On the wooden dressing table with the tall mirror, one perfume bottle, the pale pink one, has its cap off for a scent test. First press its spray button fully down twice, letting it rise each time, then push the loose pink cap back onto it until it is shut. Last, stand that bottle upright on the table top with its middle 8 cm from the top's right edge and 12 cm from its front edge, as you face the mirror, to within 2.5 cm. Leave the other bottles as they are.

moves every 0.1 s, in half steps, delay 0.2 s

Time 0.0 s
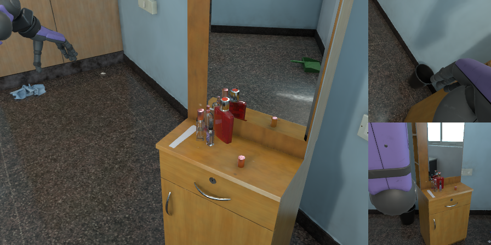C534 R398612504500600499556501583093t515490622i521603619m504605623r487605619l472601598e341589421

hold
Rt507504501i500503499m500501500
Rt534523501i501509496m500510498r500504498
Rt556553489i503523487m500522492r498514493l497504497
Rt552579469i505530479m500531485r497523486l494509493
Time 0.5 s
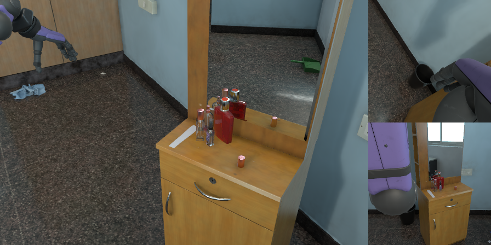C534 R398612504500600499556501583093t526496624i521607618m504607623r487606619l472601598e341589421

Rt516587455i504526478m501530481r496529478l491515487
Rt488565462i503515485m501520485r497520483l491515485
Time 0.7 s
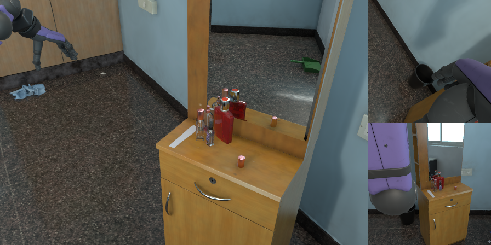C534 R398612504500600499556501583082t561522620i523619611m504620619r486614615l470604597e341589421

Rt479536479i501503497m500511491l495506493
Rt486512494i499495506r499505494l498502498
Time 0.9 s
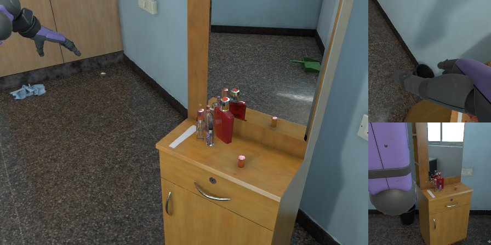C534 R398612504500600499556501583044t577579589i526637597m504640606r484633602l464613589e341589421

Rt493495505i493473521m499486511r500494505l500498502
Rt491479511i491444527m499433522r501457522l501485511
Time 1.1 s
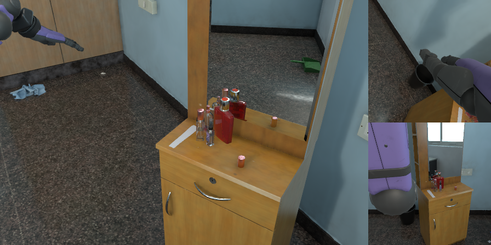C534 R398612504500600499556501583027t562600576i527638595m504646601r483638596l461618584e341589421

Rt483465510i493426518m501403501r505411510l509444516
Rt471456500i498441506m503410472r508406479l516424496
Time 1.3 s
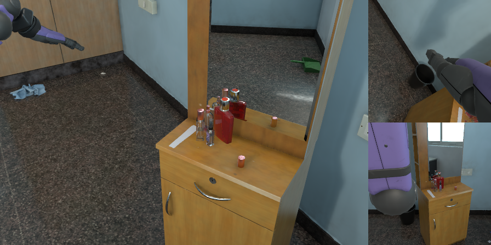C534 R398612504500600499556501583018t556598580i522623609m504639608r483635599l461617585e341589421

Rt473463495i500467498l517434475
Rt481476493i500488498m501483478
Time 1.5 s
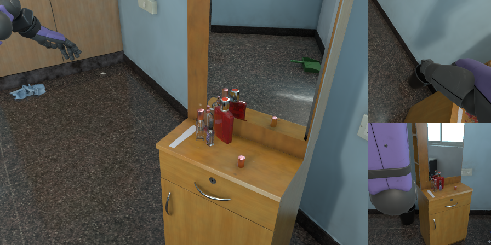C534 R398612504500600499556501583000t546576588i517574623m505568618r485575617l466583602e341589421

Rt492491497i500498499r501495492
Rt496497497i500498499m500499497r500496492l502497494
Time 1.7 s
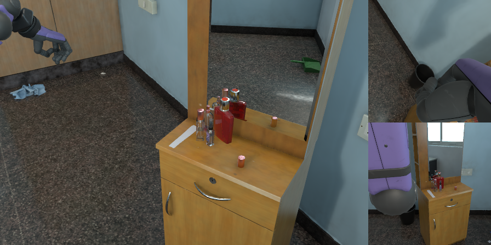C534 R398612504500600499556501583000t528551584i517556621m506538591r491536588l477537582e341589421

Ri500496499l501499497 B502500498
Rr500498495l500499498 B506500491
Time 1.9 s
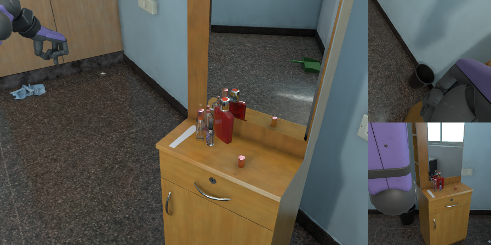C534 R398612504500600499556501583000t523546581i517554621m506537588r491533583l480533573e341589421

Rt499499499i501497499l500500499 B513500482
B520500472
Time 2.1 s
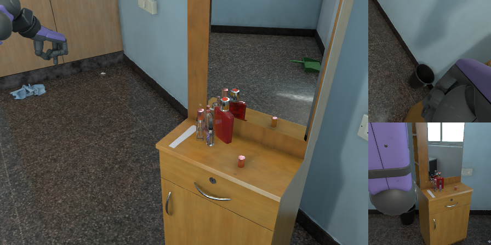C534 R398612504500600499557501582000t522546580i517552620m506536587r491531579l481532571e342589421

Ri500499500 B527501463
Ri500499500 B533502455
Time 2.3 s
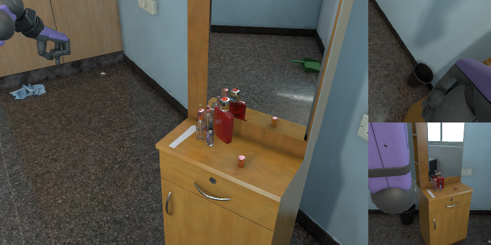C534 R403612505500600499559501581000t522545580i518550619m506536587r491531578l480532571e345589424

B539503447
Ri499500500 B545504440
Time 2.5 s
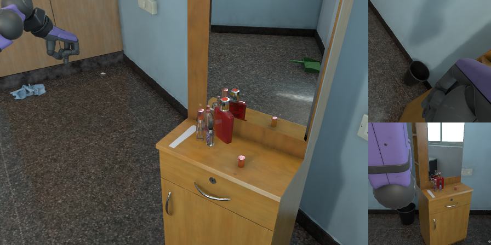C534 R411612505500600499564501577000t522545580i518550619m506536587r491531578l480532571e349589428

Ri500501500 B551507434
B556511428
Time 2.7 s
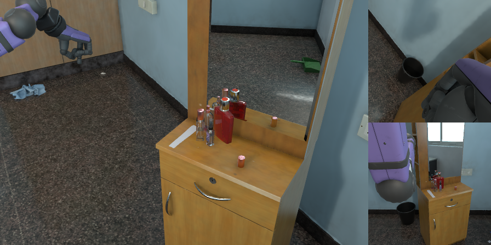C534 R423612505500600499570501572000t522545580i518549619m506536587r491531578l480532571e356589434

B560515423
B562519420
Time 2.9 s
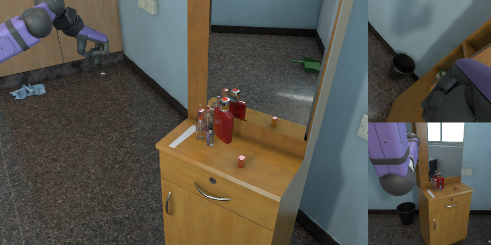C534 R438612505500600499576501565000t522545580i518550619m506536587r491531578l480532571e363589442

B563524417
B564528415
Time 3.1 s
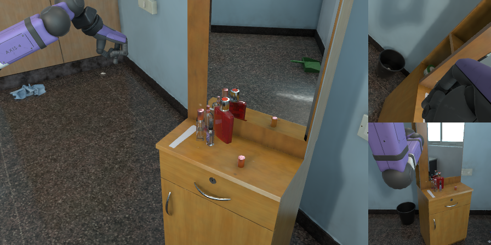C534 R453612505499600499583501555000t522545580i518550619m506536587r491531578l480532571e372589450

B563532414
B560536415
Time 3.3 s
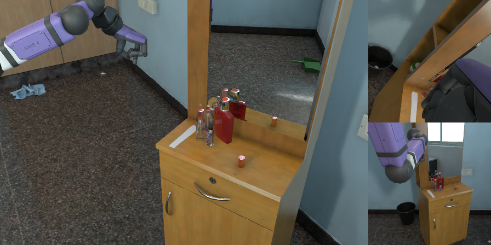C534 R468612503499600499589501545000t522545580i518550619m506536587r491531578l480532571e381589460

B556539416
B552540419
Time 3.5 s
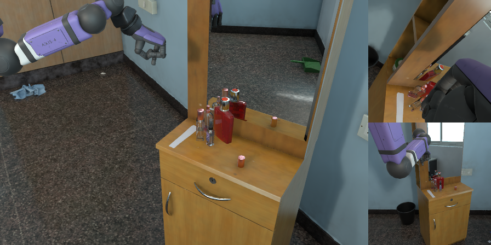C534 R482612501499600500594501533000t522545580i518550619m506536587r491531578l480532571e390589469

B547541422
B541541427
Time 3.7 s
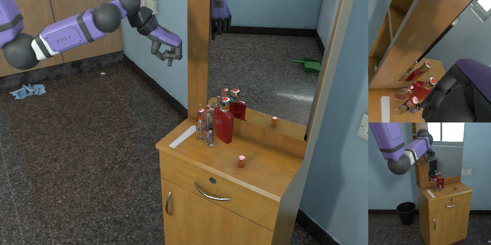C534 R494612499499600500598501522000t522545580i518550619m506536587r491531578l480532571e398589478

B535539432
B530537438
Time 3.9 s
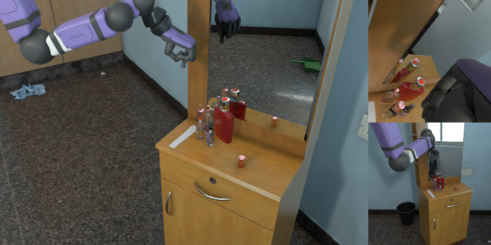C534 R503612495499600500599501511000t522545580i518550619m506536587r491531578l480532571e404589486

B524533445
B519529453
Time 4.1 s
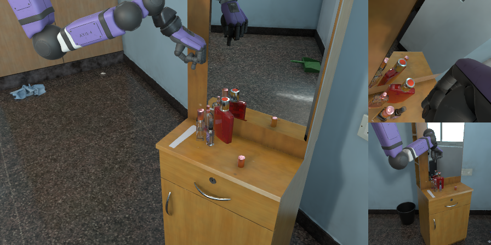C534 R509612492499600500600501501000t522545580i518550619m506536587r491531578l480532571e410589492

B515524461
B511519469
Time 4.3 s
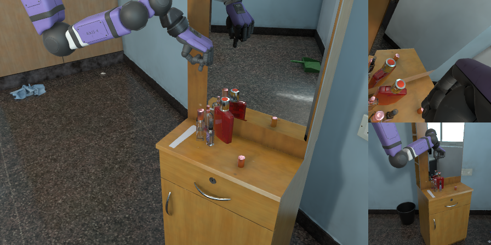C534 R513612490499600500600501493000t522545580i518550619m506536587r491531578l480532571e414589497

B507513479
B503507488
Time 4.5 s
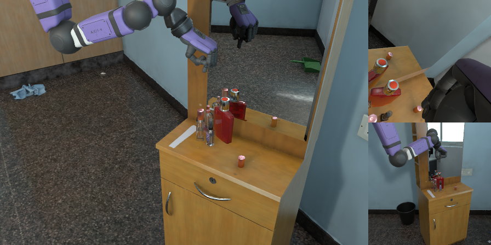C534 R516612488499600500599501488000t522545580i518550619m506536587r491531578l480532571e416589500

hold
hold
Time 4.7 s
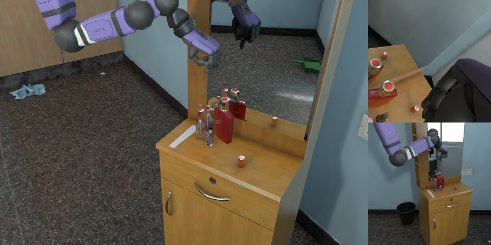C534 R517612487499600500599501485000t522545580i518550619m506536587r491531578l480532571e417589501

hold
hold
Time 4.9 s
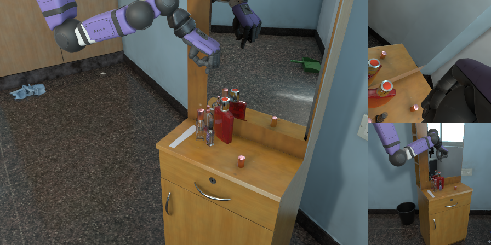C534 R516612486499600500599501485000t522545580i518550619m506536587r491531578l480532571e417589501

R501510513500496494500
R503522526499490487500
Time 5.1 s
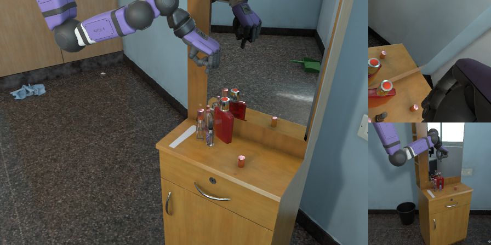C534 R516612486499600500599501485000t522545580i518550619m506536587r491531578l480532571e417589501

R499536541499484481500
R502538542499482475500
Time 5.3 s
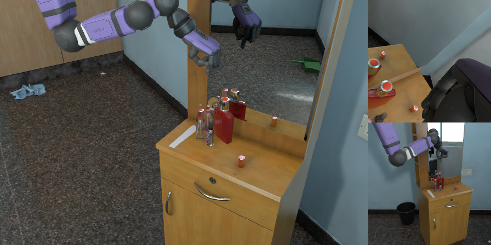C534 R517614488502600500599498487000t522545580i518550619m506536587r491531578l480532571e412590504

R501544548499482473500
R502546551499482473500
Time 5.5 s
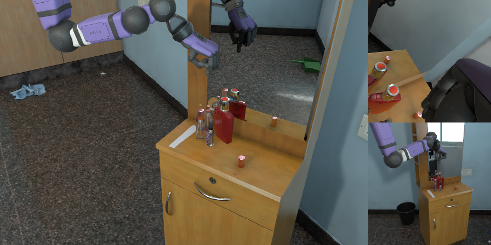C534 R517617492509600500599491493000t522545580i518550619m506536587r491531578l480532571e406591506

R505544549499480473500
R503542549499480475500
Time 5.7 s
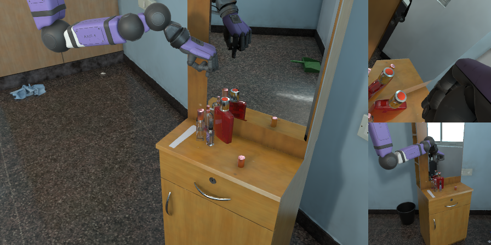C534 R518622498518598501598482500000t522545580i518550619m506536587r491531578l480532571e401591508

R501534540500484479500
R501524527500490485500
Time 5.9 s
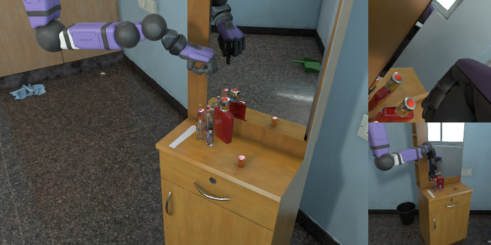C534 R519626503527596503596473507000t522545580i518550619m506536587r491531578l480532571e397591509

R501514513
R501504504501498498500
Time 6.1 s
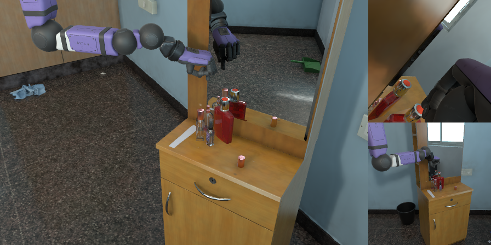C534 R519629507534594504593466512000t522545580i518550619m506536587r491531578l480532571e395591510

R502500501
hold
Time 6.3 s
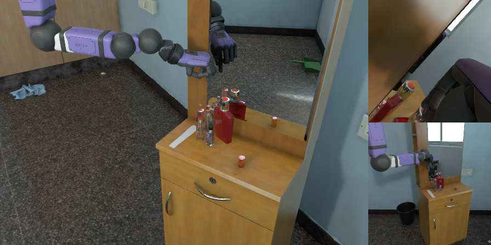C534 R519631508535594505593465513000t522545580i518550619m506536587r491531578l480532571e395591510

R500502500
R500510500e500510500
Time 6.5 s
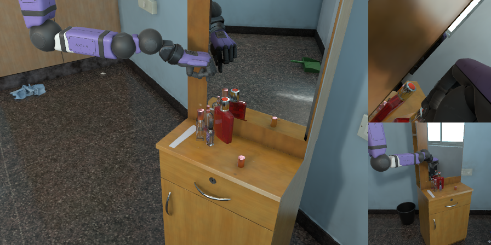C534 R519631508535593505593464513000t522545580i518550619m506536587r491531578l480532571e395591510

R500524500e500524500
R500540500e500538500
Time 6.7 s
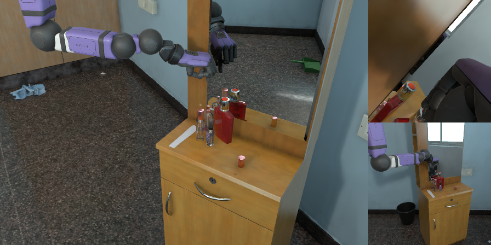C534 R519631508535593505593464513000t522545580i518550619m506536587r491531578l480532571e395592510

R500550500e500544500
R500552500e500546500
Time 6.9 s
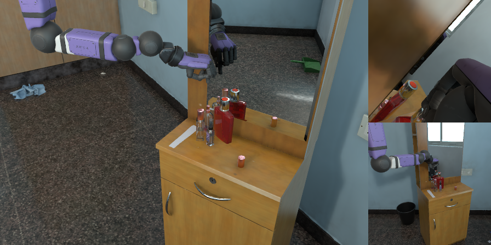C534 R519634508535594505593465513000t522545580i518550619m506536587r491531578l480532571e395596510

R500548500e500544500
R500542500e498542499
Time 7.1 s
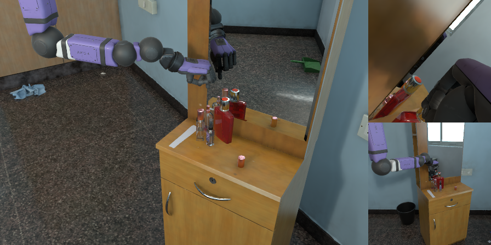C534 R519640508535594505593465513000t522545580i518550619m506536587r491531578l480532571e395601510

R500540500e500542500
R500534500e500542500
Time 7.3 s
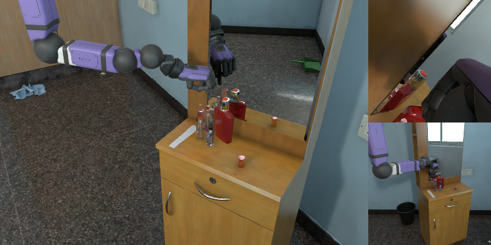C534 R519645508535594505593465513000t522545580i518550619m506536587r491531578l480532571e395605510

R500522500e500534500
hold
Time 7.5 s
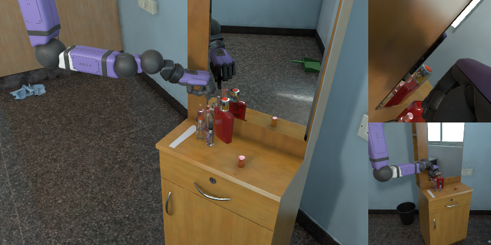C534 R519649508535594505593465513000t522545580i518550619m506536587r491531578l480532571e395609510

hold
hold
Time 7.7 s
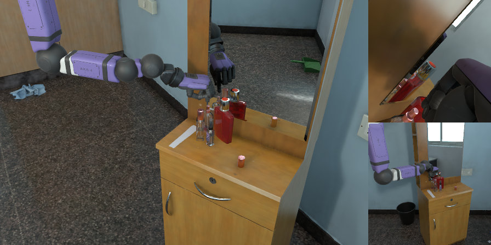C534 R519651508535593505593464513000t522545580i518550619m506536587r491531578l480532571e395612510

hold
R500502500
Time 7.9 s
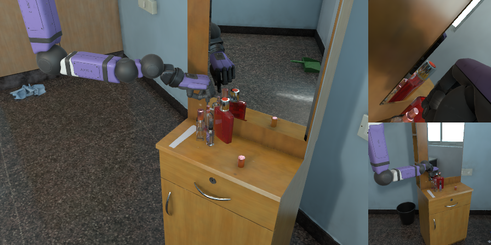C534 R519651508535593505593465513000t522545580i518550619m506536587r491531578l480532571e395611510

R501510502
R503518503
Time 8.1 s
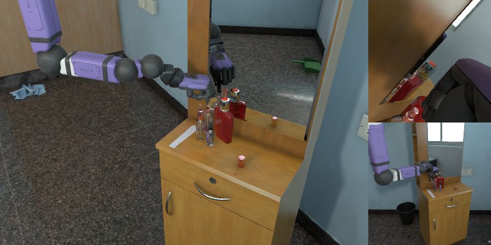C534 R519651508535594505593465513000t522545580i518550619m506536587r491531578l480532571e395611510

R503520503
R502518501
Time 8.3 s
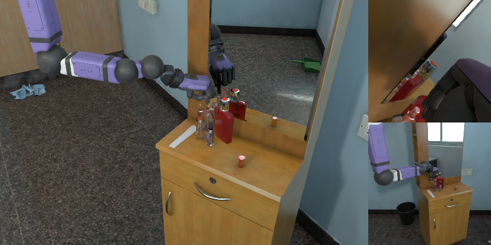C534 R519653508535594505593465513000t522545580i518550619m506536587r491531578l480532571e395611510

R498518501
R494520500
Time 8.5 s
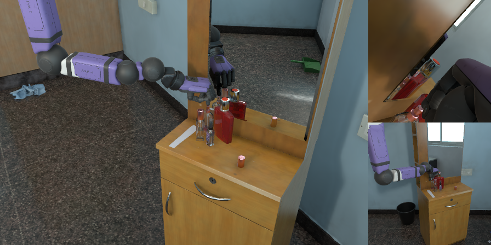C534 R520654509535594505593465513000t522545580i518550619m506536587r491531578l480532571e395611510

R490526499i500499500
R490528499
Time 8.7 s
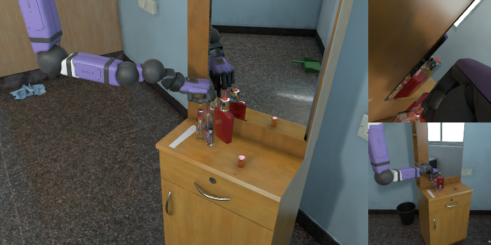C534 R520655509536593505592464513000t522545580i518550620m506536587r491531578l480532571e395611510

hold
R492522500
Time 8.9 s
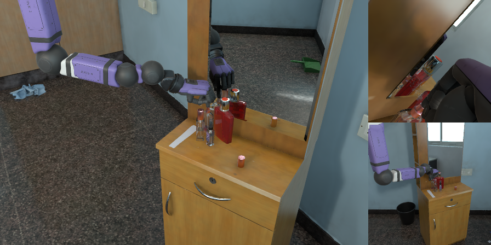C534 R519656509537593505592463513000t522545580i518551620m506536587r491531578l480532571e395611510

Ri500497499
hold
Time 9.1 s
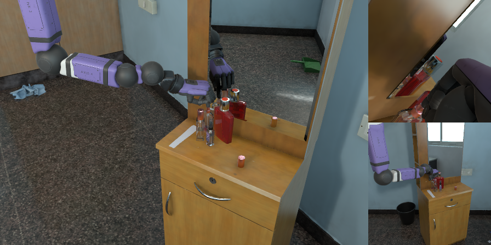C534 R519656509537593505592463513000t522545580i518551620m506536587r491531578l480532571e394611510

R492520500
R496510501i500496499
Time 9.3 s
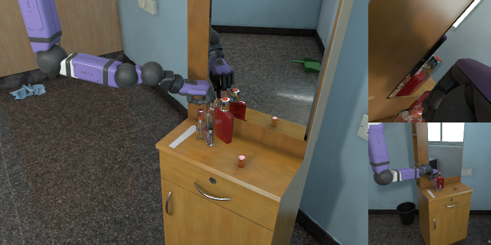C534 R519656509537593505592463513000t522545580i517551620m506536587r491531578l480532571e394611510

R500498500
R502486501
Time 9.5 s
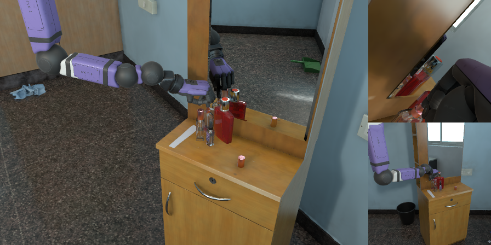C534 R519656509537593505592463513000t522545580i517551620m506536587r491531578l480532571e394611510

R500482500i500497499
R502484501500500500500
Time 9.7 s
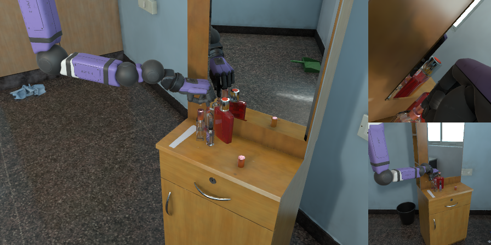C534 R519654509535593505592464513000t522545580i518549619m506536587r491531578l480532571e395612510

R502492501i500501500
hold
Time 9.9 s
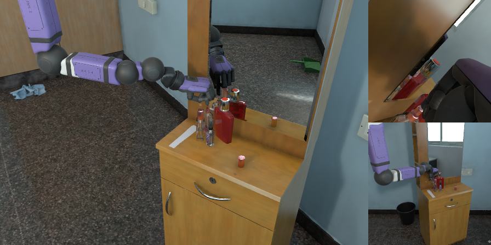C534 R520652509535593505592464513000t522545580i518548619m506536587r491531578l480532571e395611510

hold
hold
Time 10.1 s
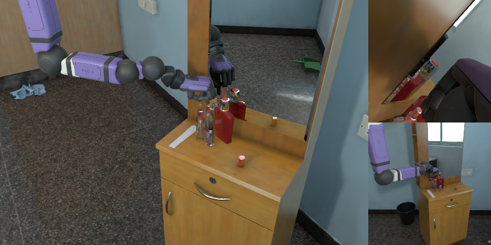C534 R520652509535593505592464513000t522545580i518549619m506536587r491531578l480532571e395611510

R500504500
R500510500
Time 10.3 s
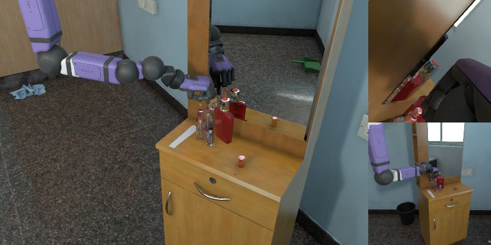C534 R520652509535593505592464513000t522545580i518549619m506536587r491531578l480532571e395611510

R498514499
R498516499
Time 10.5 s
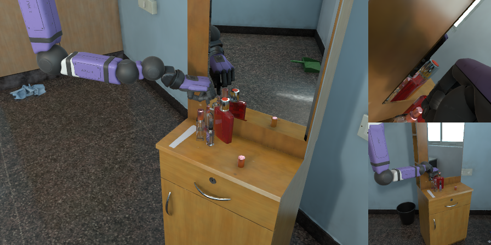C534 R520653509535593505592464513000t522545580i518549619m506536587r491531578l480532571e395611510

R496518499
R494520498
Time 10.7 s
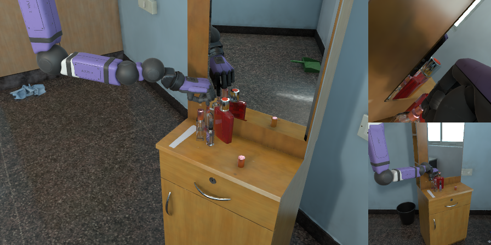C534 R519655509536593505592464513000t522545580i518549619m506536587r491531578l480532571e395611510

R490526499
R490528499
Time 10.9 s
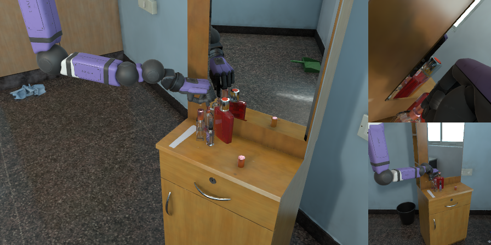C534 R519655509536593505592463513000t522545580i518550619m506536587r491531578l480532571e395611510

R492526500
R492522500
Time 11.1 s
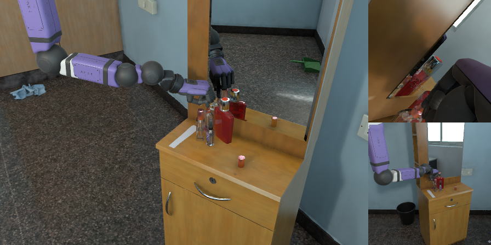C534 R519656508537593505592463513000t522545580i518551620m506536587r491531578l480532571e394611510

R496512501
R499498502
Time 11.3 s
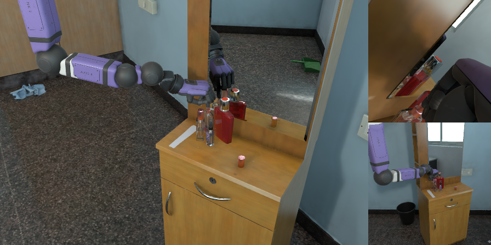C534 R519656509537593505592462513000t522545580i518551620m506536587r491531578l480532571e394611510

R504486501i500498499
R502478499i500498499
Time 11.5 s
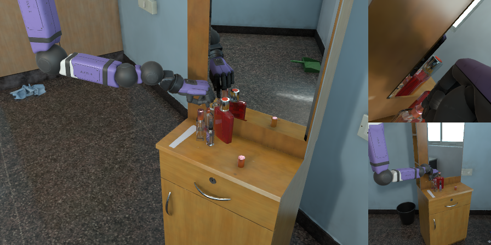C534 R519655509536593505592463513000t522545580i518551620m506536587r491531578l480532571e395611510

R505460489
R505452474
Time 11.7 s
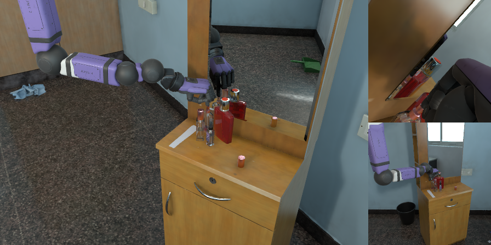C534 R519653509535593505592464513000t522545580i518549619m506536587r491531578l480532571e395612510

R511466441499500502500i500501501
R517486411501500504500
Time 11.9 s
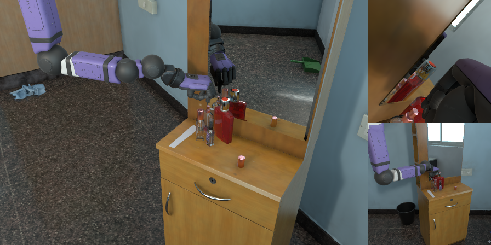C534 R520648506536593505592464513000t522545580i518549619m506536587r491531578l480532571e396611509

R530504394500500506500
R540518397
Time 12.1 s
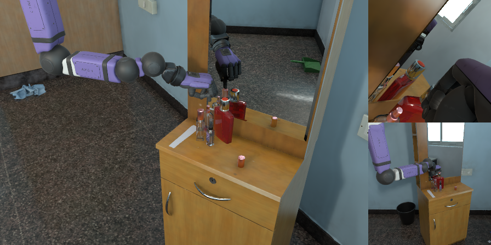C534 R522646498534594505593465513000t522545580i518550619m506536587r491531578l480532571e401611507

R550530404499500504500
R557538410499500504500
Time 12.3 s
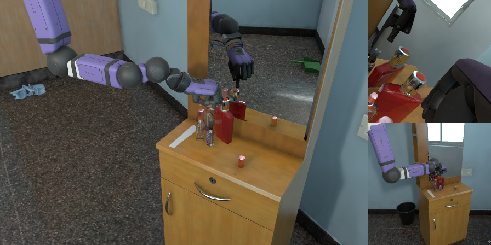C534 R526648487533594505594467513000t522545580i518550619m506536587r491531578l480532571e409610503

R562540414499500504500
R558538419499500504500
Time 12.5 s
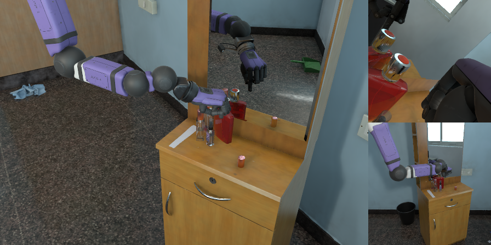C534 R532652477531595505594468513000t522545580i518550619m506536587r491531578l480532571e417608497

R546530434
R530522454499502502500
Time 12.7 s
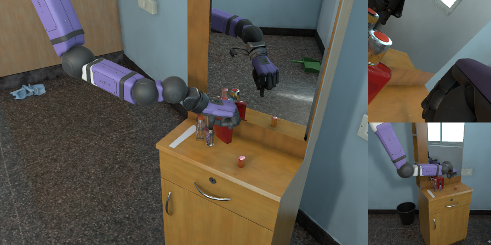C534 R538656469530595505594469513000t522545580i518550619m506536587r491531578l480532571e425604490

R512514479
R504504493
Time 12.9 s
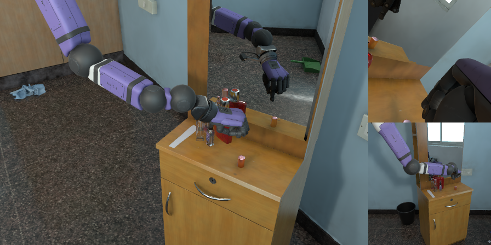C534 R542658463530595505594470513000t522545580i518550619m506536587r491531578l480532571e430602486

hold
hold
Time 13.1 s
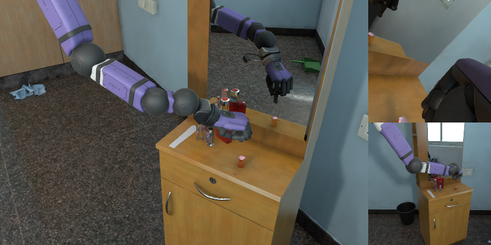C534 R542659463529595505595470513000t522545580i518550619m506536587r491531578l480532571e431601485

Rt499500502i500503501m500500501
Rt498497515i499516503m500505507
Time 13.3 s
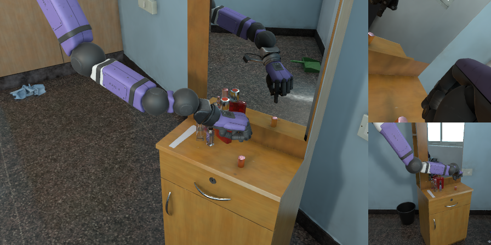C534 R542659462529595504595470513000t522545580i518550619m506536587r491531578l480532571e431601486

Rt496479535i501532504m499521527
Rt495458539i504540501m498552535l501500500
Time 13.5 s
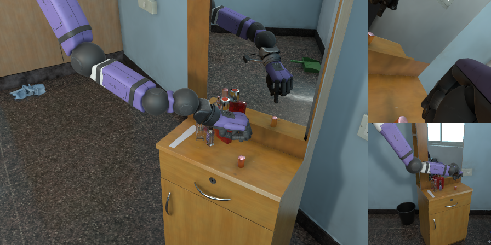C534 R542659463529595504595470513000t521545584i518554621m506537588r491531578l480532571e431601486

Rt495448526i505534498m500559527
Rt498466510i505524496m502543511
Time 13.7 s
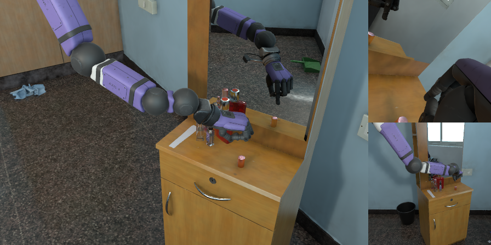C534 R542659463529595504595470513025t518528613i519579624m505557613r491531578l481532571e431601486

Rt499481500m502525500l501500500
Ri502506498
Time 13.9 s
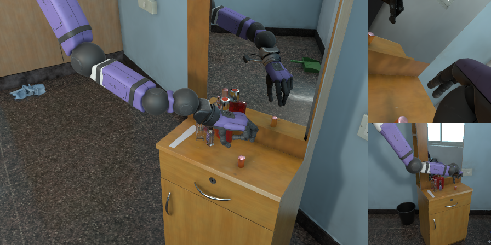C534 R542659463529595504595470513084t516497623i522597621m505595624r491531578l481532571e431601486

hold
R502512501t500508500i500491503m500491500
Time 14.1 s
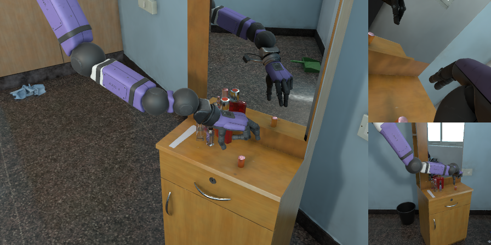C534 R542659463529595504595470513093t515492622i523603619m506604623r491531578l481532571e431601486

R506534502t500513500i500489503m500488500
R508548502t500512500i500489503m500488500
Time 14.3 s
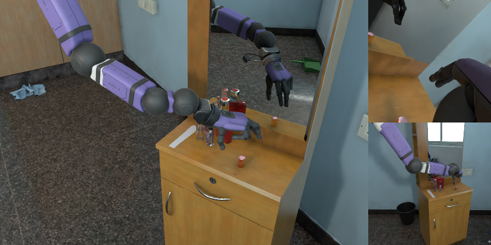C534 R542660463530595504595470513093t515492622i524601620m506603623r491531578l481532571e431601486

R508548502t499512500i500489502m500489500
R506544502t499511500i500489501m500488500
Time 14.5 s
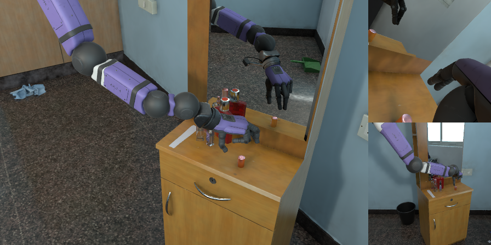C534 R543665463529595505595470513077t516502622i524593622m506594623r491531578l481532571e433600485

R506540502t500510500i500495500m500489500
R504536499t500507500i500497500m500495500
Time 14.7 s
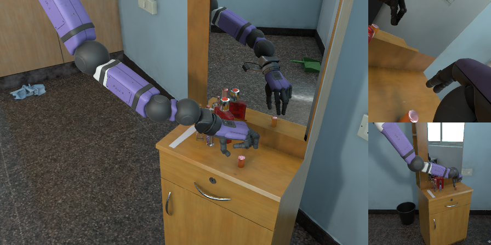C534 R544669463529595505595470513063t515508622i524586623m506587623r491531578l481532571e435599484

R502532499i500497500m500497500
R500526500t500496500i500498500m500498500r500500499
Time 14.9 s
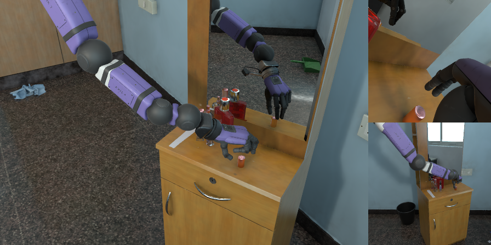C534 R544673463530595505595470513054t515514622i524584623m506582623r491531578l481532571e438597482

R499518502t500501500i500495500m500494499r500499497l501500498
R500510500t500499500i500502500m500499500r500500499l501500500
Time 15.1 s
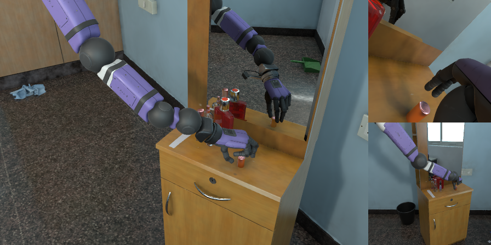C534 R544676463530595505595470513052t515514622i524582623m506581623r491531578l481532571e440595481

Rt500505499i500498500m500498499r500500499l501500500
R500502500499500502500t500501500i500499500m500503501r500501501l501501501
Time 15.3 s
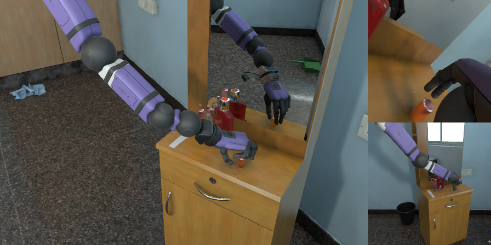C534 R544677463530595505595470513050t515514622i524580623m506578623r491531577l482532569e441595481

Rt500503500m500499500
Rt500499500m500502500
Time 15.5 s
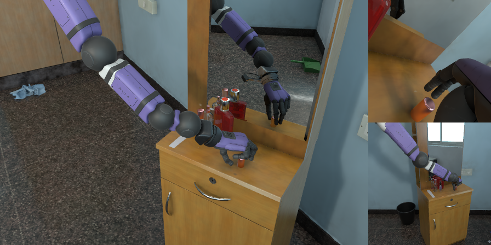C534 R544678463529596504595471513048t515516622i524580623m506578622r491531577l482532570e441594481

Rt500506500i500494500m500492500
R502500501t500510500i500490500m500488500
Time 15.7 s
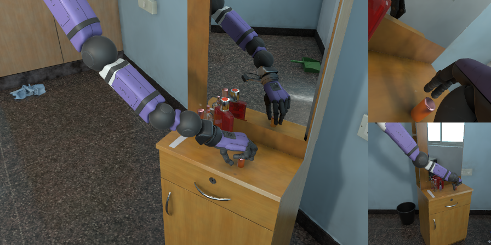C534 R544678463529596504595471513048t515516622i524580623m506579623r491532578l482532570e441594481

Rt500510500i500489500
Rt500508500i500486499m500488500
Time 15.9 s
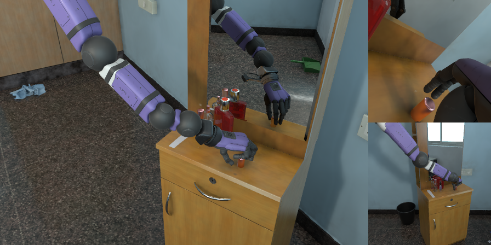C534 R544678463529596504595471513038t515520622i524575623m506573623r491532578l482533570e441594481

Rt500509500i500493500m500495500
Rt500509500i500494500m500495500
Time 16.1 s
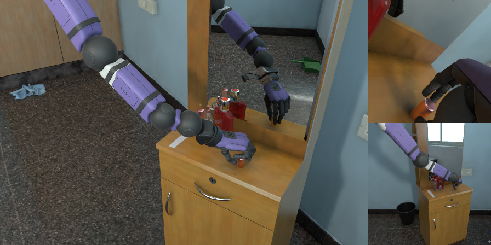C534 R545678463529596504595471513026t515526622i524567623m506566623r491532578l482533570e441594481

Rt500504500i500497500m500497500
Rt500502498m500496498r500499499
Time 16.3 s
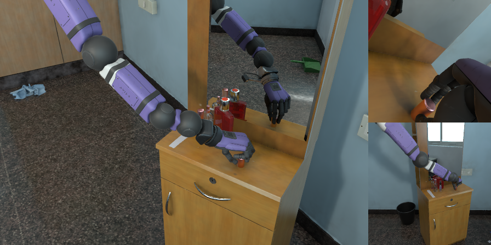C534 R545678463529596504595471513019t515530622i524564623m506563623r491532578l482533570e441594481

Rt501508496i499495499m500494497r500499496l501499497
Rt501514494i499494498m500492496
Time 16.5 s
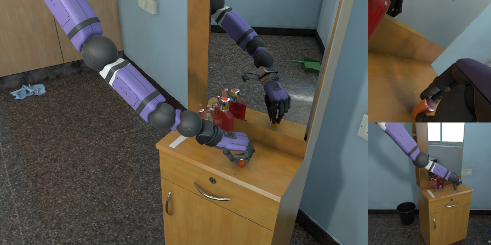C534 R545677463529596504595471513018t515530623i524562623m506562623r491532578l482533570e441594481

Rm500494498r500499496l502499496
Rt501514496i499494499m499493498r500499496l502500496
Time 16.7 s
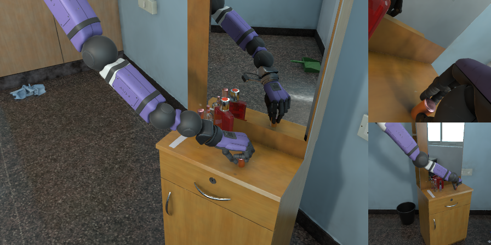C534 R545678463529596504595471513016t516531621i524561623m506561622r491531576l482532568e441594481

Rm499492498r500499496l502500496
Rr500499496l501499496
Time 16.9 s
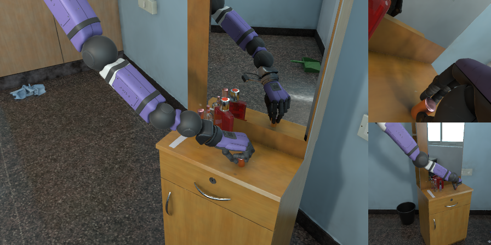C534 R545678463529596504595471513015t516531621i524561622m506561622r492530574l483531566e441594481

Rm500492497r500499496l501499496
hold
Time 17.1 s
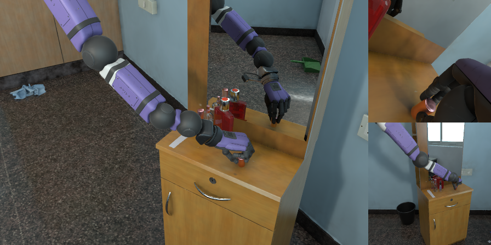C534 R545677463529596504595471513015t516531622i524560622m506560623r492530572l483531563e441594481

Rm500493497r500499496l500500497
hold
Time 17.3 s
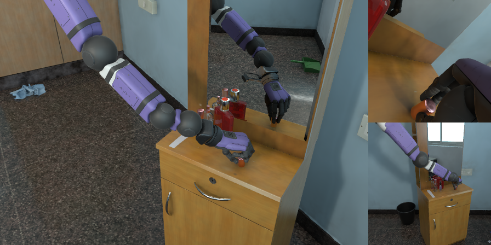C534 R545677463529596504595471513014t516531622i524560622m506560623r492529570l484530560e441594481

Rt500514495r500499496l500500498
R499488502r500500496l500501498
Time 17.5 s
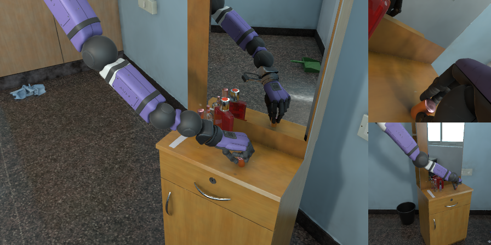C534 R545677463529596504595471513014t516531622i524560622m506560623r492529568l483530559e441594481

R494466507
R485442515
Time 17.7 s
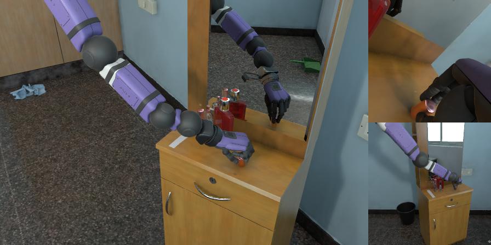C534 R545677463529596504595471513014t516531622i524560622m506560623r492528566l483531557e441595481

R473428521499500502500r500500497
R468418526499500504500
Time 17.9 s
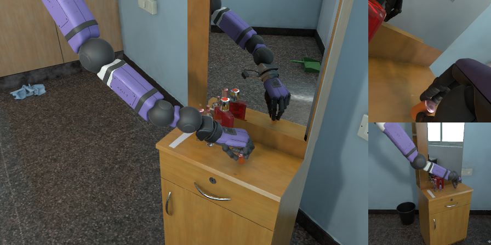C534 R543669465529596504595471513014t516531622i524560622m506560623r492529565l483531556e435599485

R464414531499498504500
R466414538497498503500
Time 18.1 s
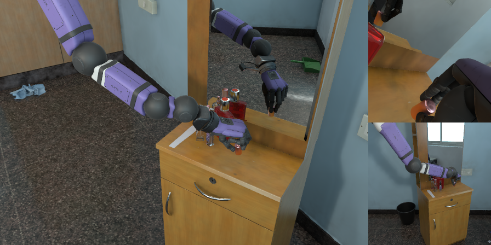C534 R540663467527596504595473513014t516531622i524560622m506560623r492529564l483531556e429603489

R465422550497500503500
R466434567499500504500
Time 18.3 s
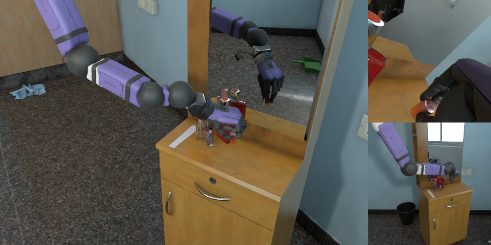C534 R536654471526597503596474514014t516531622i524560622m506560623r492528564l483531556e424605492

R467448578501500504500
R471454585499500504500
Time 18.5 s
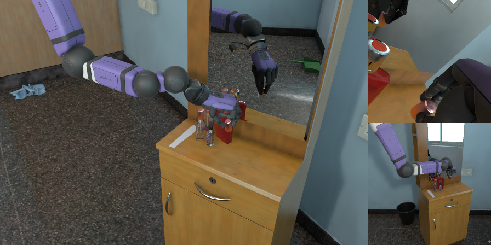C534 R532647477525597502596475513014t516531622i524560622m506560623r492528564l483531556e419607496

R470458589498500506500
R470462591
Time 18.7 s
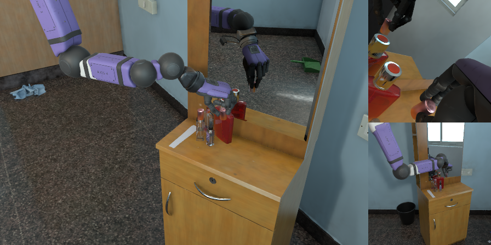C534 R529642486523597501596477513014t516531622i524560622m506560623r492528564l483531556e415609500

R470464589499498504500
R472482584499498504500
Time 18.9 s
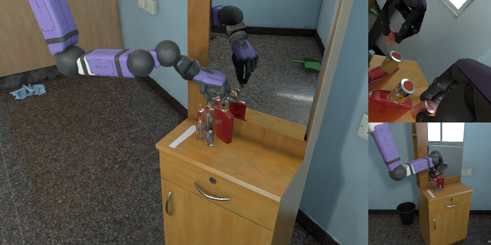C534 R525638495522598500597479513014t516531622i524560622m506560623r492528564l483531556e412610503

R480522563499500504500
R487556540
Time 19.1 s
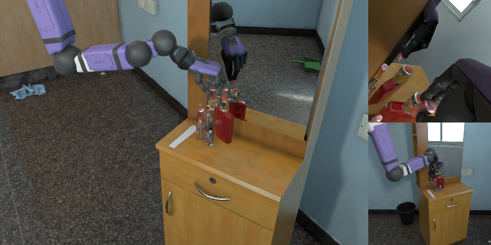C534 R522635504520598500597480514014t516531622i524560622m506560623r492528564l483531556e408611506

R493562517
R499544504
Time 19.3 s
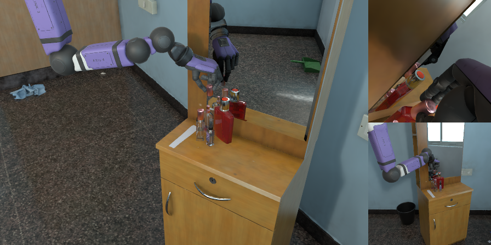C534 R520641509519598500597481514014t516531622i524560622m506560623r492528564l483531556e404611508

R501520498
R500506500
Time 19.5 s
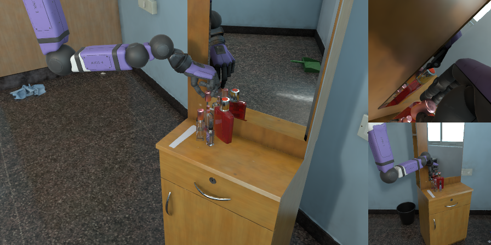C534 R520646509519598500597481514014t516531622i524560622m506560623r492528564l483531556e403611508

hold
R500500500
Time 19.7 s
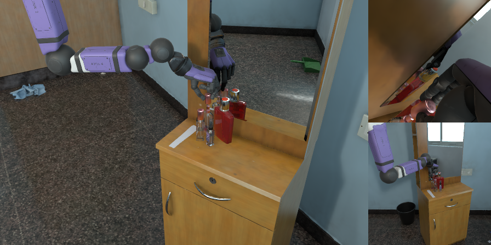C534 R520646509519598500597481514014t516531622i524560622m506560623r492528564l483531556e403611508

R500504500
R501518498
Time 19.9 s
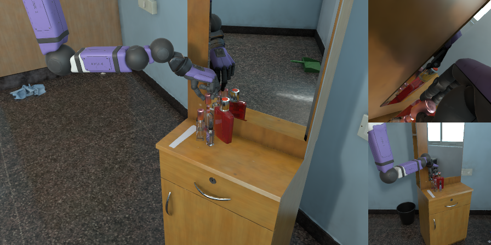C534 R520646509519598500597481514014t516531622i524560622m506560623r492528564l483531556e403611508

R502526499
R501528498
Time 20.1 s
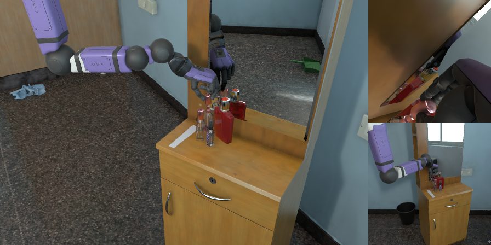C534 R520648509519598500597481514014t516531622i524560622m506560623r492528564l483531556e403611508

R501522498
R498518499
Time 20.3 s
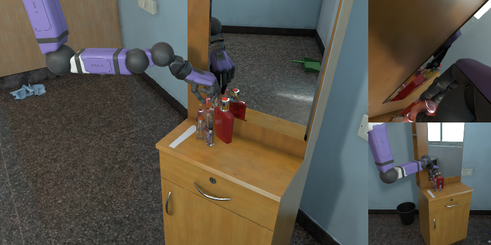C534 R520651509519598500597481514014t516531622i524560622m506560623r492528564l483531556e402611509

R500514500t499514495
R500514500
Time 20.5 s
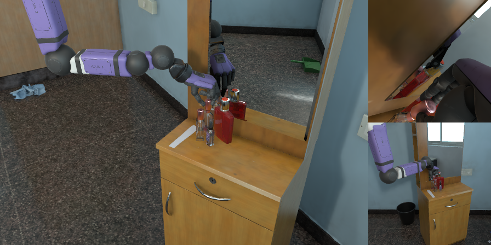C534 R520653509519598500597481514014t516531622i524560622m506560623r492528564l483531556e402611509

R500512500
R500510500
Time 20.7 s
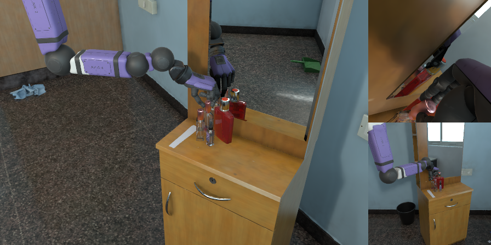C534 R520654509519598500597481514014t515531622i524560622m506560623r492528564l483531556e402611509

hold
R500502500
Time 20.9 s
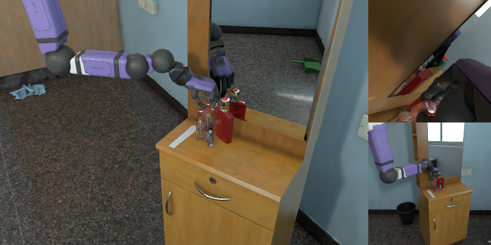C534 R520655509519598500597481514014t515531622i524560622m506560623r492528564l483531556e402611509

hold
hold
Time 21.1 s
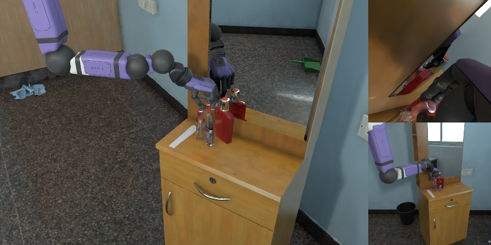C534 R520655509519598500597481514014t515531622i524560622m506560623r492528564l483531556e402611509

hold
Rt500512496i499496499m500494497
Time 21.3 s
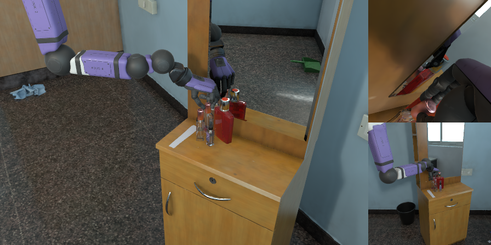C534 R520655509519598500597481514014t515531622i524560622m506560623r492528564l483531556e402611509

Rt500505499i500498500m500497499r500500499
Rt500499500i500501500m500501500r500499500
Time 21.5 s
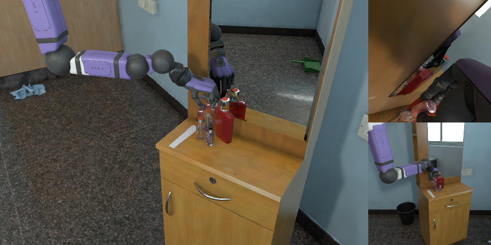C534 R520655509519598500597481514015t515531622i524560622m506560623r492528564l483531556e402611509

Rt500498500i500502500m500502500r499500500
Rt500497500i500503501m500503500r500500499
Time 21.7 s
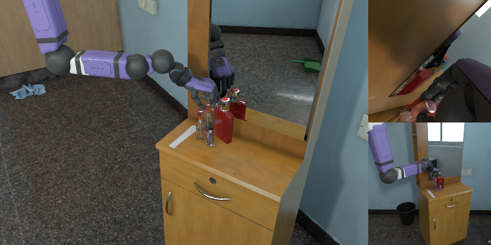C534 R520655509519598500597481514016t515530622i524560622m506561623r492528564l483531556e402611509

Rt500496500i500504501m500504500r500501500
Ri500504500m500504500l500500501
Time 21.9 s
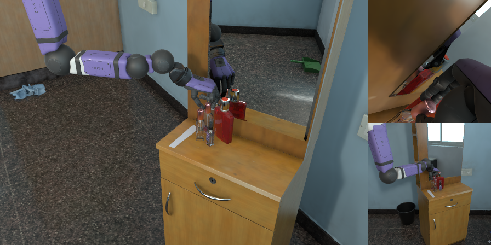C534 R520656509519598500597481514020t515528622i524562623m506563623r492528564l483531556e402611509

Rt500500499i500505500m500504500r500500503l500499504
Rt500501500i500503500r499501505l500500505
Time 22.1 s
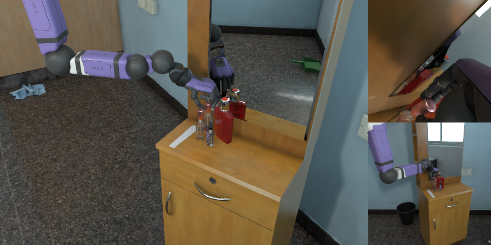C534 R520656509519598500597481514024t514526622i524565623m506565623r492529564l483531556e402611509

Rr499501505
Rr500501504l500501504
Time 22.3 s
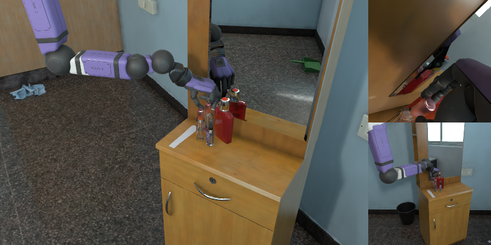C534 R520656509519598500597481514026t515526621i524567623m506567623r492529567l482531559e402611509

R500490500r500500503
R500476500r500500502
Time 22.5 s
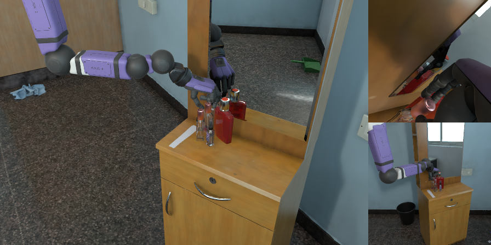C534 R520656509519598500597481514026t515527622i524567623m506567623r492530570l482531561e402611509

R500466500502500499500r500501503l500500502
R500466500507500498500r500501503l500500502
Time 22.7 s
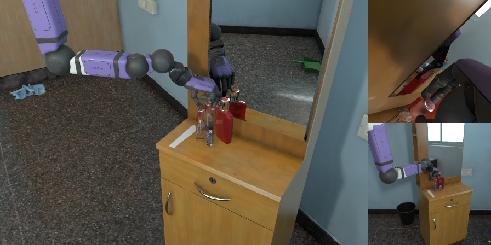C534 R520653509519598500597481514026t515527622i524567623m506567623r492529572l482532563e402611509

R501478498r500501505l500501506
R501490498502500499500
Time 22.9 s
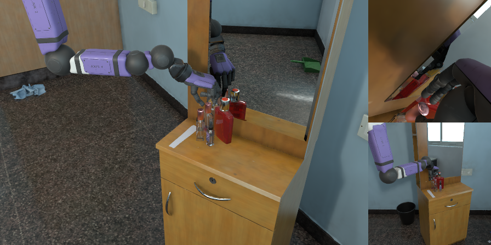C534 R520650509520598502597480514026t515527622i524567623m506567623r492530574l482532564e402611508

Rl500501505
Rr500501501l500500502
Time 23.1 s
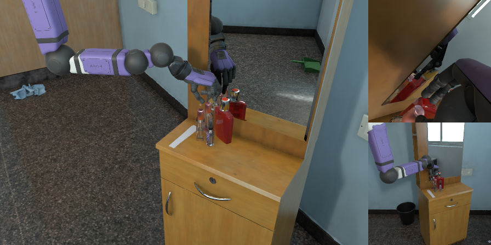C534 R520648509520598503597479513026t515527622i524567623m506567623r492531577l482532568e402611508

Rt500503500i500496500m500498500l500500502
Rt500505500i500494499m500495500
Rt500505500i500493499
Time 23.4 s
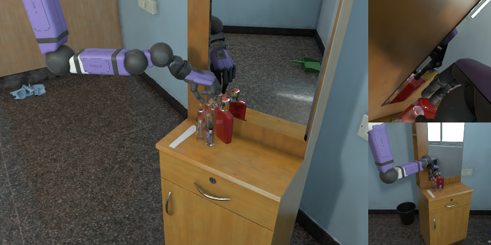C534 R520648509521598503597479513026t515527622i524567623m506567623r492531578l482532570e402611508

Rt500505500i500495499m500495500
Rt500504500i500498500m500495500
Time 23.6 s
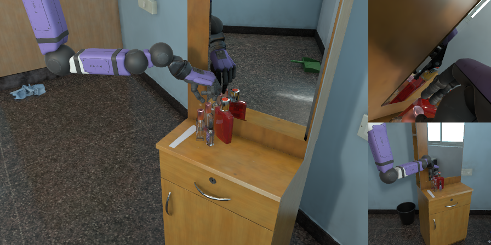C534 R520648509521598503597479513019t515530622i524563623m506564623r492532578l482532570e402611508

Rt500504500i500499500m500495500
Rt500504500i500499500m500495500
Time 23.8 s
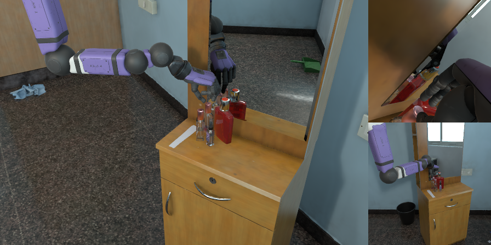C534 R520648509521598503597479513013t515533622i524560622m506562623r492532578l482532570e402611508

Rt500504500i500497499m500495500
Rt500504500i500495499m500495500
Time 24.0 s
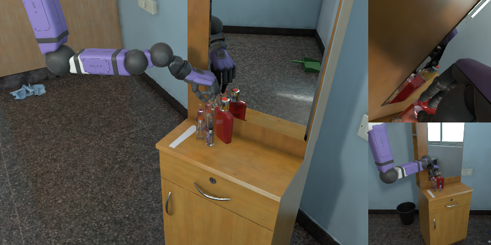C534 R520648509521598503597479513009t515535622i524560622m506558623r492532578l482532570e402611508

Rt500505500m500495500
Rt500505500i500502500
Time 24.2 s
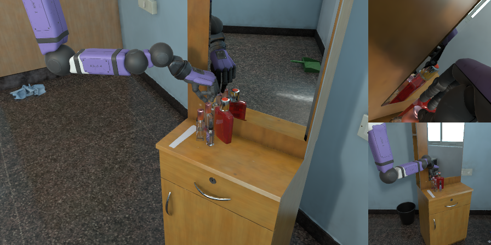C534 R520648509521598503597479513005t515537622i524558622m506555623r492532578l482532570e402611508

Rt500505500i500496499
Rt500502499i499497499m500498499
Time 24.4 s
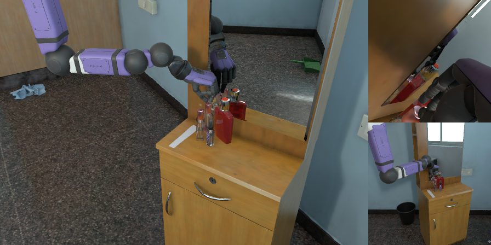C534 R520648509521598503597479513000t515540622i524555621m506552623r492532578l482532570e402611508

R501504502t501507497i499494498m500495498r500499497l501500498
R502508507t501512495i498494498m499493497r500499496l501499496
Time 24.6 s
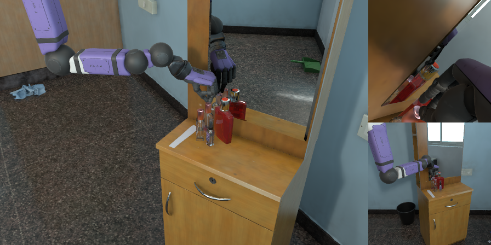C534 R520648509521598503597479513000t515542622i524555621m506552623r492532578l482532570e402611508

R500510506t501510496m499495498r500499496l502499496
R497510503t500503499i500499500m500498499r500499496l502499496
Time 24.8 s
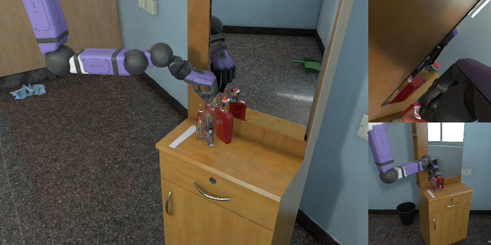C534 R520649509520598503597479513000t515543622i523552620m506551623r492531577l482532569e402611508

R494510500r500499496l501499496
R490514499t500503499r500499496l500500497
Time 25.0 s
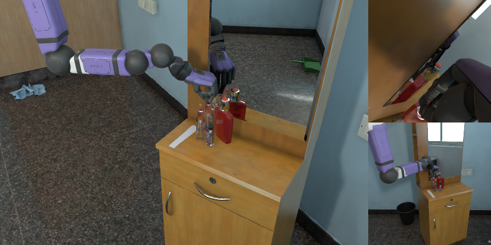C534 R521650510521598503597479513000t515544621i523552620m505550623r492531575l483531566e402611508

R488520499t501507497i499496499m500495498r500499496
R488526499t501509496i499494498m499493497r500499496l501500498
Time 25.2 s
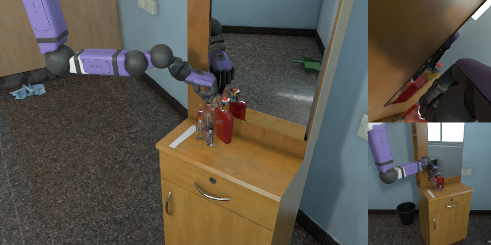C534 R520650510521598503597479514000t516544621i524553621m506552623r492530573l483531564e401611509

R488530499r500499496l501500497
R485534500r500499496l501500497
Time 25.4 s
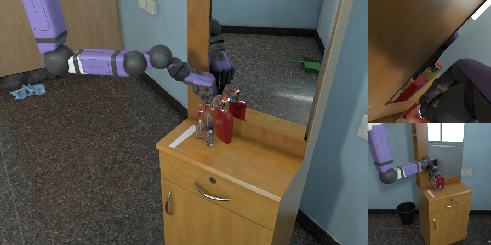C534 R520650510522598503597478513000t516545620i524553621m507552623r492529571l483531562e400611509

R484536499i498495498r500499496l501500497
R482538499r500500496l500500498
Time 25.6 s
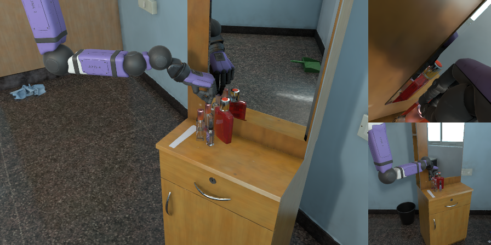C534 R520651510523597503596477514000t516546620i524553621m506553624r492529569l483531560e400611509

R479538500
hold
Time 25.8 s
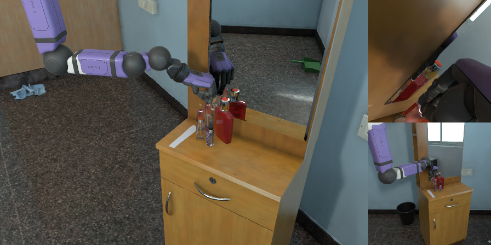C534 R520651510523597503596476514000t516547620i524553621m506553624r492528567l483531558e399611509

R481538501r499501497
hold
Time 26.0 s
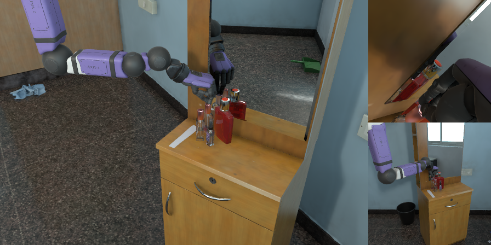C534 R519651510524597503596476514000t516547620i524553621m506553623r492528565l483531557e399611509

hold
R491522502t501506498m500493497r500500499
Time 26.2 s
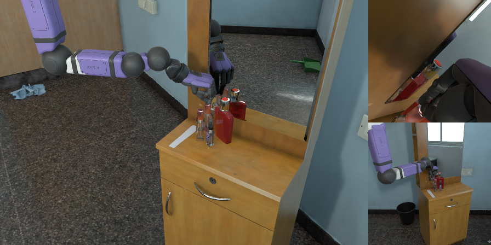C534 R519651510524597503596476514000t516547620i524553621m506553623r492529564l483531557e399611509

R499506504t500497500i500502500m500501498r500500503l500501504
R505496504t500486502i501510502m500511500r500501511l500501509
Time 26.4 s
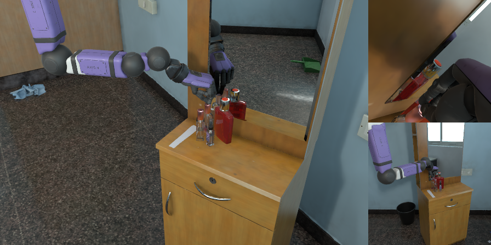C534 R519651510524597503596476514000t516547620i524553621m506553623r492529564l483531557e399611509

R508486502t499481502i500512502m500514500r499501508
R505482497t499481502i500512501m500513500
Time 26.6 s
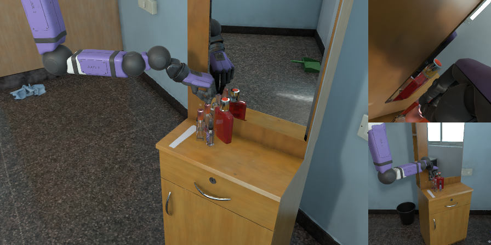C534 R519650510521598503597479513000t516544620i524556621m506555622r492529568l482531560e401611509

R497486495m500507500r500501503
Rt500496500r500501503l500501502
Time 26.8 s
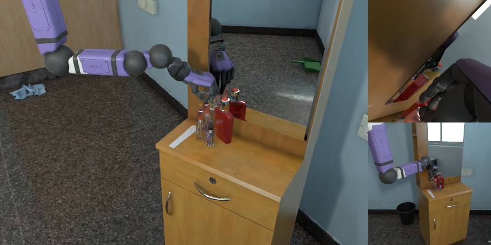C534 R520649510521598503597479513015t515533621i524563623m506563623r492530573l482531565e402611508

Rt501500500r500501503l500501502
R501504498t500501500r500501503l500501505
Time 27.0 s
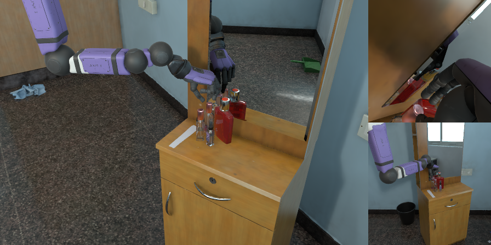C534 R520648509521598503597479513026t515526622i524567623m506567623r492530574l482532566e402611508

R501506498
R500510500l500500502
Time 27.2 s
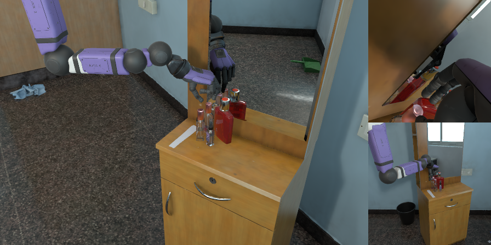C534 R520648509521598503597479513027t515526622i524568623m506568623r491531576l482532567e402611508

R500514500l500500501
R500518500
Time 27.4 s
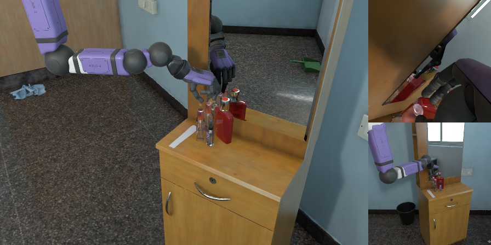C534 R520648509521598503597479513026t515527622i524568623m506568623r492531578l482533570e402611508

R500520500
R500520500
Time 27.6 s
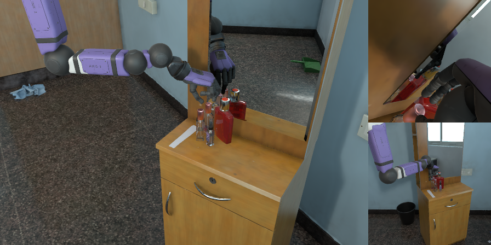C534 R519650509520598503597479513026t515527622i524568623m506568623r492531578l482532570e401611508

R500518500
R500512500
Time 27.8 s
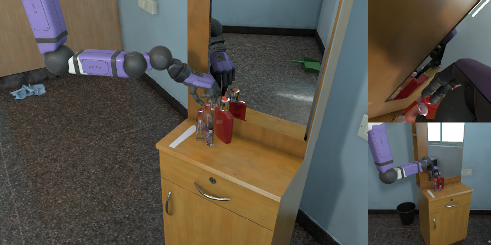C534 R520652509520598503597479513026t515527622i524568623m506568623r492531578l482532570e401611509

R500508500
hold
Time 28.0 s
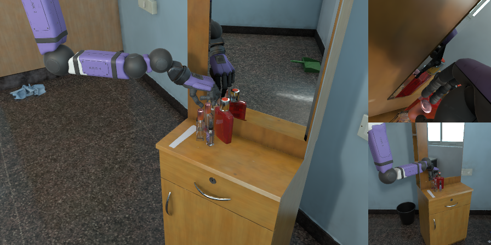C534 R520654509521598503597479513026t515527622i524568623m506568623r492531578l482532570e401611509

R500502500
hold
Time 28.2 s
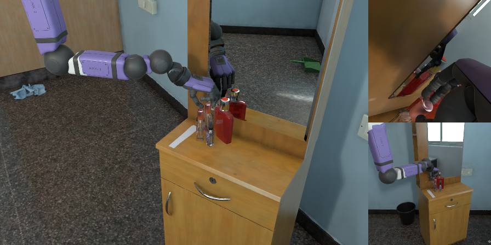C534 R519654509521598503597479513026t515527622i524568623m506568623r492531578l482532570e401611509

hold
Rt500504500i500495500m500495500
Ri500492500
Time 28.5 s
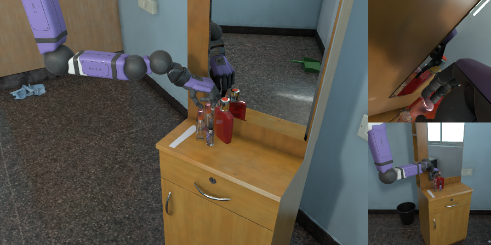C534 R519655509521598503597479513026t515527622i524568623m506568623r492531578l482532570e401611509

Rt500504500i500496500m500495500
Rt500504500i499497500m500496500
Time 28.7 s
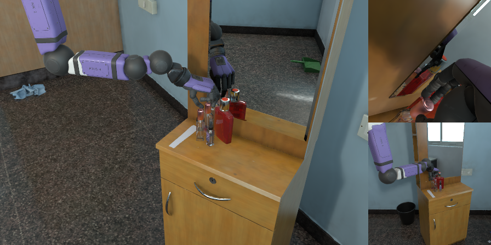C534 R519655509521598503597479513020t515529622i524564623m506564623r492531578l482532570e401611509

Rt500501500i499500500m500499500
Rt501507498i499497499m500497498r500499498l501500499
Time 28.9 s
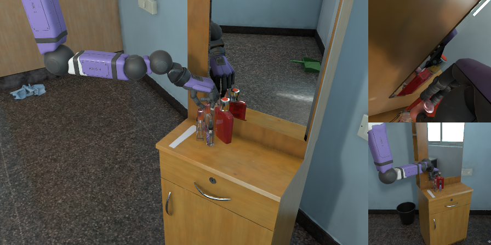C534 R519655509521598503597479513018t515530622i524563623m506563623r492531578l482532570e401611509

Rt502512496i499494499m500494497r500499496l501499496
Rt502514495i499493498m500493497l502499496
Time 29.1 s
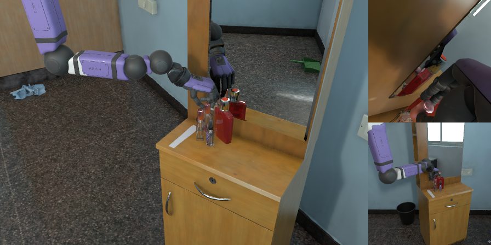C534 R519655509521598503597479513017t515531622i524563623m506563623r492531578l482532570e401611509

Rt501514495i499493498m500492497r500499496l502499496
Ri499493498r500499496l501499496
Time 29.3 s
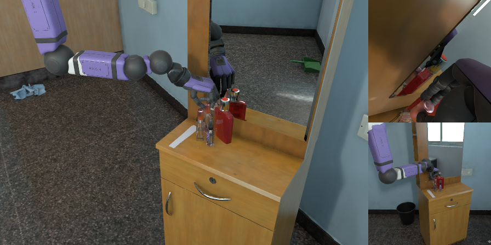C534 R519655509520598503597479513015t515532621i524562623m506562622r492531576l483532567e401611509

Rr500499496l501499496
Ri499494499r500499496l501499496
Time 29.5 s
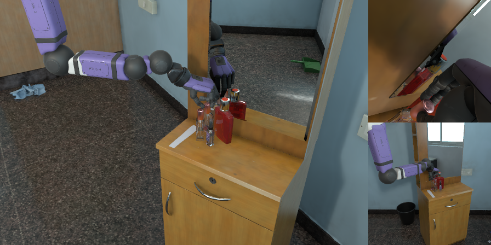C534 R519655509521598503597479513014t515532621i524561622m507562622r492530574l484531565e401611509

Rr500499496l501500496
R500496500499500502500r500499496
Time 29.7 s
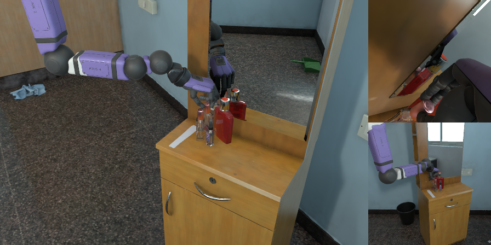C534 R519655509521598503597479513014t515532621i524561622m507562622r492529571l484530562e401611509

R496488499500500506500r500499496l500500498
R489478503500500508500r500499496l500500498
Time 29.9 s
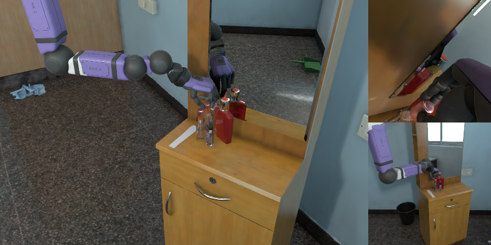C534 R519654509520598503597480513014t515532621i524560622m507562622r492529569l484530559e401611509

R478470512498500506500
R461476520499500504500
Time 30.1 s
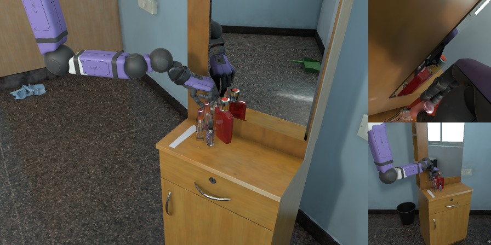C534 R518652509517598503598482513014t515532622i524560622m507561622r492528568l484530558e402611508

R443488519r500500497l500501500
R436498507
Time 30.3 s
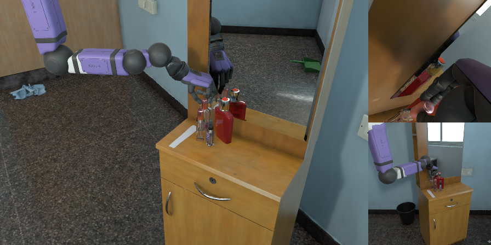C534 R515649511516599502598484514014t515532622i524560622m507561622r492528566l484530557e399611509

R436500490
R449500469
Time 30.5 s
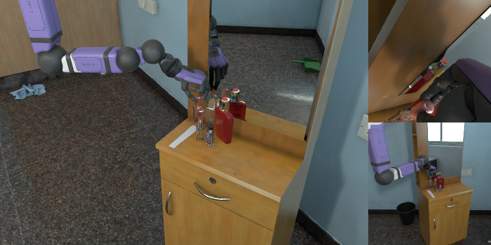C534 R508649512516599502598484513014t515532622i524560622m507561622r492528565l483531557e392611510

R460500451
R474500437
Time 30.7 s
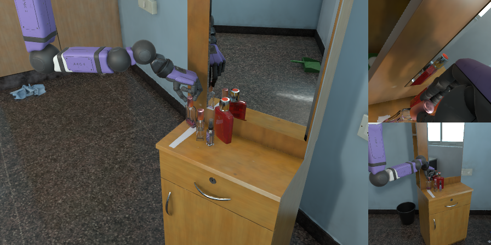C534 R502649509516599502598484513014t515532622i524560622m507561622r492528565l483531557e387611512

R493500423
R511500418499502502500
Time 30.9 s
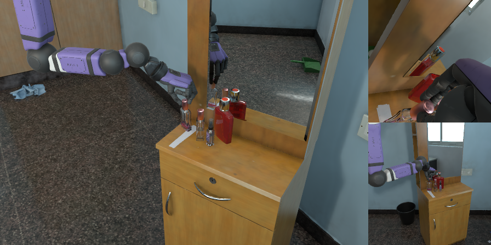C534 R499649503516599502598484513014t515532622i524560622m507561622r492528565l483531557e387611513

R529500421499506502500
R550500427499506502500
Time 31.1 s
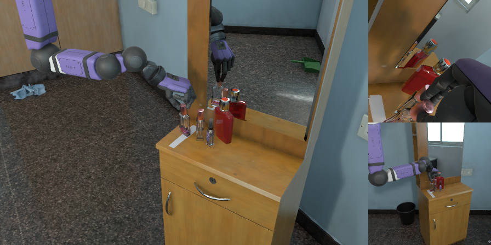C534 R500649494516599502598484513014t515532622i524560622m507561622r492528565l483531557e392611512

R569498432500506500500
R583496434500508500500
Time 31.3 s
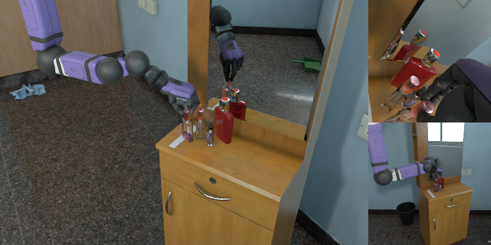C534 R504649487515599502598485511014t515532622i524560622m507561622r492528565l483531557e398611508

R587498437500508500500
R590500440500508500500
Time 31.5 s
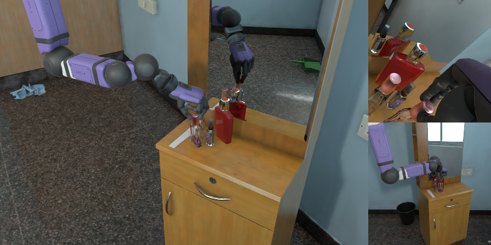C534 R513649480515599502598485508014t515532622i524560622m507561622r492528565l483531557e406611503

R593498443500508500500
R596498457500506500500
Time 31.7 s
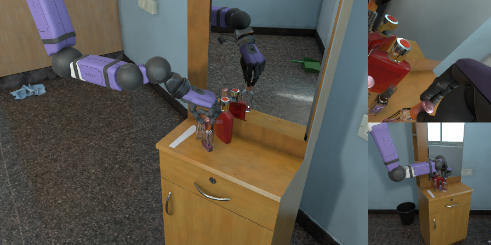C534 R522649474515599501599485505014t515532622i524560622m507561622r492528565l483531557e415609498

R601498468498506499500
R604498478498508499500
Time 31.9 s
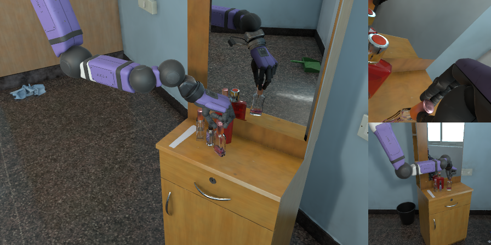C534 R532649469515599501599485503014t515532622i524560622m507561622r492528565l483531557e424606493

R606498485499508498500
R604502486499508498500
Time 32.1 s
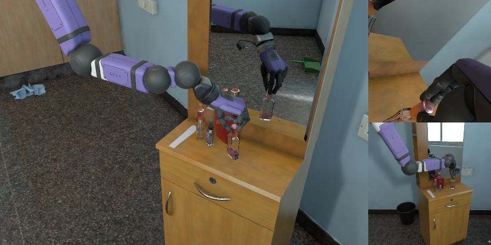C534 R543649466515599501599485501014t515532622i524560622m507561622r492528565l483531557e433602490

R595508488498506499500
R581512492
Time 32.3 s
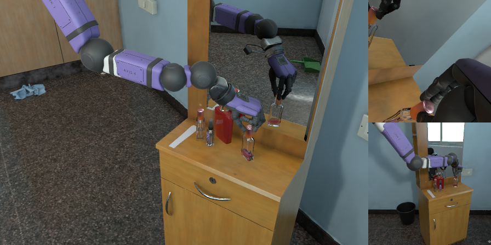C534 R554649465515599500599485498014t515532622i524560622m507561622r492528565l483531557e442596488

R562514495
R538518498
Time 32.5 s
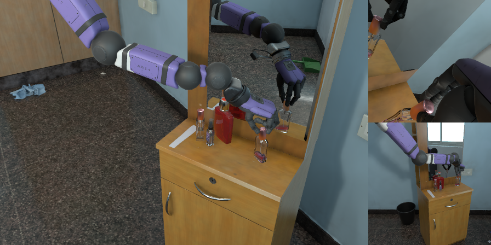C534 R563650464515599500599485497014t515532622i524560622m507561622r492528565l483531557e451590486

R516518501
R504516501
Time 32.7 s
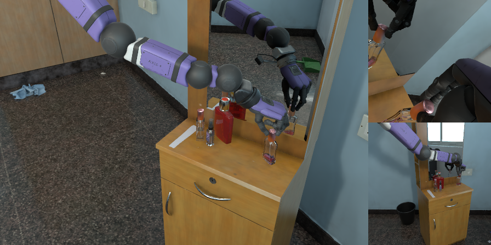C534 R568652464515599500599485497014t515532622i524560622m507561622r492528565l483531557e457584485

R499514502
hold
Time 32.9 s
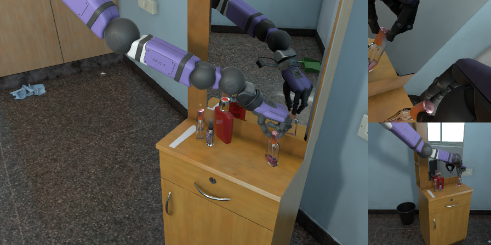C534 R568654464515599500599485497014t515532622i524560622m507561622r492528565l483531557e458583485

R500502500
R498504499500502500500
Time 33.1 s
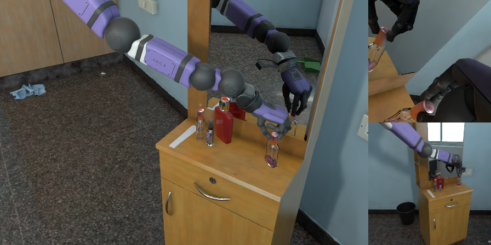C534 R568655464515599500599485497014t515532622i524560622m507561622r492528565l483531557e458583485

hold
hold
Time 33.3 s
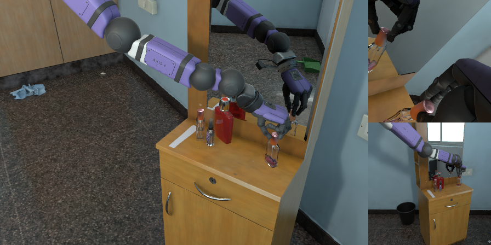C534 R568655464515599500599485496014t515532621i524560622m507561622r492528565l483531557e458583485

Rt500507498i500498500m499497499
Rt501500500i499500500m500499500r499500500
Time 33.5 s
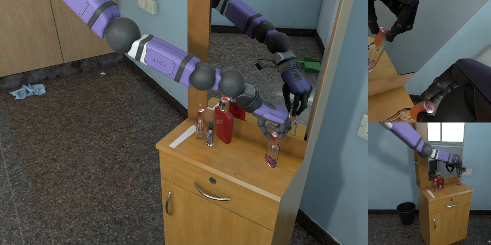C534 R568655464515599499599485496014t515532621i524560622m507561622r492528565l483531557e458583485

Rt500498500i500502500m500502500r499500500
Rt500497500i500503501m501503500r501500500
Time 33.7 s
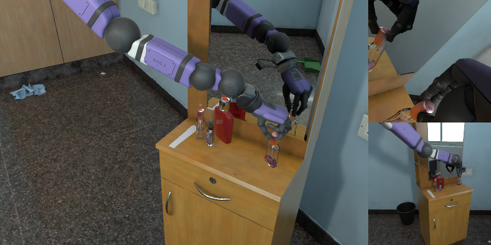C534 R568655464515599499599485496015t515531622i524561623m506562623r492528565l483531557e458583485

Rt500497500i500504501m500504500r501500500
Rt500493500i500510500m500508500r500500503l500500502
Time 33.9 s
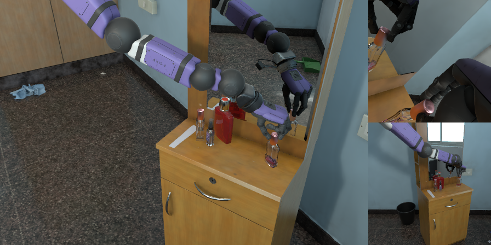C534 R568655464515599500599485496019t515529622i524562623m507563623r492528565l483531557e458583485

Ri500508500r499501506l499500508
Rt500496500m500505500l499500506
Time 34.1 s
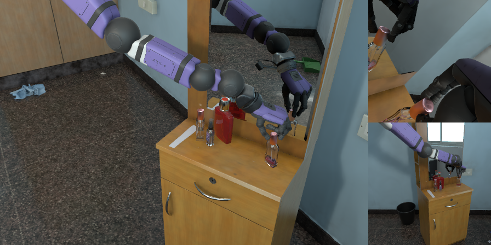C534 R568655464515599500599485496025t515527622i524566623m507567623r493528566l483531557e458583485

Rl499501508
Rr499502505
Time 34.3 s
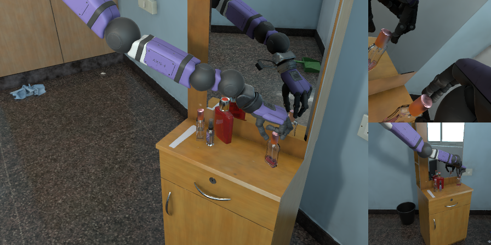C534 R568655464515599500599485496033t515523622i524571623m507571623r492529571l482531563e458583485

R500494500r500502505l500501504
R500486500r500502504
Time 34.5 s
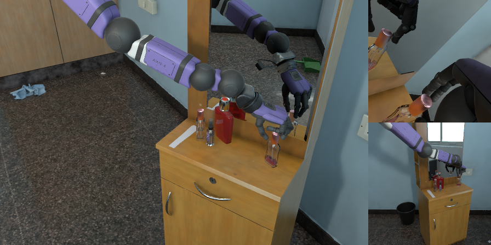C534 R568655464515599500599485496034t515523622i524572623m507572623r492529573l482532566e458583485

R499470502r500501503l500501502
R498452501l500500503
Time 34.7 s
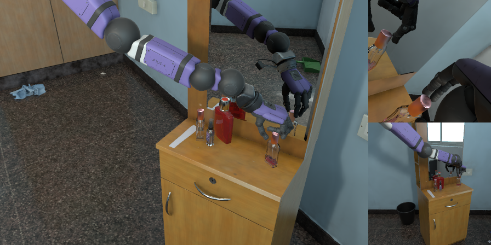C534 R568654464515599499599485496034t515523622i524572623m507572623r492531576l482532567e458584485

R483438495
R454432485
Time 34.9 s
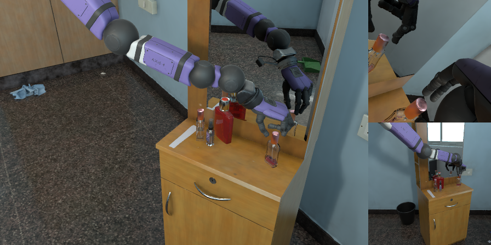C534 R568649464515599499599485496034t515523622i524572623m507572623r491531578l482532569e456585486

R424444476
R406458471502498501500
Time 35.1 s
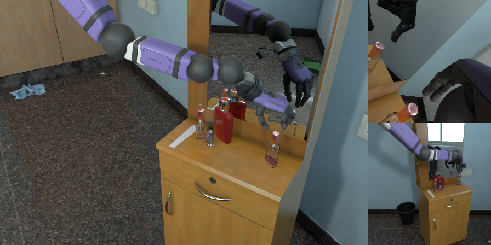C534 R562640462516599499599484496034t515523622i524572623m507572623r491531578l482532570e451590486

R413470471
R432480476
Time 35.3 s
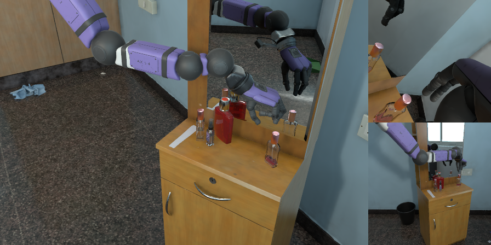C534 R555637460516599499599484496034t515523622i524572623m507572623r491531578l482532570e443595485

R460488488
R485496496
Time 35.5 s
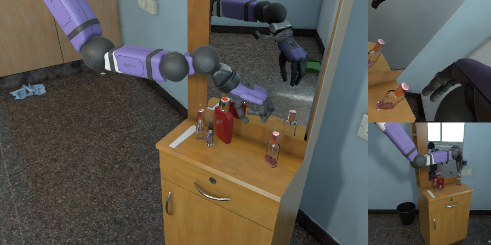C534 R547635457516599499599484496034t515523622i524572623m507572623r491531578l482532570e438597484

hold
hold
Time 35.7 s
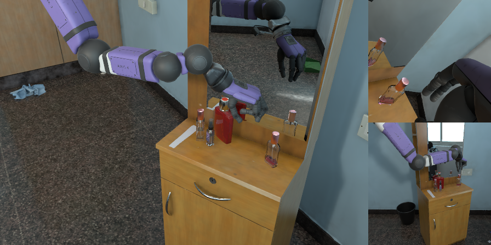C534 R545634456516599500599484496034t515523622i524572623m507572623r491531578l482532570e437598484

R500500500
hold
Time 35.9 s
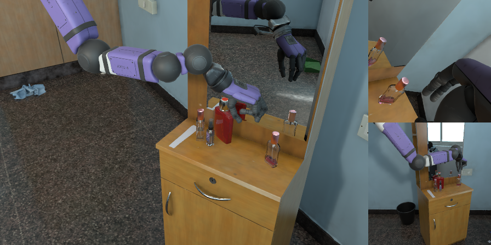C534 R545634456515599500599485497034t515523622i524572623m507572623r491531578l482532570e437598484

hold
hold
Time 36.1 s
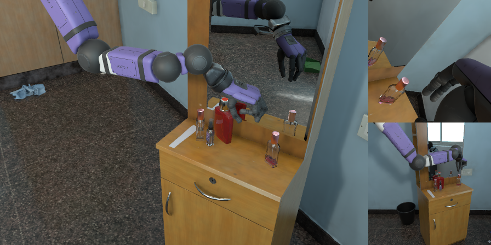C534 R545634456515599500599485497034t515523622i524572623m507572623r491531578l482532570e437598484

hold
hold
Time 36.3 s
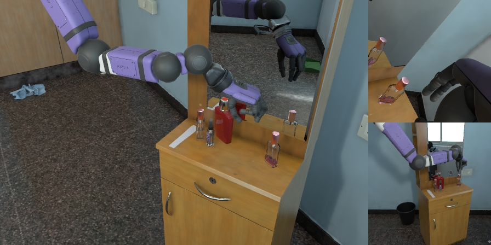C534 R545634456515599500599485497034t515523622i524572623m507572623r491531578l482532570e437598484

hold
hold
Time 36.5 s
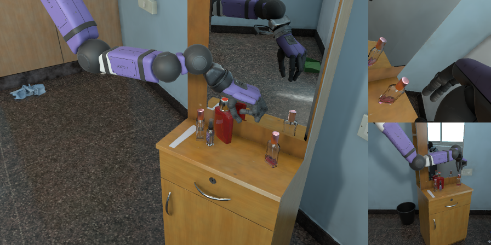C534 R545634456515599500599485497034t515523622i524572623m507572623r491531578l482532570e437598484

done
